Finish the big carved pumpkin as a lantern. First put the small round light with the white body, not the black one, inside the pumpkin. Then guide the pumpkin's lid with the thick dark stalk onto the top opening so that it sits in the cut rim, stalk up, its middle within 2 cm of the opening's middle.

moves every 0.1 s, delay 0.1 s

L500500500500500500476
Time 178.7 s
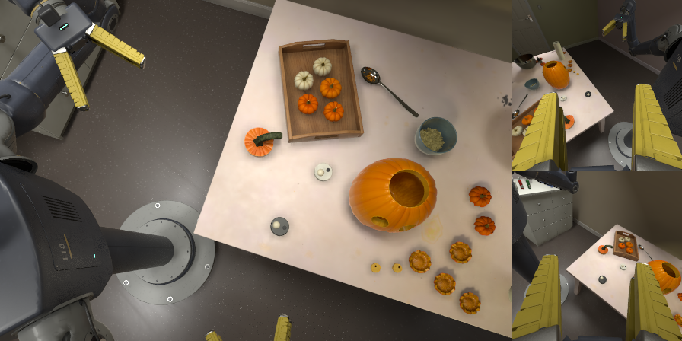C578 R494681217485545588596487523110e481732135 L429659329562540432428496431110e388712407

L506505499501500502500
L515513499503500504500
L526522498505500506500
L534530497507500508500
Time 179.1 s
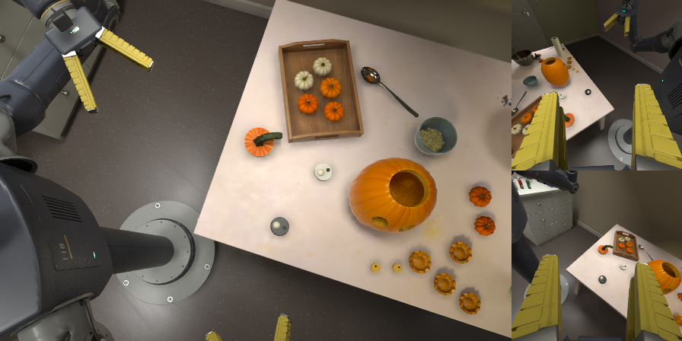C578 R494681217485545588596487523110e481732135 L434663328560545433428495431106e388712407

L539534496508500508500
L541536497508499508500e513500496
L541536497508499508500e516501494
L541536496507499507500
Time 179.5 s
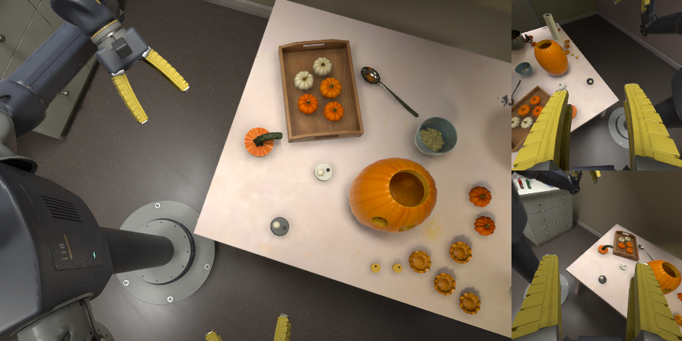C578 R494681217485545588596487523110e481732135 L451678326553559439428493431086e392713406

L541535497507499506500
L542535497506500505500
L542536497505500503500
L541536497505499503500
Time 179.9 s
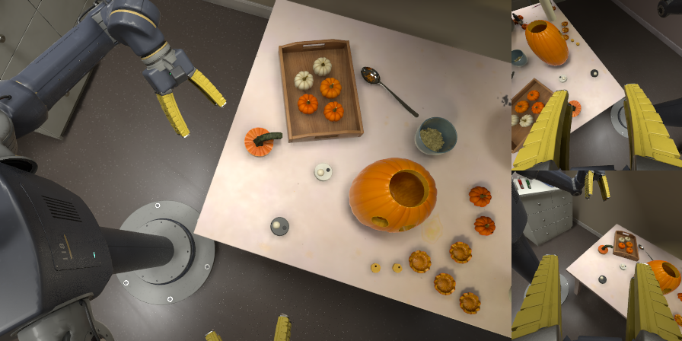C578 R494681217485545588596487523110e481732135 L469693325546569444428493431086e399713402

L541536497505499502500e518510487
L542536497504499501500e517513485
L541537498503500500500e515515485
L540537498502500500500
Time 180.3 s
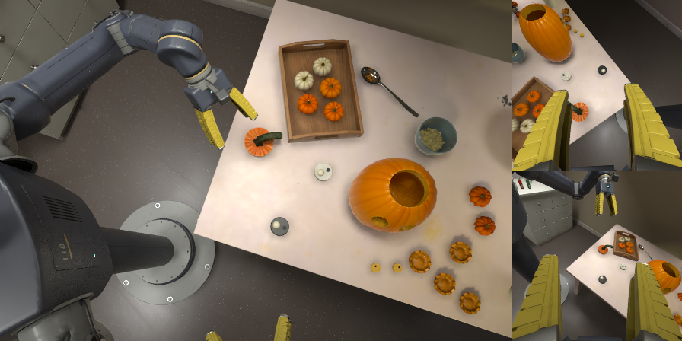C578 R494681217485545588596487523110e481732135 L486709324544574449428494430086e406718397

L540538498502499499500
L539538498
L538538498501500498500
L538539499501500498500e512518480
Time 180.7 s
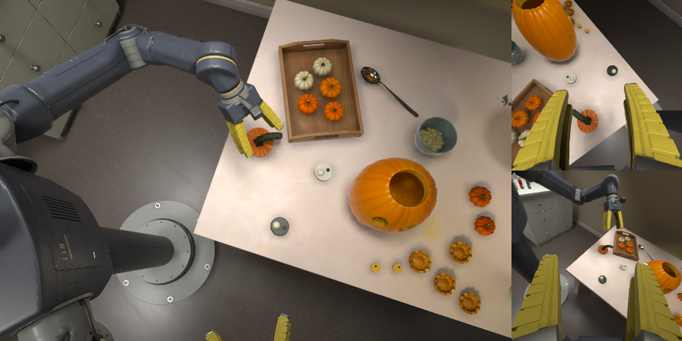C578 R494681217485545588596487523110e481732135 L503726323544575450428496430086e412724390

L538540499e512519478
L537541499501499498500e512517478
L536541500e512515478
L535542500e513514477
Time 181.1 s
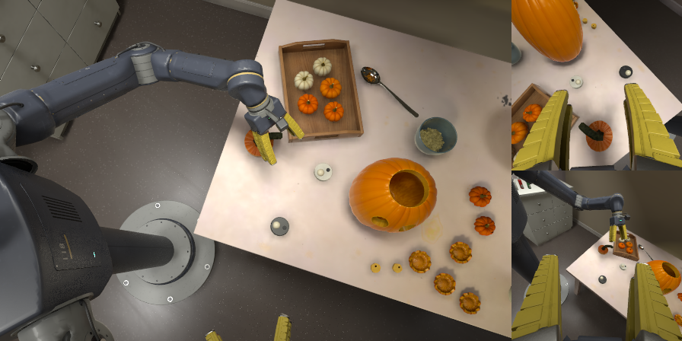C578 R494681217485545588596487523110e481732135 L519743322545574451428498431086e417731381

L535542500501500499500e514512476
L535542501
L534544501501499499500
L533544501502499500500
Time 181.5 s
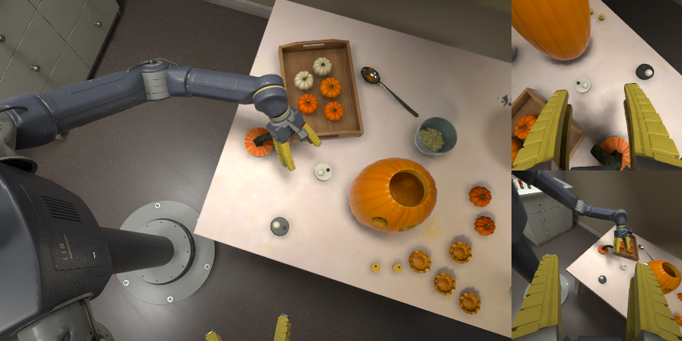C578 R494681217485545588596487523110e481732135 L534762322545575451427499431086e424736371

L531543501502499500500
L530540501502499500500
L524533501
L518523501502499500500
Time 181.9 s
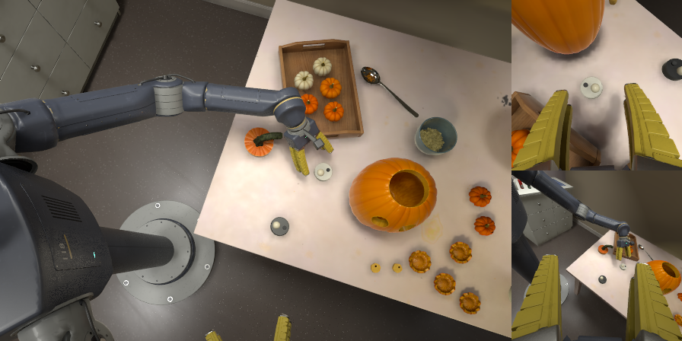C578 R494681217485545588596487523110e481732135 L547780323544576452427499431086e434736359

L510513501
hold
hold
L502501499500499500488
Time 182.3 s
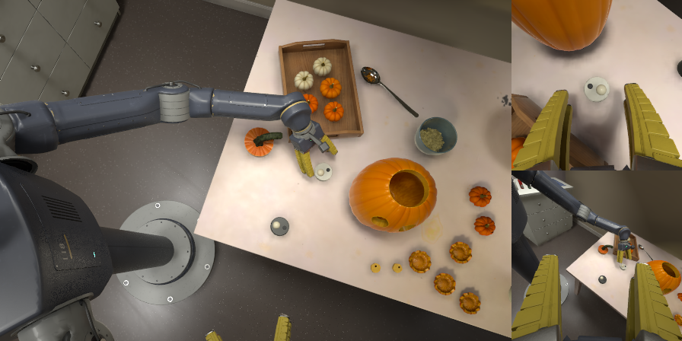C578 R494681217485545588596487523110e481732135 L551785323545577454428500431086e438734353

L507509496
L513516491500499500500
L515521489
L515522488500499500500
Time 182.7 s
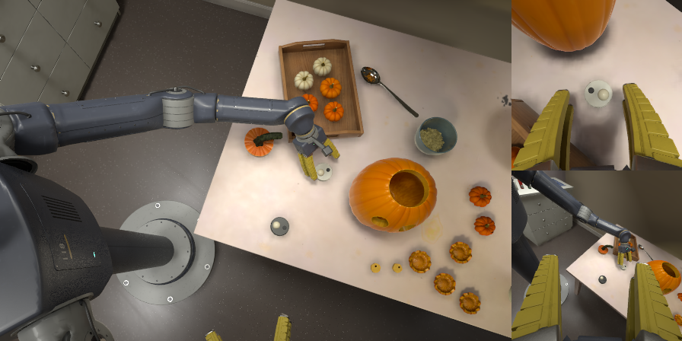C578 R494681217485545588596487523110e481732135 L555789320545576454428500430078e441733349

L513519489
L510515491501499500500
L507512494
L505508495
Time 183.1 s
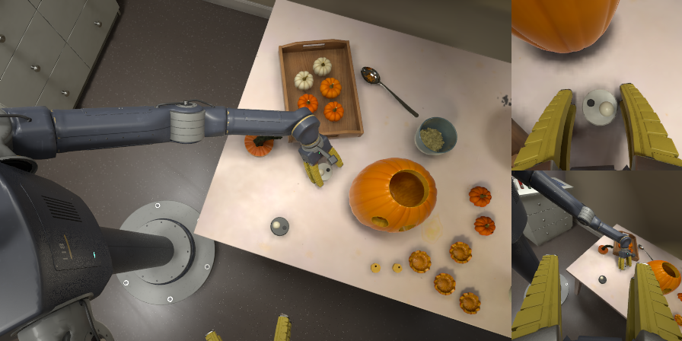C578 R494681217485545588596487523110e481732135 L559797316545577454429500430075e450728336

L502505497
hold
hold
L499502498500500500490
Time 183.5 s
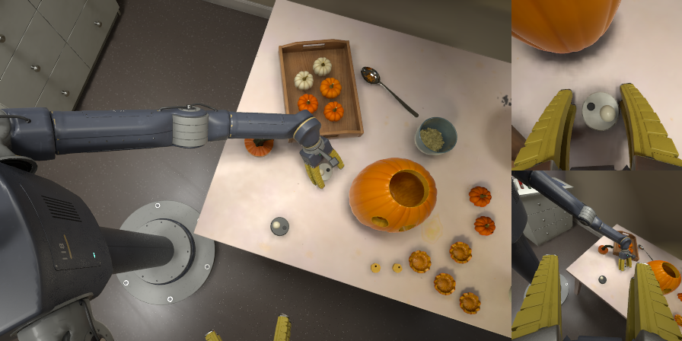C578 R494681217485545588596487523110e481732135 L560798315545577455429500429075e453725332

L497501497500500500490
L497501498499500500490
L498501499
hold
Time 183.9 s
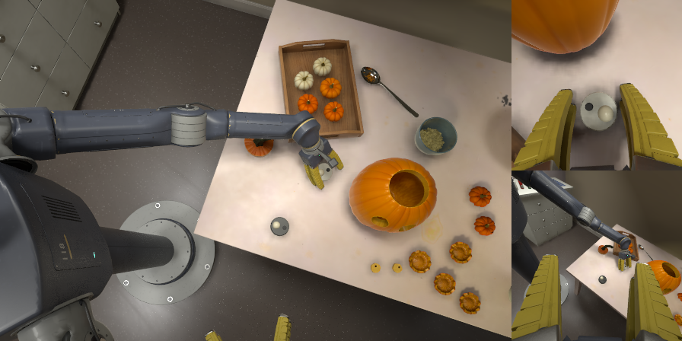C578 R494681217485545588596487523110e481732135 L560798315546577455429500429071e451728334

L499502499500500500482
hold
hold
hold
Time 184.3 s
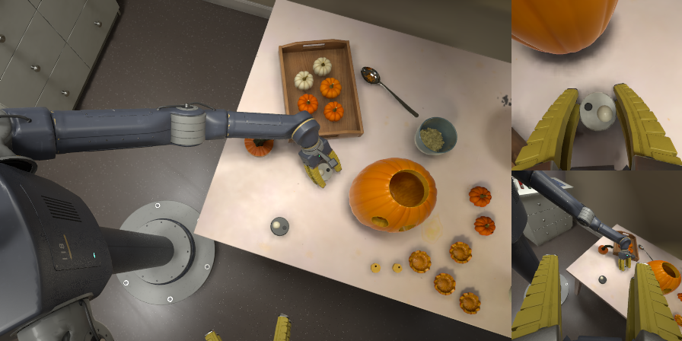C578 R494681217485545588596487523110e481732135 L560798315546577455429500429057e450728334

L500500500
L500500500500500500492
hold
hold
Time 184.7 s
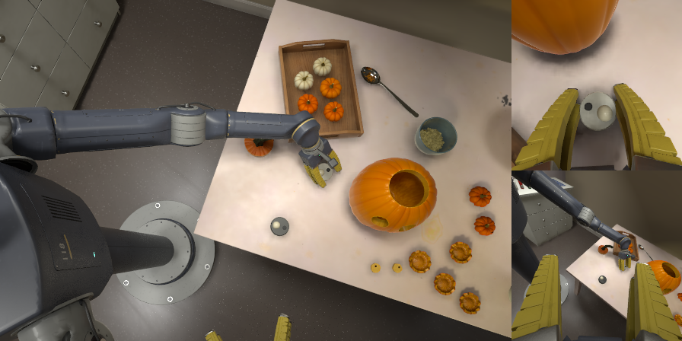C578 R494681217485545588596487523110e481732135 L560798315546576454429500429057e450728334

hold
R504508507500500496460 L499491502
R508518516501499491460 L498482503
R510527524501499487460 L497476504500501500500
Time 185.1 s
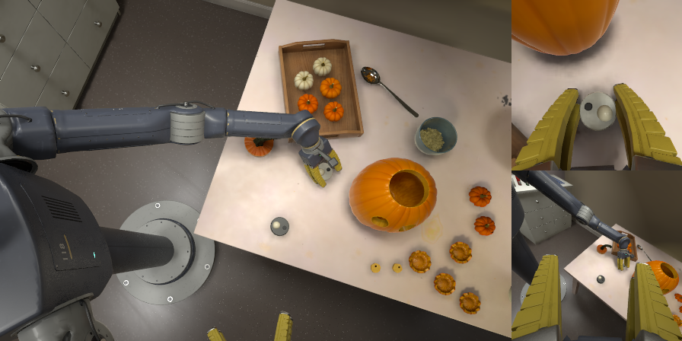C578 R495683219486545588596483523110e480732135 L559796315546577455429500429056e449729336

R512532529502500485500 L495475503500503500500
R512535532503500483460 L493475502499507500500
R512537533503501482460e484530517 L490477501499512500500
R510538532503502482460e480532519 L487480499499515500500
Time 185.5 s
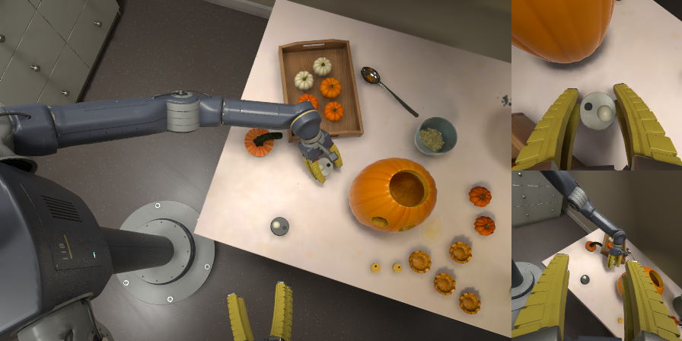C578 R500697232495544590589461524081e476741139 L557785316543576452425500434052e446729344

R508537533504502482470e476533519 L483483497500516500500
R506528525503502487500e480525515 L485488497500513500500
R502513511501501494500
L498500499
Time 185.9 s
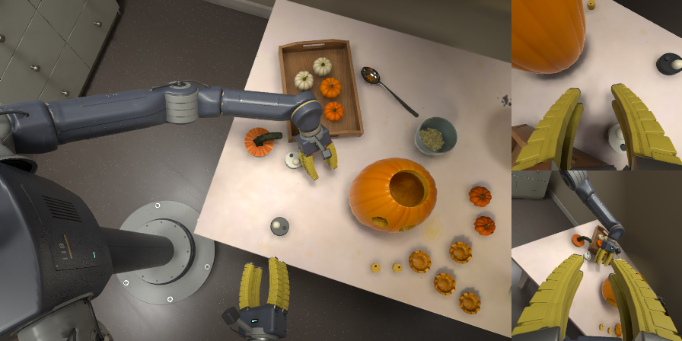C578 R503711244506540592579442520046e467754147 L551779315532577444413501451050e446726350

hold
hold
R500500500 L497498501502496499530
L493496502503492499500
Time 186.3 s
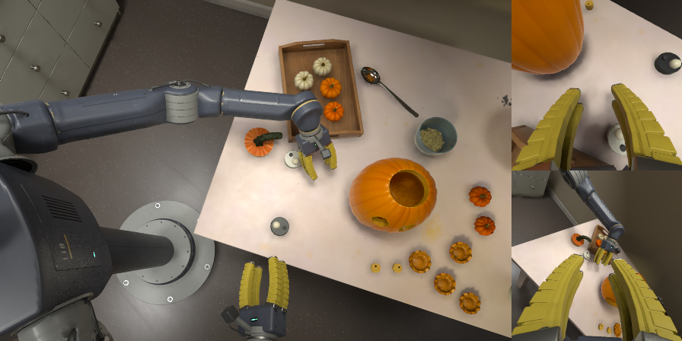C578 R503711244507540591579441520046e467755147 L551779315533577445413501450050e446726350

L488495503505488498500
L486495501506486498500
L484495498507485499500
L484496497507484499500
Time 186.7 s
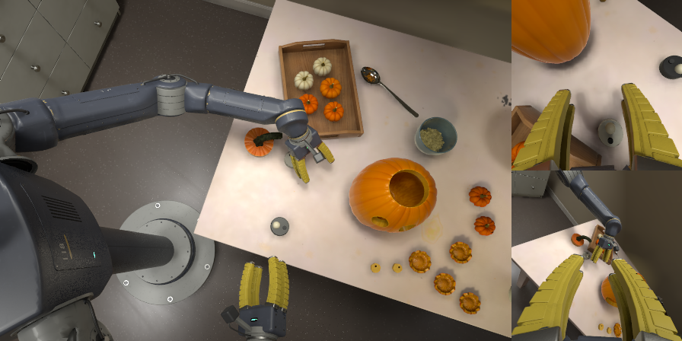C578 R503711244507540592579441520046e467755147 L545777316544580458424508435081e436733358

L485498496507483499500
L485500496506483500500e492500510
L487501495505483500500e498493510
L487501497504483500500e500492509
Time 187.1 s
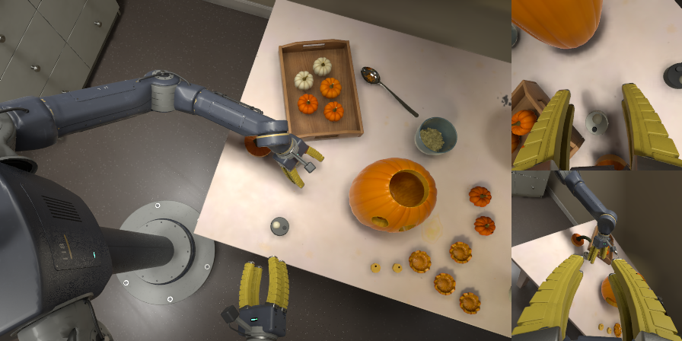C578 R503711244507540591579441520046e467755147 L538776314553582479443516420081e430736363

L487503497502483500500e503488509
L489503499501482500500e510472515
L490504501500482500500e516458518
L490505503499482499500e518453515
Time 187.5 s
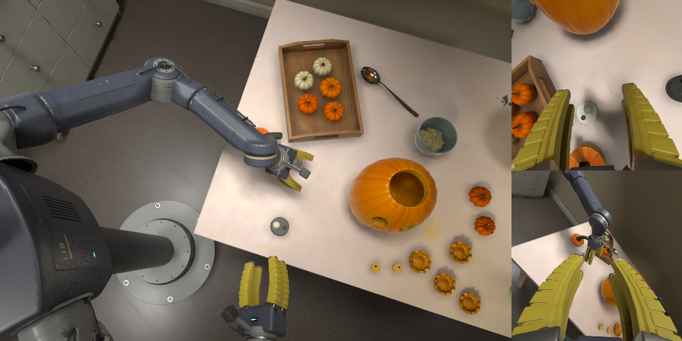C578 R503711244507540591579441520046e467755147 L533777313557582496466519408081e432730368

L490506505497482498500e518453510
L491506506496483498500e518455505
L492506507495483498500e518457501
L493506508494483498500e518459497
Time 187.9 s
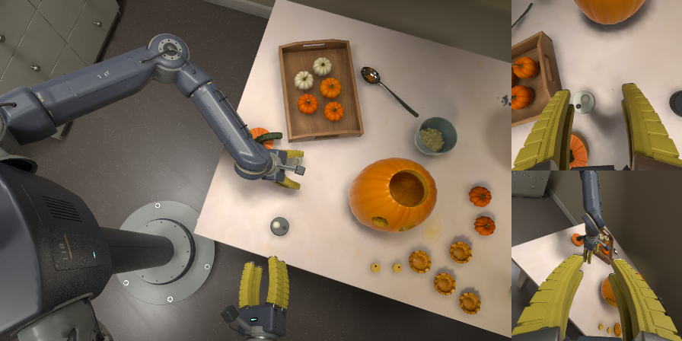C578 R503711244507540591579441520046e467755147 L529780315559580508492516402081e439710373

L494506509494484497500e518460493
L494507510494484496500e518461489
L495506510493484496500e517463486
L495505510494486497500e516467484
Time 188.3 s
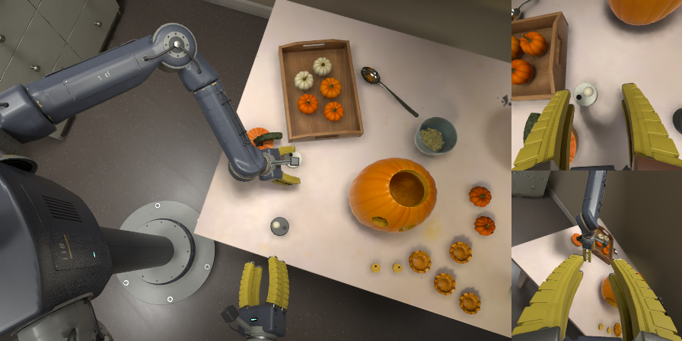C578 R503711244507540591579441520046e467755147 L526783320561578516517507402081e447693370

L496504508496489498500e512476486
L498502505497493498500e508484489
L499501503498496499500e504491494
hold
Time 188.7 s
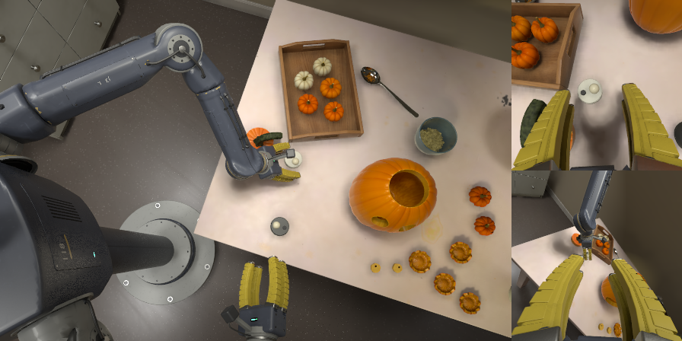C578 R503711244507540591579441520046e467755147 L525784323562576520531500405081e452682365

hold
hold
hold
L503507506500500500489
L505515512e499508501
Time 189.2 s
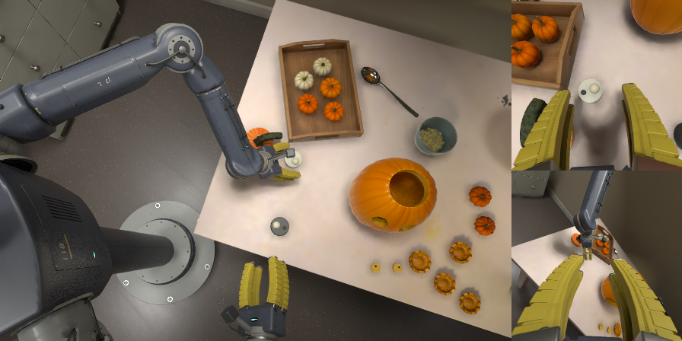C578 R503711244507540591579441520046e467755147 L525784323561576520531500405081e452682364

L507517513
L509515509
L510514507
L510513504
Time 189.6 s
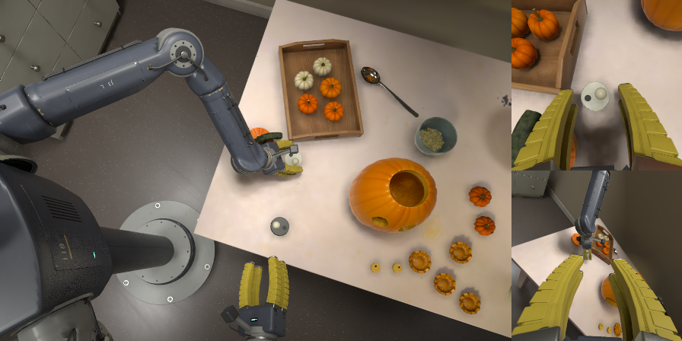C578 R503711244507540591579441520046e467755147 L529792328561577520531500405071e452686364

L510511503
L508511503
L507509502
L505507501
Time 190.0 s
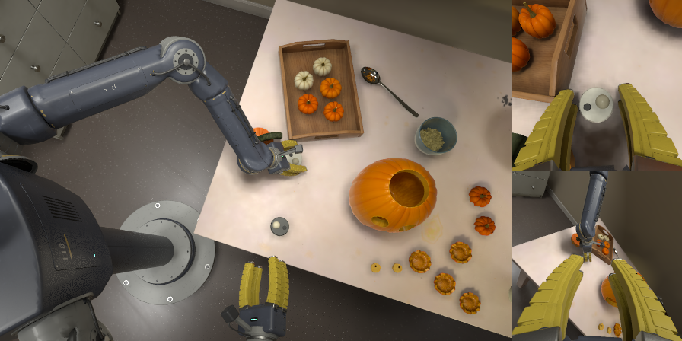C578 R503711244507540591579441520046e467755147 L533797329561577520531500405071e452692362

L503504501
Le502498497
hold
hold
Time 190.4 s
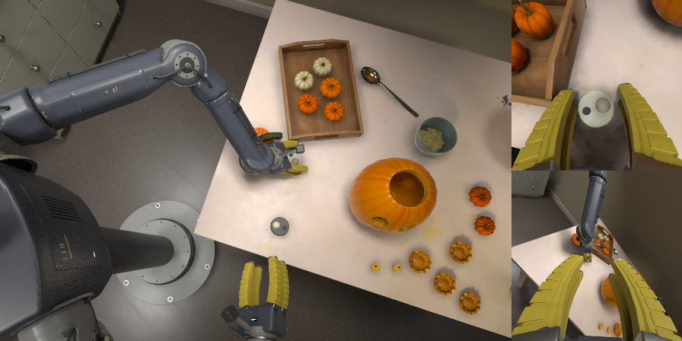C578 R503711244507540591579441520046e467755147 L534798330561576520531500405071e452694361

L499501500500500500479
hold
hold
L500500501
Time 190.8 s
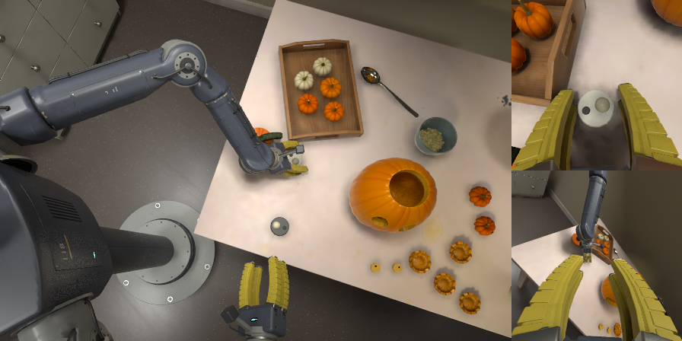C578 R503711244507540591579441520046e467755147 L534798330561576520531500405071e452693361

hold
hold
hold
hold
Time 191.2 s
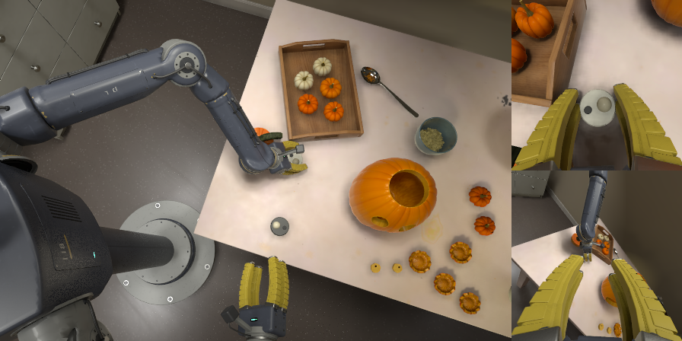C578 R503711244507540591579441520046e467755147 L534798330561576520531500405057e452693361

L499492497500500500492
L498483495
L498477493500501501500
L499477491500502503500
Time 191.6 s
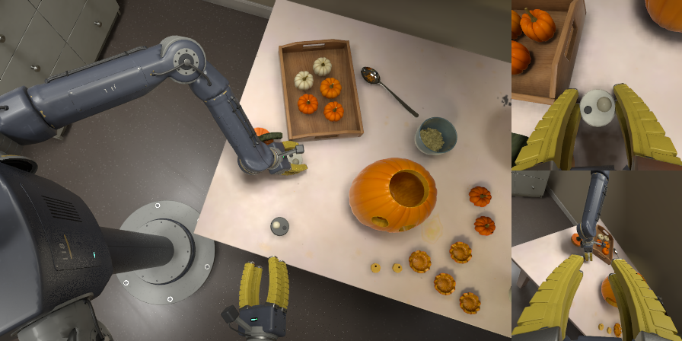C578 R503711244507540591579441520046e467755147 L533793328561576520531500405056e452690362

L501483487500505506500
R500502501 L502488483499508509500
R502509507502500497500 L502491482499511511500
R503518515503500495500 L501492482499513511500e503490496
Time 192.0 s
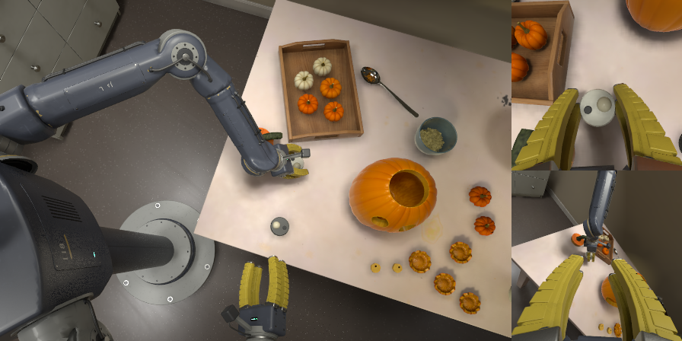C578 R503711244507540592578441520046e467755147 L533786322555582514522502403056e454682360

R503525520504500493500 L499493483498515510500e499498503
R504528522505500492500 L497494485498516508500e497500506
R503528523505500492500 L497494486498516506500e497498506
R503529524505501492500 L496494488498517505500e498495504
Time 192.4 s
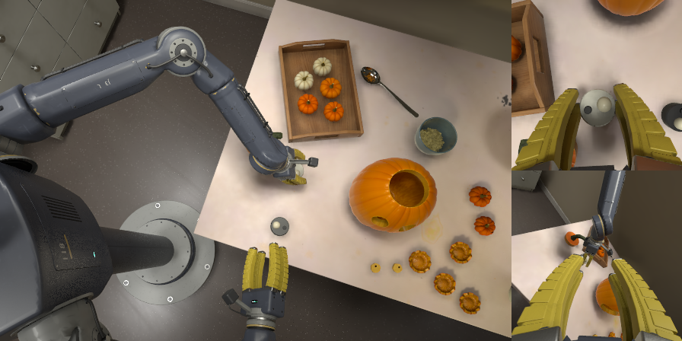C578 R505722253510532594571432516046e458764153 L533783315545589501499502400056e455679360

R504529524505501492500 L495495491497517505500e497494505
R504529523505500492500 L494495492497517504500e497495506
R504530522504500492500 L494495493497517503500e495498508
R504529522504501491500 L493496493496518502500e494501510
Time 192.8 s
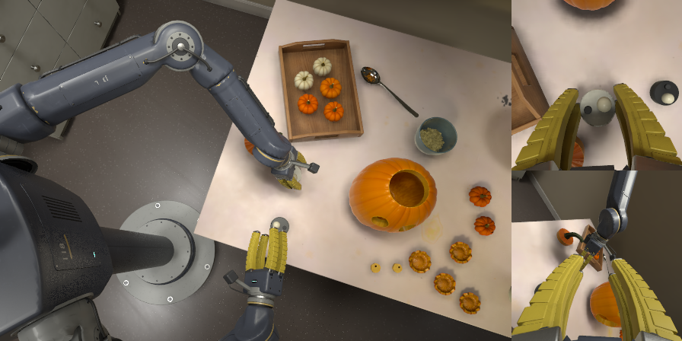C578 R507735264514523596563423510046e446773163 L530781311538592487474497403056e454677362

R504529523505501491500 L492496495496518502500
R504530523505500492500 L492496496496517501500
R504529523504500492500 L492496496496517501500
R504529522504500492500e483509522 L492496497496517501500
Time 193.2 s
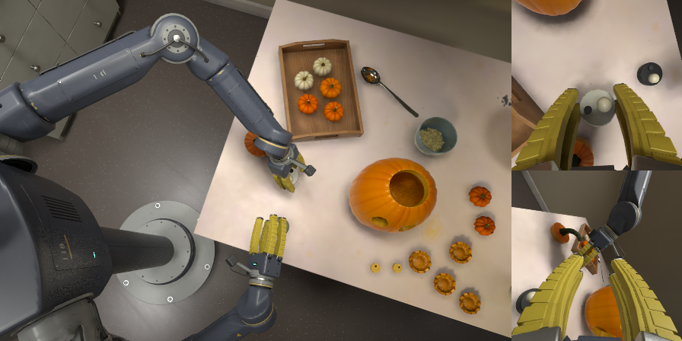C578 R508748274516514598552415504046e436778171 L527779308531591473450491414056e451678367

R504530522504501492500 L492496497495518501500
R505530522504501492500 L492496497495518501500
R505529523504500492500 L492496497495517501500
R505528521504500493500 L493496498495517501500
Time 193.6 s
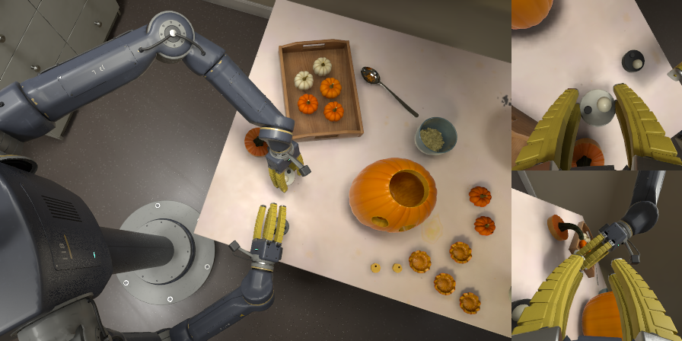C578 R510761284518506598541409498046e430782180 L524777307520589460430485430056e447684371

R504523517503501495500 L492497499495517501500
R503516512502501496500 L493496499495517501500
R502508506 L493495499495517501500
Re498501505 L494495499495517501500
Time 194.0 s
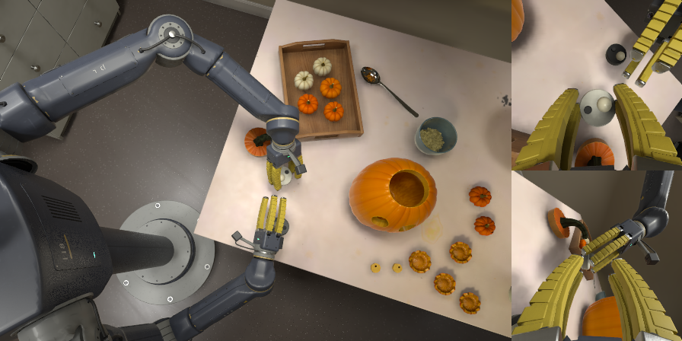C578 R512770290519500598534406493046e428783187 L521775307508586450415479451056e446689373

R500500500 L493496499495517502500
L494495499494517502500
R500500500 L495494500494517502500
L495494500495517502500
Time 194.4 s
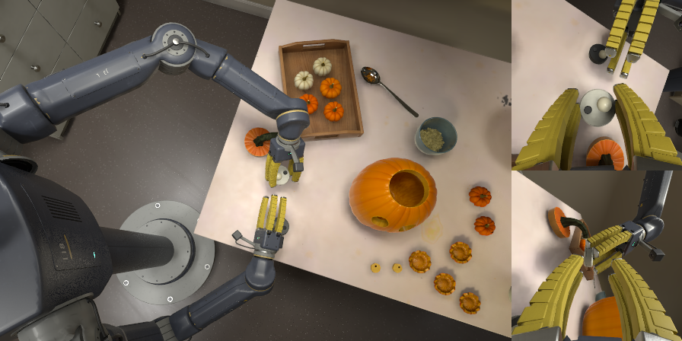C578 R512770291519500598534406494046e428784189 L518773306492581443406474476056e447693369

L496494499495517503500
L496493499495517504500
L497493499495516504500
L498493499496514503500
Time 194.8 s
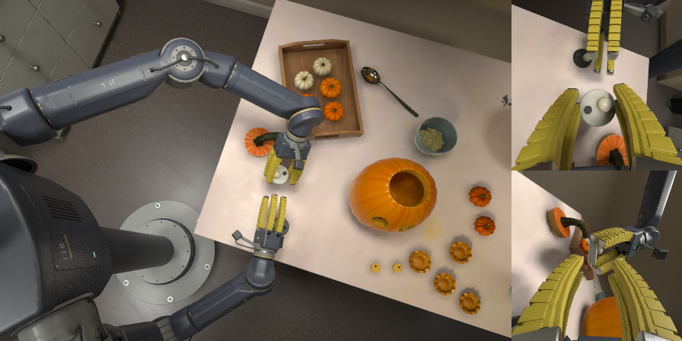C578 R512770291519500598534406494046e428784188 L516770306473576440405469503056e452694361

L499495499497511503500
L500497500498507502500
L500498499
L500499500500501500500
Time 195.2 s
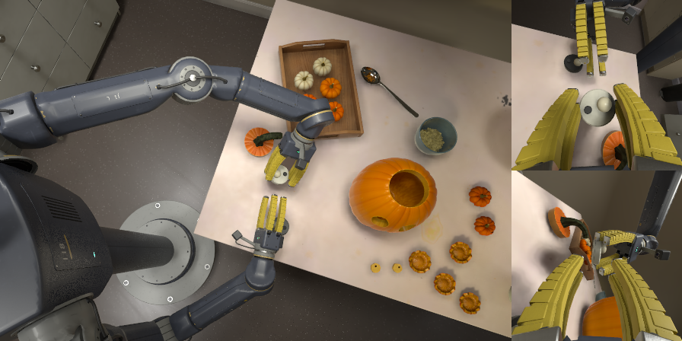C578 R512770291519500598534406494046e428784188 L516768306463572441408466517056e458695350

hold
hold
hold
R501500508
R503500517
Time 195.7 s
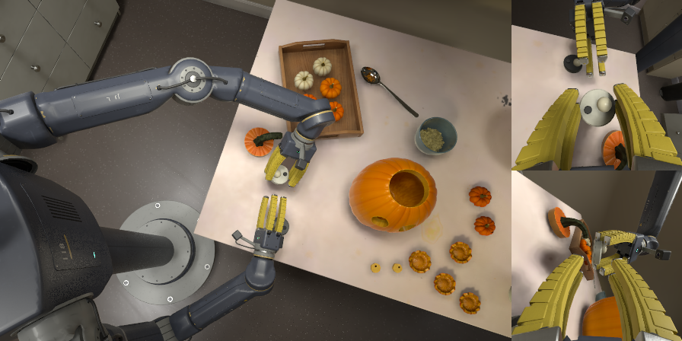C578 R512770291519500598534406494046e428784188 L516768306462572442408466518056e458695349

R504500522
R504500521
R503499517
R502500513
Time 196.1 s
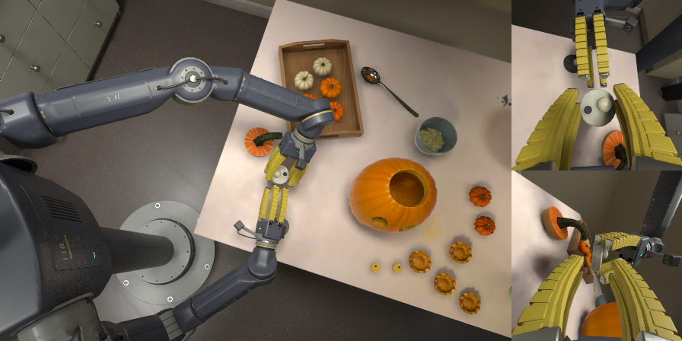C578 R514770299519500598534406493046e431784195 L516768306462572442408466518056e458695349

R502500509
R502500508
hold
hold
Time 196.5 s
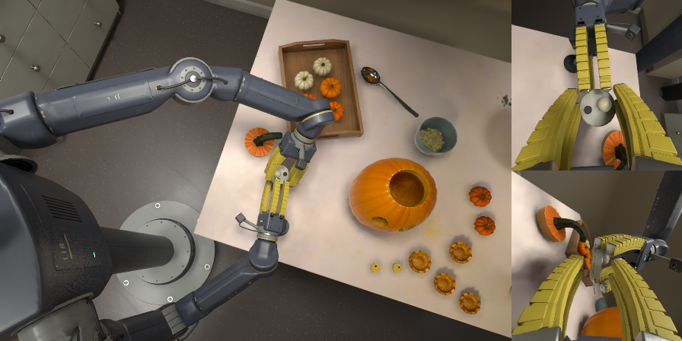C578 R514770304519500598534406494046e432784198 L516768306462572442408466518056e458695349

R500500500500500500460
R500500500500500500460
R500500500500500500460
hold
R500500500500500500460
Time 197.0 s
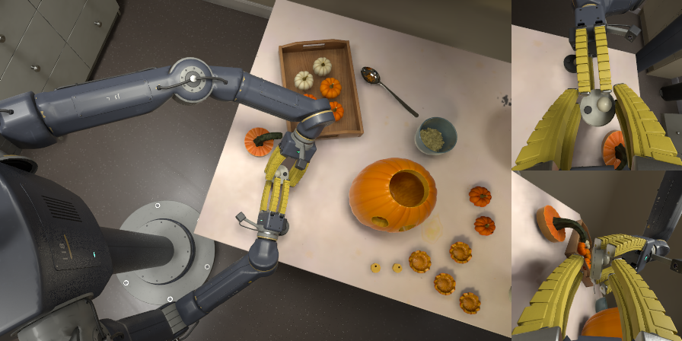C578 R514770304519500598534406494041e433784198 L516768306462572442408466518056e458695349

hold
hold
hold
hold
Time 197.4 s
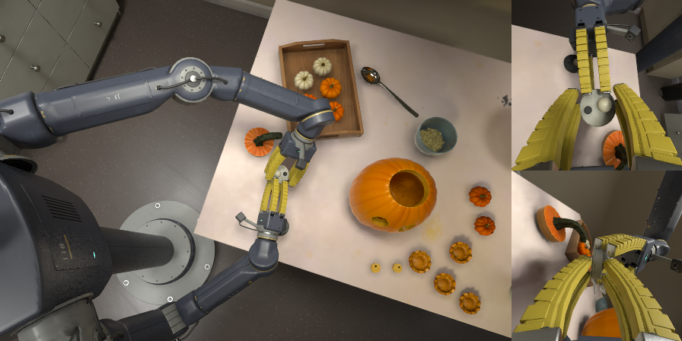C578 R514770304519500598534406494017e433784198 L516768306462572442408466517056e458695349

hold
hold
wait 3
L499501499500500500527
hold
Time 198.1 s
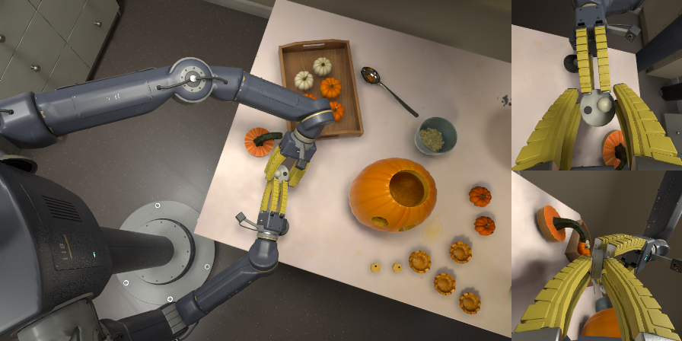C578 R514770304519500598534406494016e433784198 L516768306462572442408466517056e458695349

hold
hold
L500500500
hold
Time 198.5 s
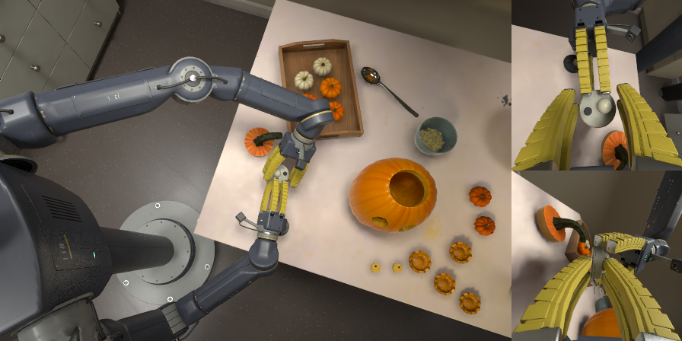C578 R515770304519500598534406494016e433784198 L516768306462572442408466517073e458695350

hold
L500500500
hold
hold
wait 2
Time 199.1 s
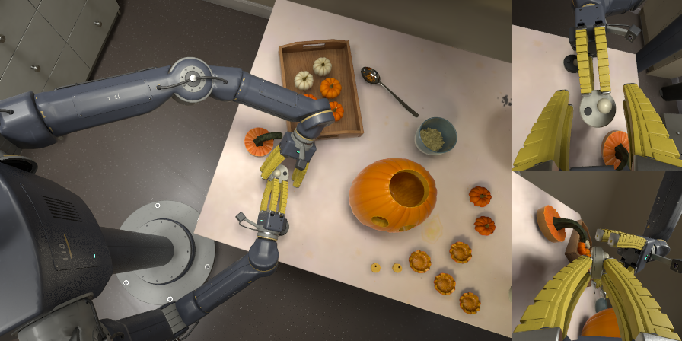C578 R515770304519500598534406494016e433784198 L516768306462572442408466517084e458695349

L502496503
L506489509
R501500499501500502500 L509482515
R504500497501501506500 L511479517
R508501495502501510500 L512478518499499499516
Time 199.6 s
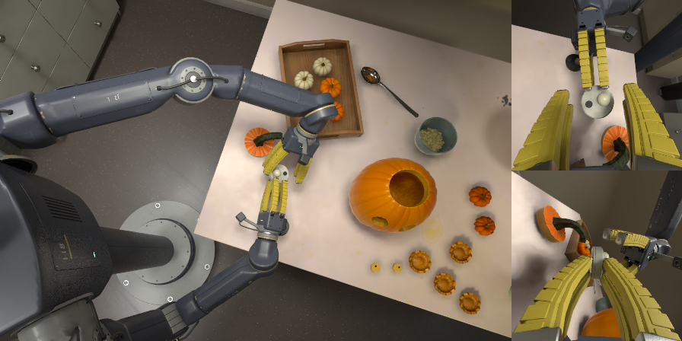C578 R515770304519500598535406493016e433784198 L518764310463572442408466517084e459693348

R511501494502501512500e503500505 L511478517498497498500
R513501493502501514500 L510480519497494496500
R513501492503501515500 L509482520495490494500
R514501490503501514500 L508482522493488492500
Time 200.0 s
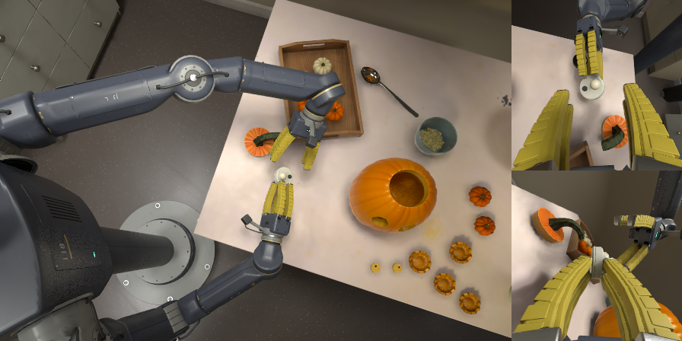C578 R519770301520500598551414490016e434784200 L523754317468572438406470514084e459689349

R513501490502501514500 L508481524492487492500
R514501489502501514500 L508482524492487492500
R514502488503501514500 L508483525492487492500
R514501488503501514500e506499501 L507483527492487492500
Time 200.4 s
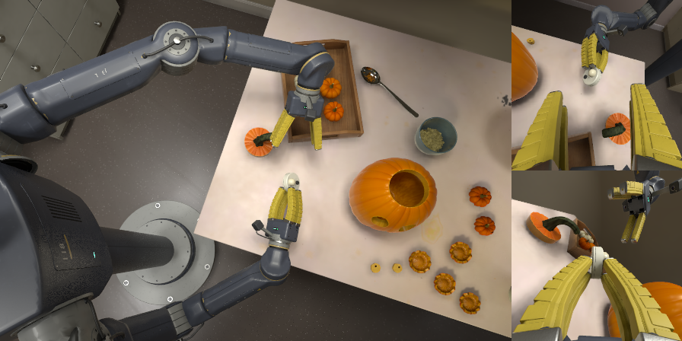C578 R525771297521501598568428486016e437783199 L526746327489567427402481498101e449686368

R515501487503501514500e507499501 L507483527491487493500
R516502486503501514500e509498498 L507484527491487493500
R517502484502501515500e509498496 L507484528491487493500
R516502484502501515500 L506484529491487493500
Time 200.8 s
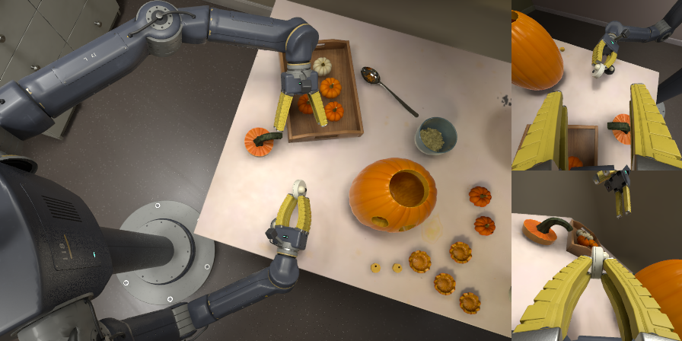C578 R532772291522501597581445482016e440782199 L530739339511557419402491481101e439688381

R517502483503501514500 L506484529491487493500
R518502482503501514500 L507483528491487493500
R518502480503502514500 L507483528491487494500
R518502479503502514500 L507483528491487494500e481506514
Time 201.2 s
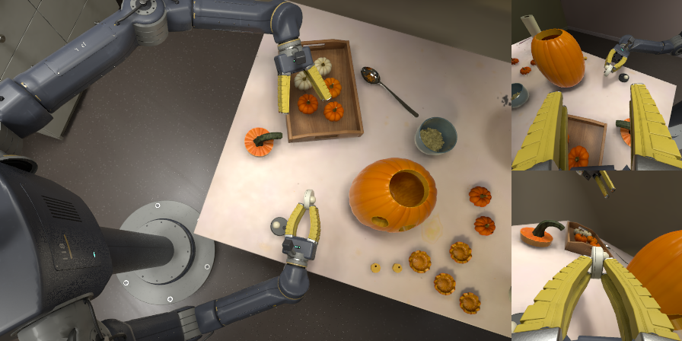C578 R539772283523502597591465479016e445781196 L532732352532544416407497463101e429691390

R519502479503501514500 L507482528491487493500
R521503479503501514500 L507483527491488493500
R521503478502501514500e514495494 L507484525492488494500
R521503477503502514500 L506486520494490495500
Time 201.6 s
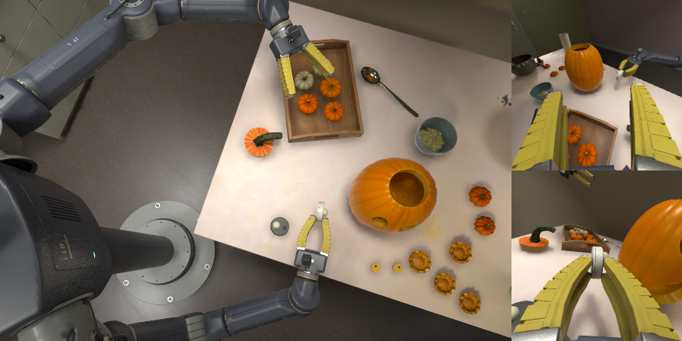C578 R547774274524503597596486476016e451779192 L536724364551529419416500446101e421695396

R522502476503502514500 L504490513496493496500
R523503476503502515500 L503494508497496498500
R523504477503501514500
R524504478503501514500
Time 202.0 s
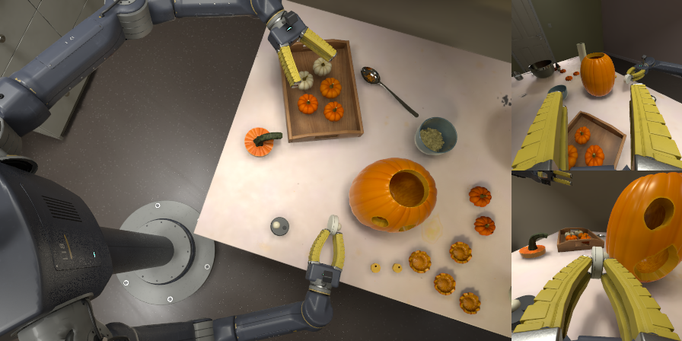C578 R557775264526504597596509474016e457776189 L537719370561521424422500437101e417697398

R524503478503502514500e519491496
R524503480503502514500
R524504482503502514500
R524503484503502514500
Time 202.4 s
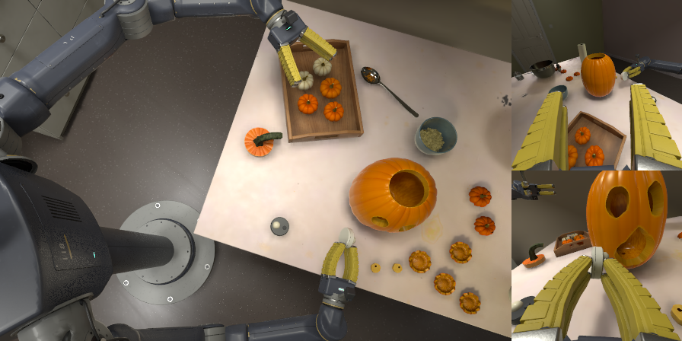C578 R567776254526504596592530474016e466771187 L537719370561521424422500437101e417697398

R523503487503502514500
R523503490504502514500
R523503494504502514500
R522503497503503514500
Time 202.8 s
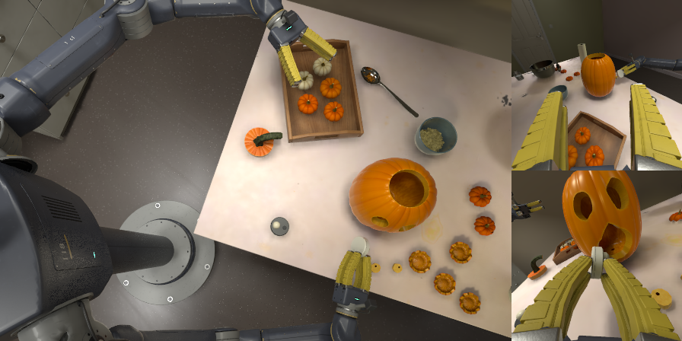C578 R578778248528504596582551474016e476766186 L538719370561521424422500437101e417697398

R521503500503503514500
R518503502503502512500
R513502502502501508500
R507501501501501505500
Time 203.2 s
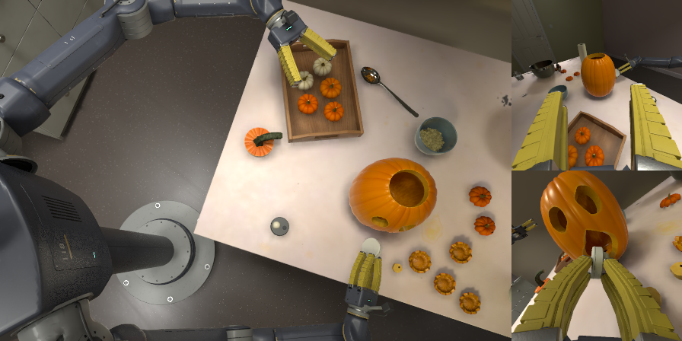C578 R587779248529505595569567475016e485760189 L538719370561521424422500437101e417697398

R503500501
hold
hold
hold
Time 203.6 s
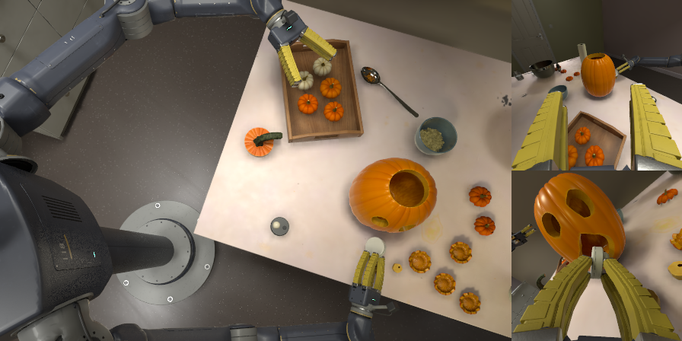C578 R589779249530505595566571475016e486758190 L538719370561521424422500437101e417697398

hold
R503501509501499500500
R506501519
R507500525500499500500
R506501525500499500500
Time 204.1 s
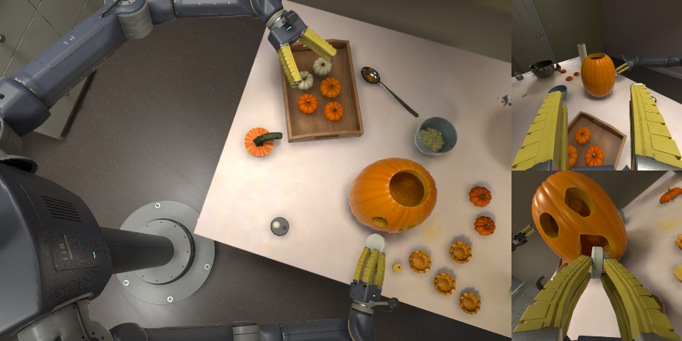C578 R590780253529504596566571476016e489756192 L538719370561521424422500437101e417697398

R507501524
R507501523
R507501521
R506501519
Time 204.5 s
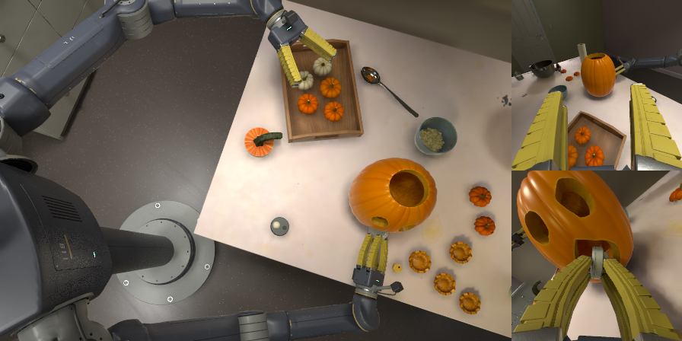C578 R593780263528504596567571477016e494752200 L538719370561521424422500437101e417697398

R505501516
R504501513
R503500512
R503500510500500500513
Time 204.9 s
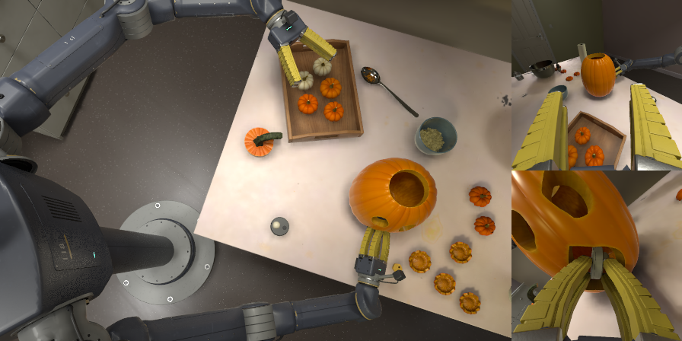C578 R595780270528504596567571477016e498748205 L538719370561521424422500437101e417697398

R502500507
R502500504
hold
R501499502
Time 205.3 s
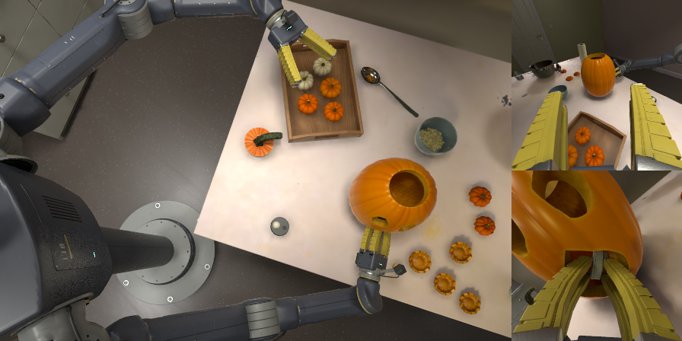C578 R596781274528504596567571477021e500746208 L538719370561521424422500437101e417697398

R501499503
R502499504
R501499503 L500500500
R500499501500500499490
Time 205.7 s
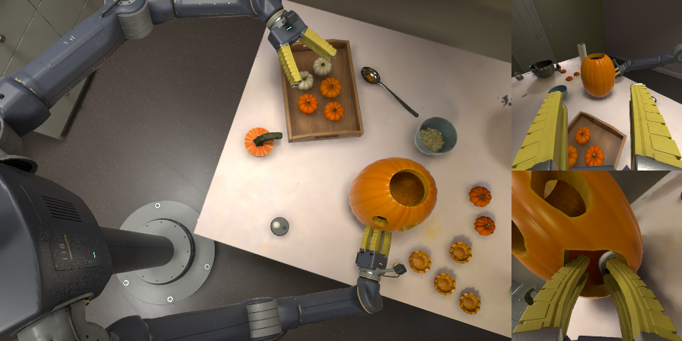C578 R596781274528504596567571477026e500745208 L538719370561521424422500437101e417697398

R499499498500500499490
R499499498500500500490
R500499498500500500493
L500500500
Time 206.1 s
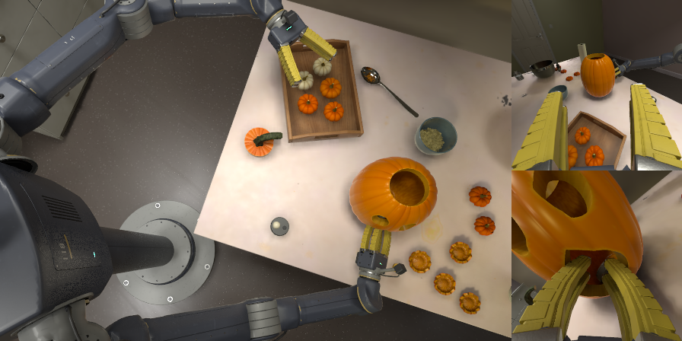C578 R596780274528504596567571478018e500746208 L538719370561521424422500437101e417697398

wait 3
R500500500
hold
hold
R500500501500501500487
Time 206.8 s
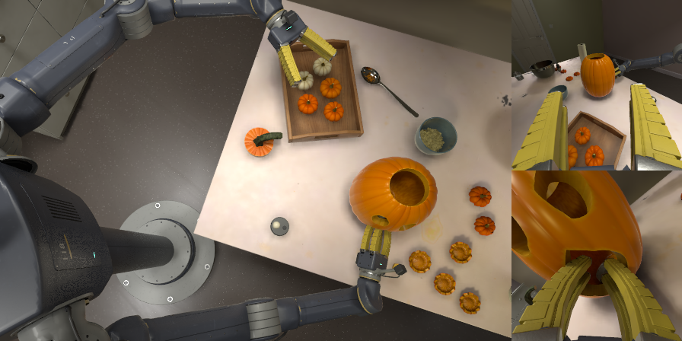C578 R596780274528504596567571477019e500746208 L538719370561521424422500437101e417697398

R500500502
R500500504500501500500
R502500506
R502501508
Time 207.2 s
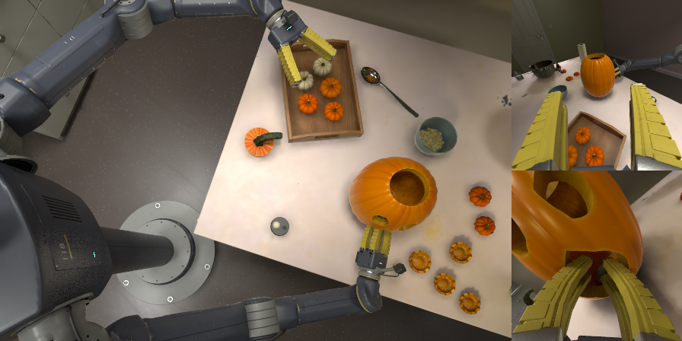C578 R596780275529504596567571477012e499747208 L538719370561521424422500437101e417697398

R503501509
R502500508
hold
L500500500
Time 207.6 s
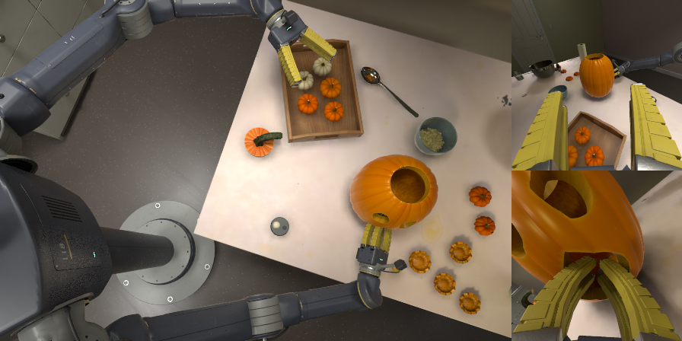C578 R597780277529504596567571477004e501744211 L538719370561521424422500437101e417697398

hold
R500500499
R497500490
R494500479e485518487
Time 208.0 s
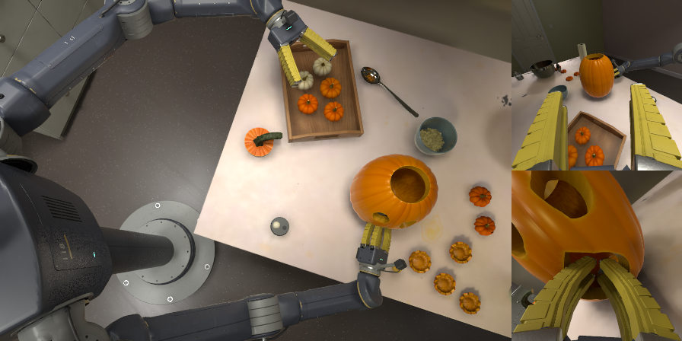C578 R597780277529504596567571477005e501744211 L538719370561521424422500437101e417697398

R491500471
R490499468 L500500500
R490498467
R490498468500500500540
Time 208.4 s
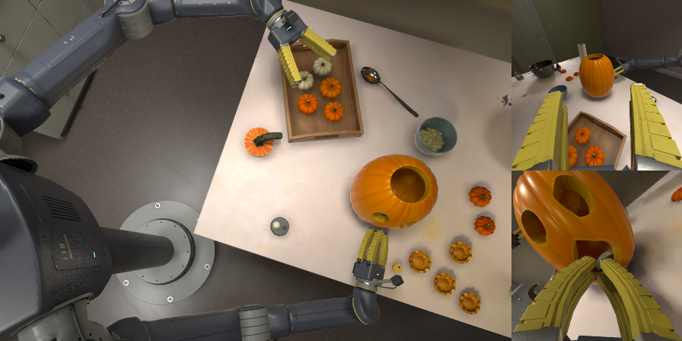C578 R593780264529505595567571476005e494753203 L538719370561521424422500437101e417697398

R485496471498499502540
R480494475495498503540
R473491489491497505540e474518476
R468488503487497507540
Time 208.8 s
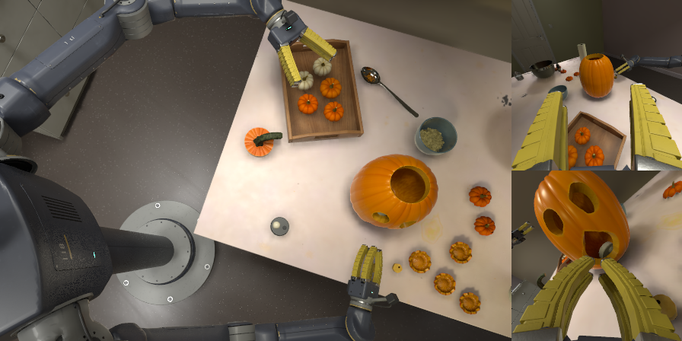C578 R586778253528511595564571473016e485759191 L537719370561521424422500437101e417697398

R465487516485498508540
R465487524485499508540
R465488530485499507531e491505494
R465488534484499507500e497502499
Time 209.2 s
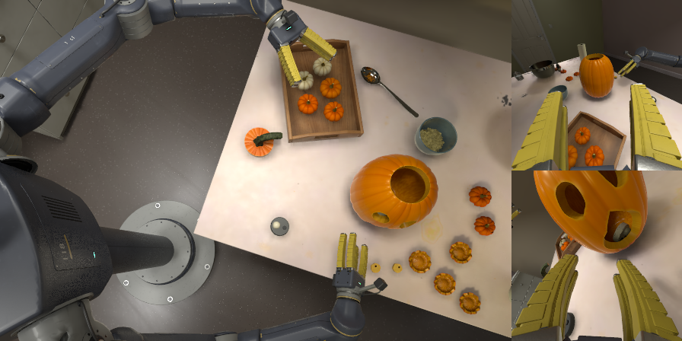C578 R570773260523536590557571457070e476765183 L538719370561521424422500437101e417697398

R465490537484500507500e503499503
R465490539484501506500e509496507
R465491540484502505500
R467491541485502504500e523485507
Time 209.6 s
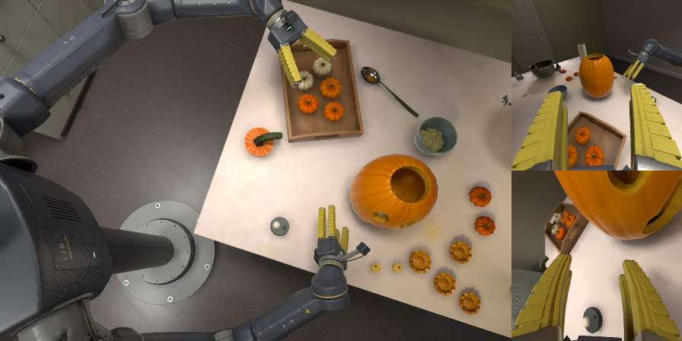C578 R555768277520559578550563440081e476765184 L537719370561521424422500437101e417697398

R467492541485503504500e532476503
R468493540486503504500e538470506
R469495538487503503500e537470513
R472496535488504502500e534469520
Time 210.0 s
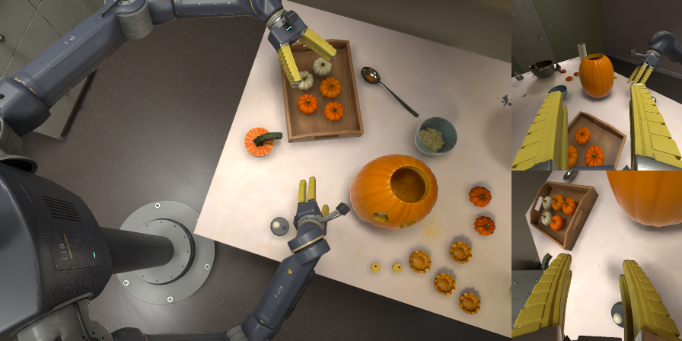C578 R541765294521575562543550425081e488756187 L537719370561521424422500437101e417697398

R472497534489504502500e538461521
R473498533490504501500e542450522
R474499531491505500500e540446528
R473499532491506499500e535444540
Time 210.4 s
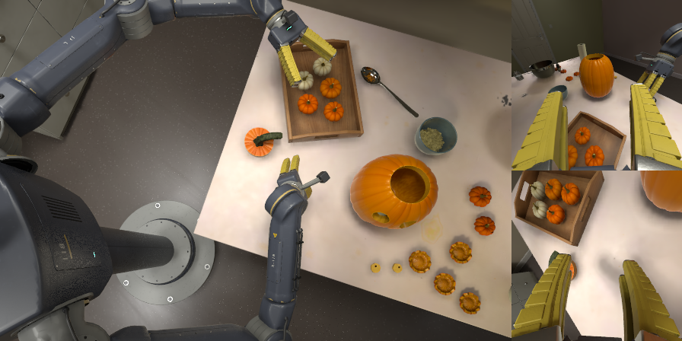C578 R529764309524585548537537415081e505739196 L538719370561521424422500437101e417697398

R471500534490506499500e528444552
R468501536489508498500e520444564
R466503537489510496500e509447574
R465505537490510494500e497452579
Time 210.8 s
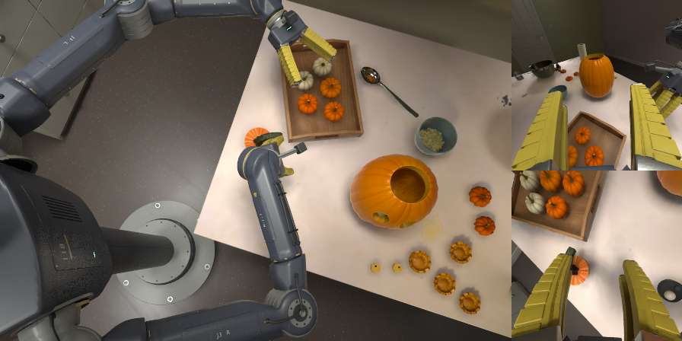C578 R515764324532589531528523407081e517715218 L538719370561521424422500437101e417697398

R465507534491511492500e486459580
R467508529492512490500e477467575
R471509524494511490500e472476567
R479508517496508492500e475485549
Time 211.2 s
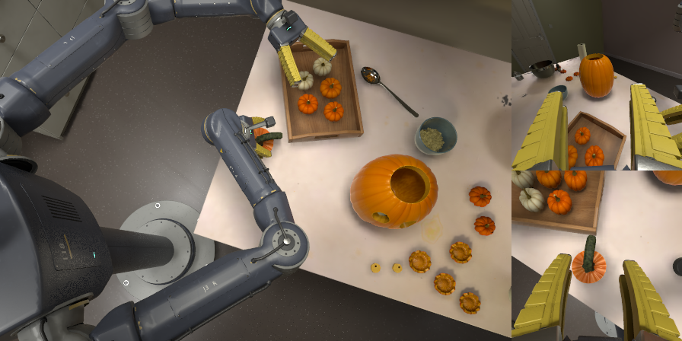C578 R501768339548586513513508401081e512697252 L537719370561521424422500437101e418697398

R486505510497506494500
R492502505
hold
R500501500500500500500
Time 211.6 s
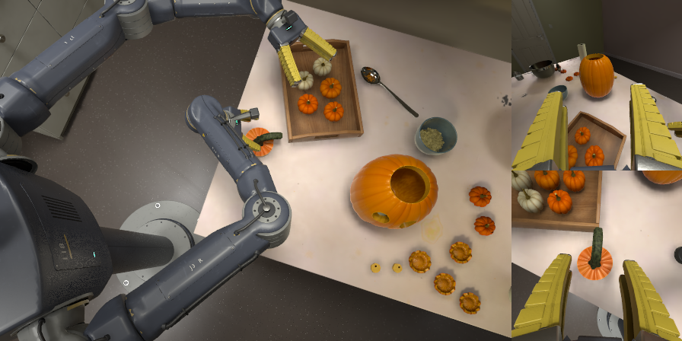C578 R496769343556583506506504400081e503693268 L537719370561521424422500437101e417697398

hold
hold
hold
R506510501500501500475e499500501
R513519502e497501503
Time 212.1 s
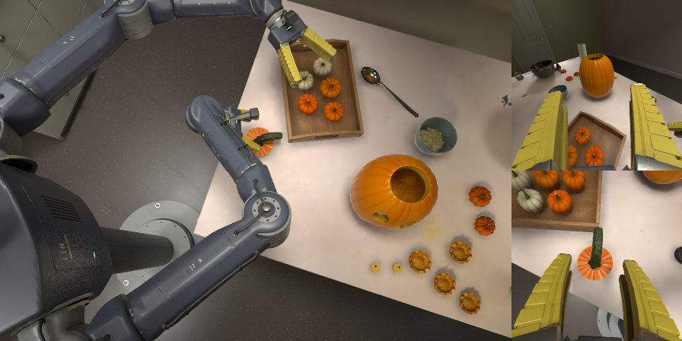C578 R496770343556583506506504400081e503693268 L537719370561521424422500437101e417697398

R516523503500501500500e497501504
R515523502500501500500e496500505
R513520501e497499505
R511515501e498498503
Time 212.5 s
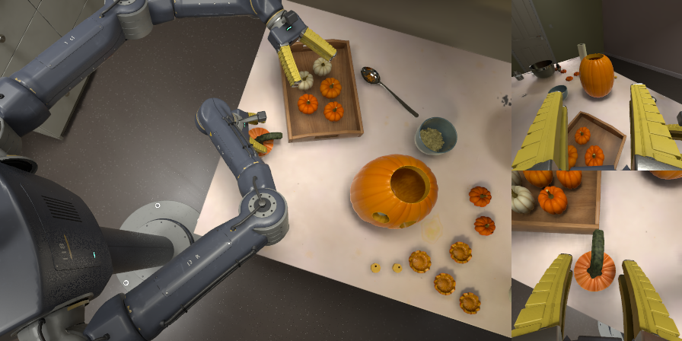C578 R502779344556583505504503400075e502694270 L537719370561521424422500437101e417697398

R508511501e498498502
R506508501e499499502
R503504500e500500501
R501501500
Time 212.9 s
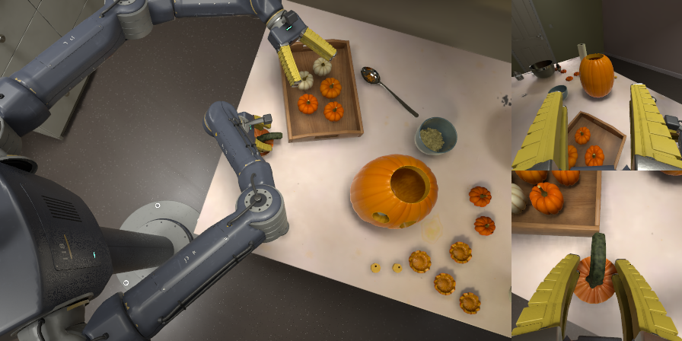C578 R506784344556583505504503400057e501693271 L538719370561521424422500437101e417697398

hold
R500500500500500500460
R500500500500500500460
R500500500500500500460
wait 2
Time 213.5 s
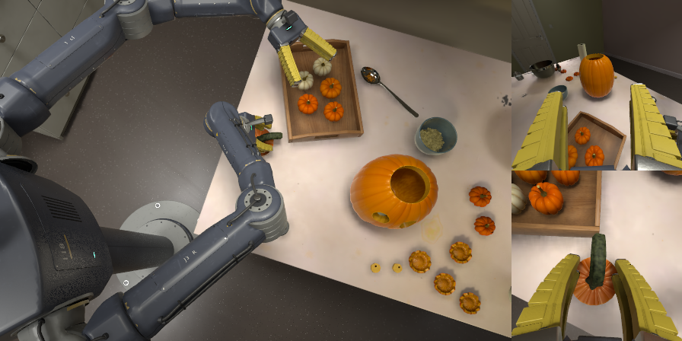C578 R506785344556583505504503400057e501693271 L538719370561521424422500437101e417697398

R500500500500500500460
R500500500500500500464
hold
hold
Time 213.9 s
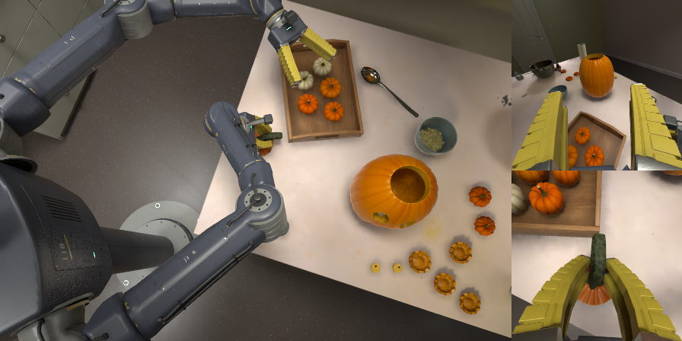C578 R506785344556583505504503400023e501693271 L537719370561521424422500437101e417697398

hold
hold
hold
hold
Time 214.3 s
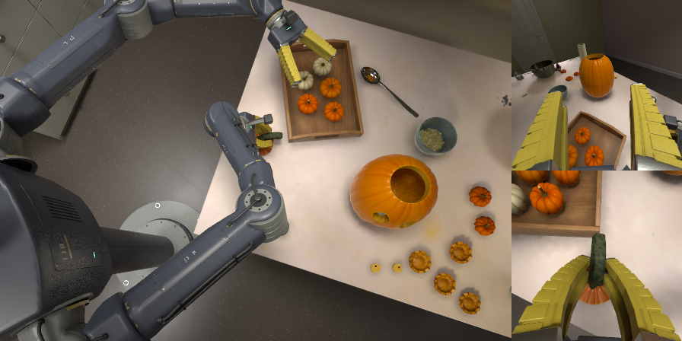C578 R506784344556583505504504400022e501693271 L537719370561521424422500437101e417697398

hold
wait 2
R500492500
R500482500500500500500
R501475500500499501500
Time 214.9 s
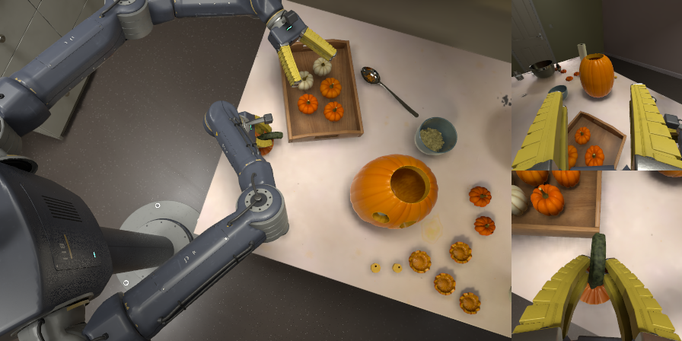C578 R506782344556583505504504400022e501692271 L538719370561521424422500437101e417697398

R502472498500497501500
R507467497501492502500
R512463496502488503500
R519462493502486504500
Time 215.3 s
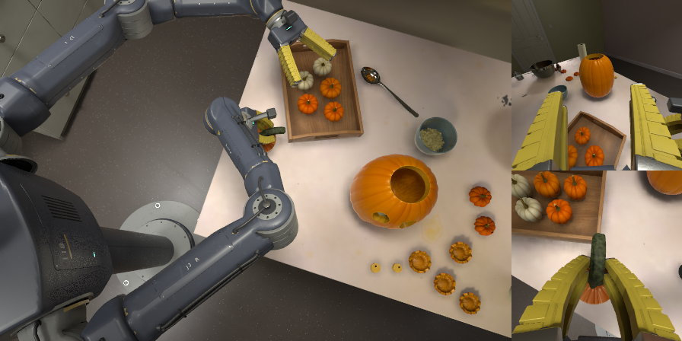C578 R508769343553584511513505401022e505683267 L537719370561521424422500437101e417697398

R523462491501486503500
R527463490501486502500
R529465489501486502500
R531467488501487502500
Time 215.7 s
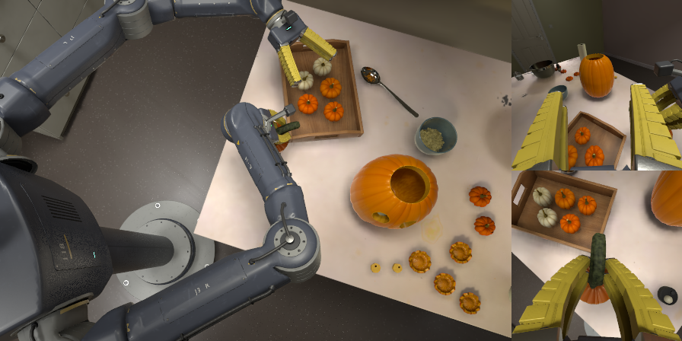C578 R518753339546585523533507406022e515672252 L537719370561521424422500437101e417697398

R532468488501488501500e512480464
R532469488501488501500
R533470486501488500500
R535471485501489500500
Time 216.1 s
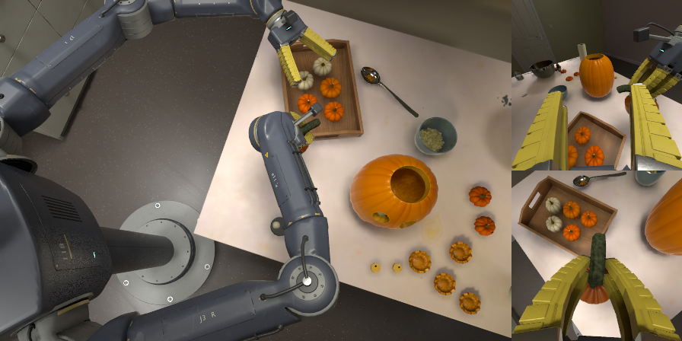C578 R532739334540586532550509414022e521664235 L537719370561521424422500437101e417697398

R535472486501489500500
R535472486501489500500
R536474485501489499500
R536476485501489499500
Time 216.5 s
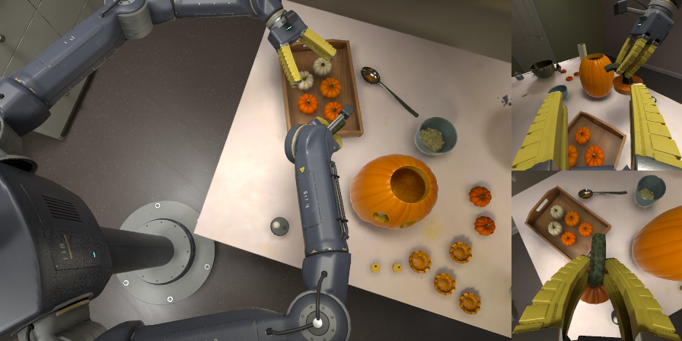C578 R547727327534585540564510424022e524659221 L537719370561521424422500437101e417697398

R537476484501489499500
R537477483501489498500
R537478483502489498500
R538480483502489498500
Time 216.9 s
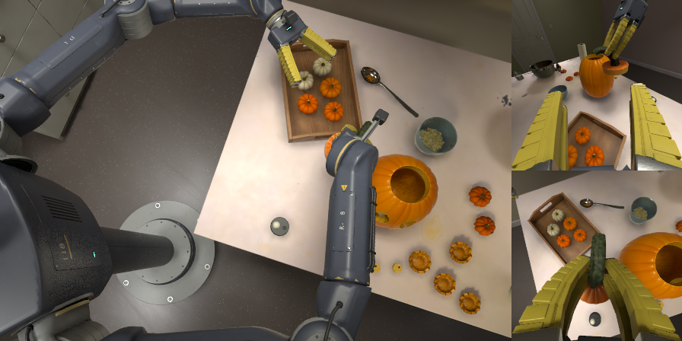C578 R563717320528584546576510436022e525658211 L537719370561521424422500437101e417697398

R539481482502489497500
R539483481503489497500
R539485480503489497500
R540490479504489496500
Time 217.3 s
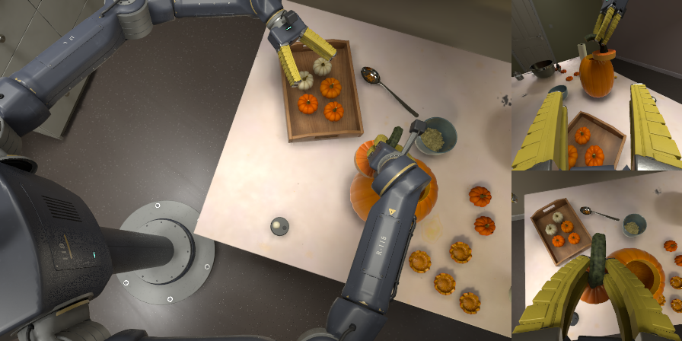C578 R581709312522581554586510450022e525660206 L537719370561521424422500437101e417697398

R539493479505489495500
R538499478506490494500
R534505478507491494500
R525509482506493495500
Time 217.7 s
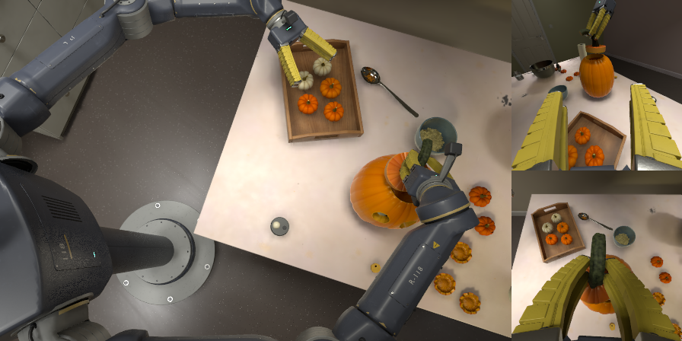C578 R597708303518575563593507465022e526666204 L538719370561521424422500437101e417697398

R515508488505496496500
R506504495
R502501498500499499500
hold
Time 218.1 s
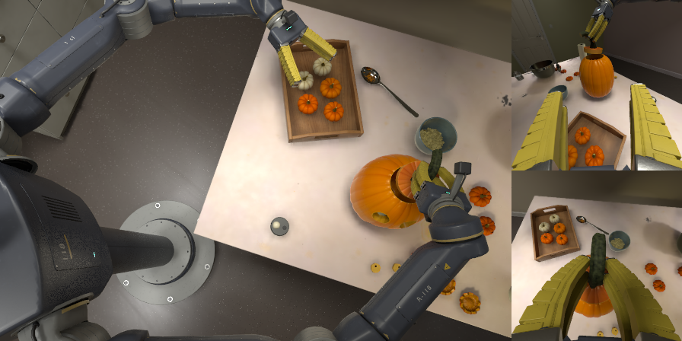C578 R603711299518570569595505470022e526672203 L538719370561521424422500437101e417697398

hold
hold
R499506500
R499513500
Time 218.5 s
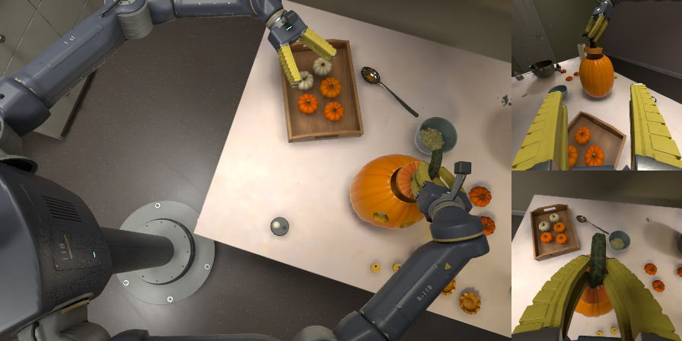C578 R603711299518571568596504471022e526672203 L538719370561521424422500437101e417697398

R499515499
R499511498
R499507496
R499504496499499500500
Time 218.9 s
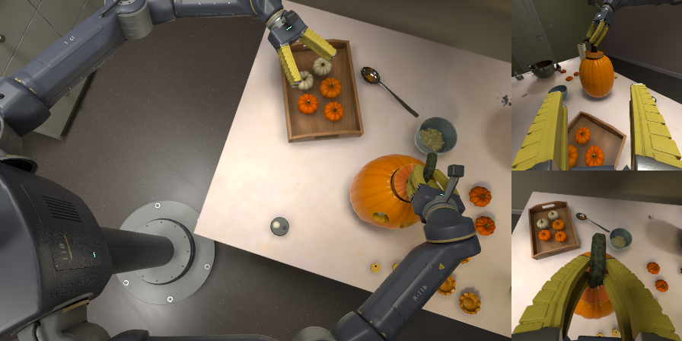C578 R603717298518571568596504471022e526675202 L538719370561521424422500437101e417697398

R499502497498499500500
R500502499497500501500
R501501500497500501500
R501501501497500501500
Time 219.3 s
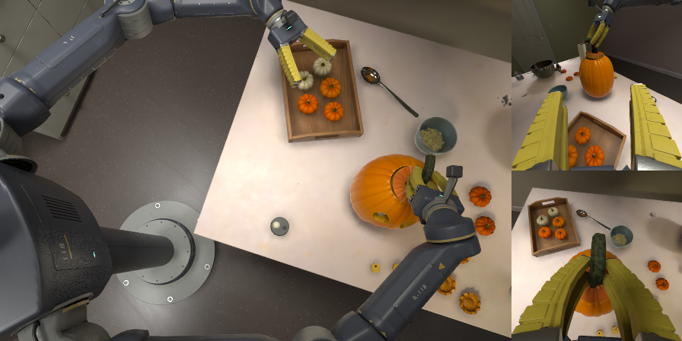C578 R602718298516573567596505472021e526675203 L537719370561521424422500437101e417697398

R501500501497500500500
R500500502496500500500
R500500502496500500500
R501501502497500501500
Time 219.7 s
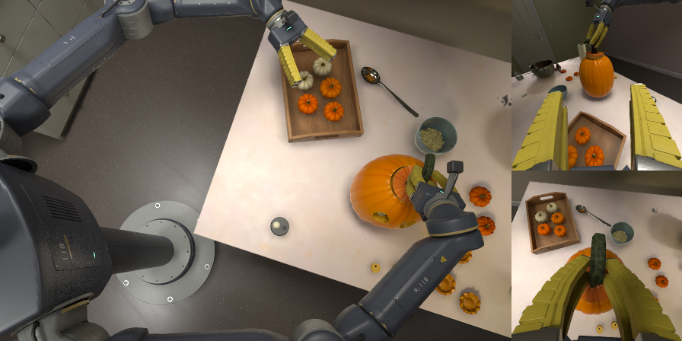C578 R603718298516576563596504471021e526674206 L538719370561521424422500437101e417697398

R501500501497500501500
R501500502497500500500
R501500502496500500500
R501501502496500500500
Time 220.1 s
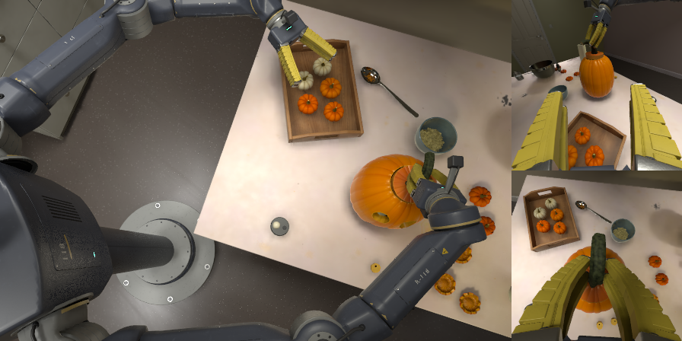C578 R603719299515579559596504471021e526672211 L537719370561521424422500437101e417697398

R501501502497500500500
R501501502497500501500
R501500502497500501500
R501501502496500500500
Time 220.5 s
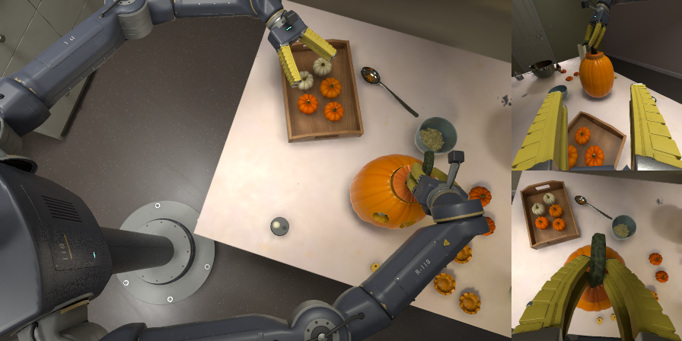C578 R603719300513582556596504471021e525671216 L538719370561521424422500437101e417697398

R501502502497500500500
R501503502498500500500
R501505502498500500500
R501505501
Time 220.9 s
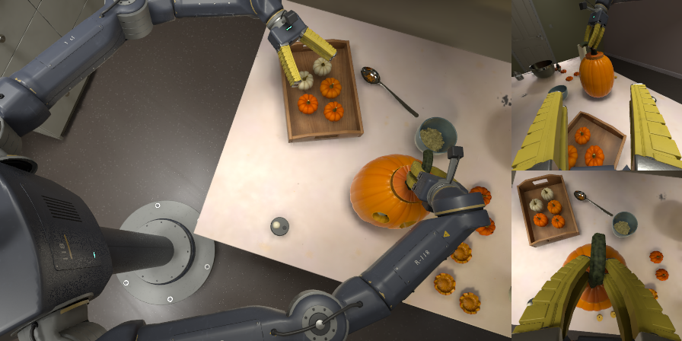C578 R603720301513584552596504471022e525670221 L538719370561521424422500437101e417697398

hold
hold
hold
R500500500
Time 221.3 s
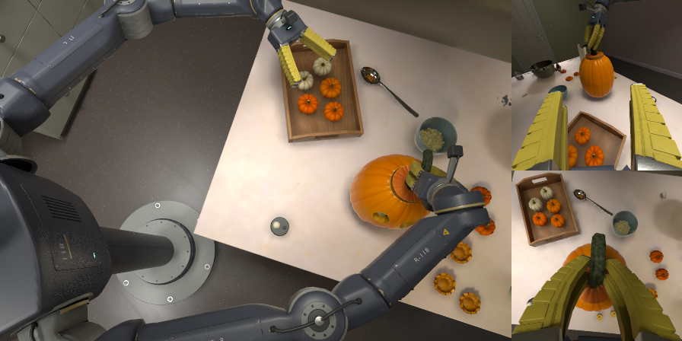C578 R603720301513585552596503471022e524670222 L537719370561521424422500437101e417697398

hold
hold
hold
R500499500
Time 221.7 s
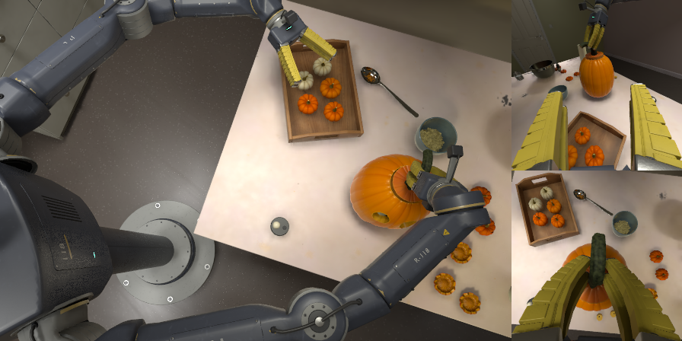C578 R603720301513585552596503471022e524670222 L537719370561521424422500437101e417697398

hold
hold
hold
R500500500500500500540
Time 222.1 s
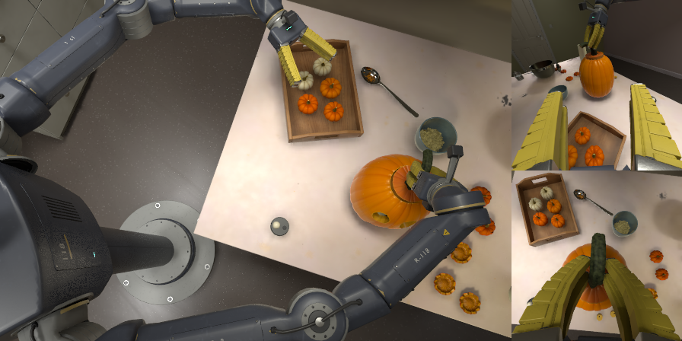C578 R603720301513585552596503471021e524670222 L538719370561521424422500437101e417697398

R500500500500500500540
R500500500500500500540
R500500500500500500540
R500500500500500500532
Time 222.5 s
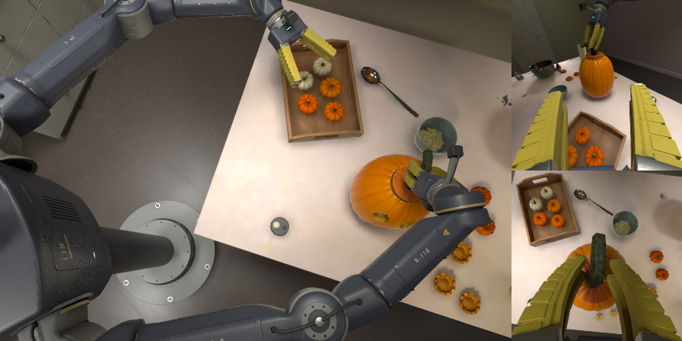C578 R603720301513585552596504471044e524670222 L537719370561521424422500437101e417697398

hold
hold
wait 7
R500499499
R499493495
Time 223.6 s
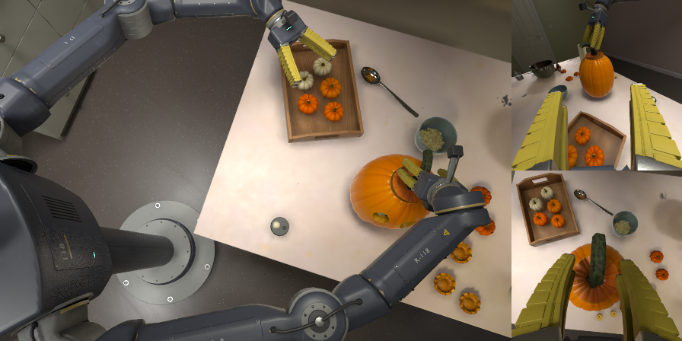C578 R603720301513585552596504471071e524670222 L538719370561521424422500437101e417697398

R498487490
R497481486
R496478485
R496473482
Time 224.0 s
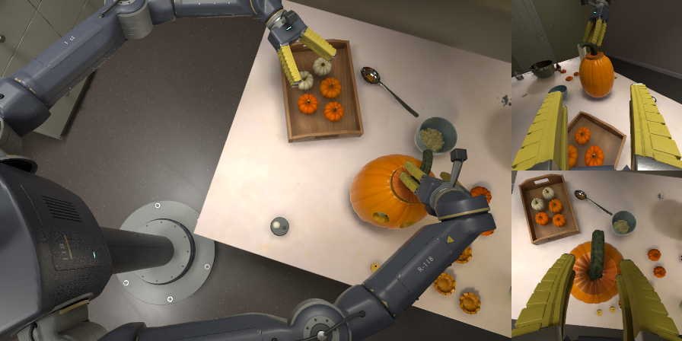C578 R602715297513585552596503471071e525667216 L538719370561521424422500437101e417697398

R495469480500500500500
R494466477
R494467478
R496475482
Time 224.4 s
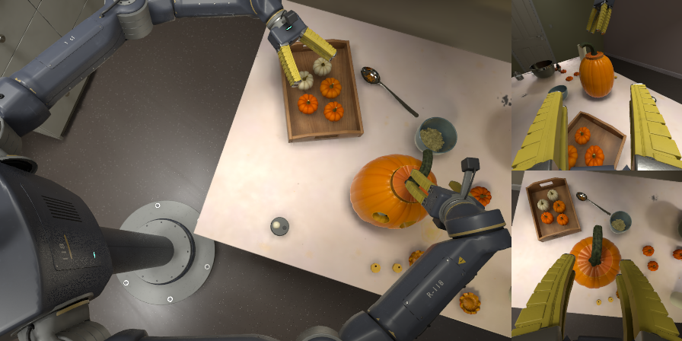C578 R600702289513585552596503471071e525659204 L537719370561521424422500437101e417697398

R497485489
R498494495
hold
R500500500
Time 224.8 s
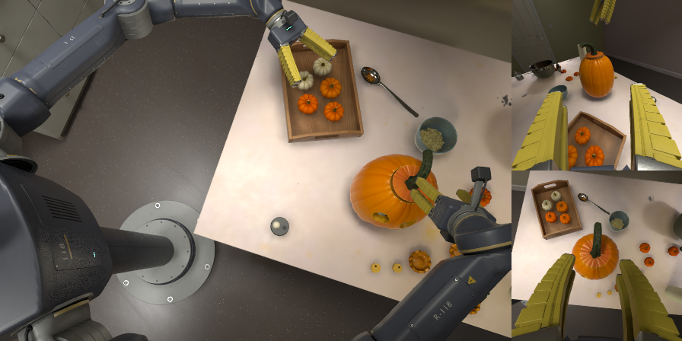C578 R599694283513585552596503471071e524655199 L537719370561521424422500437101e417697398

hold
hold
hold
hold
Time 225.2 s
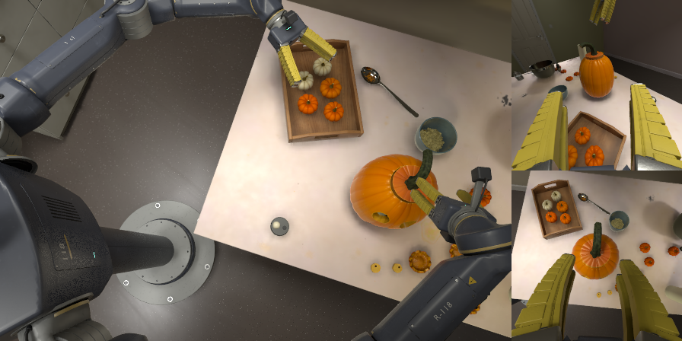C578 R599694283513585552596503471071e524655199 L537719370561521424422500437101e417697398

hold
hold
hold
hold
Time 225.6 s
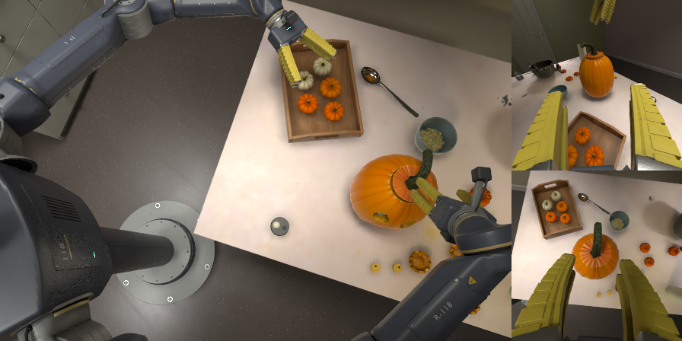C578 R599694283513585552596503471071e524655199 L537719370561521424422500437101e417697398

done
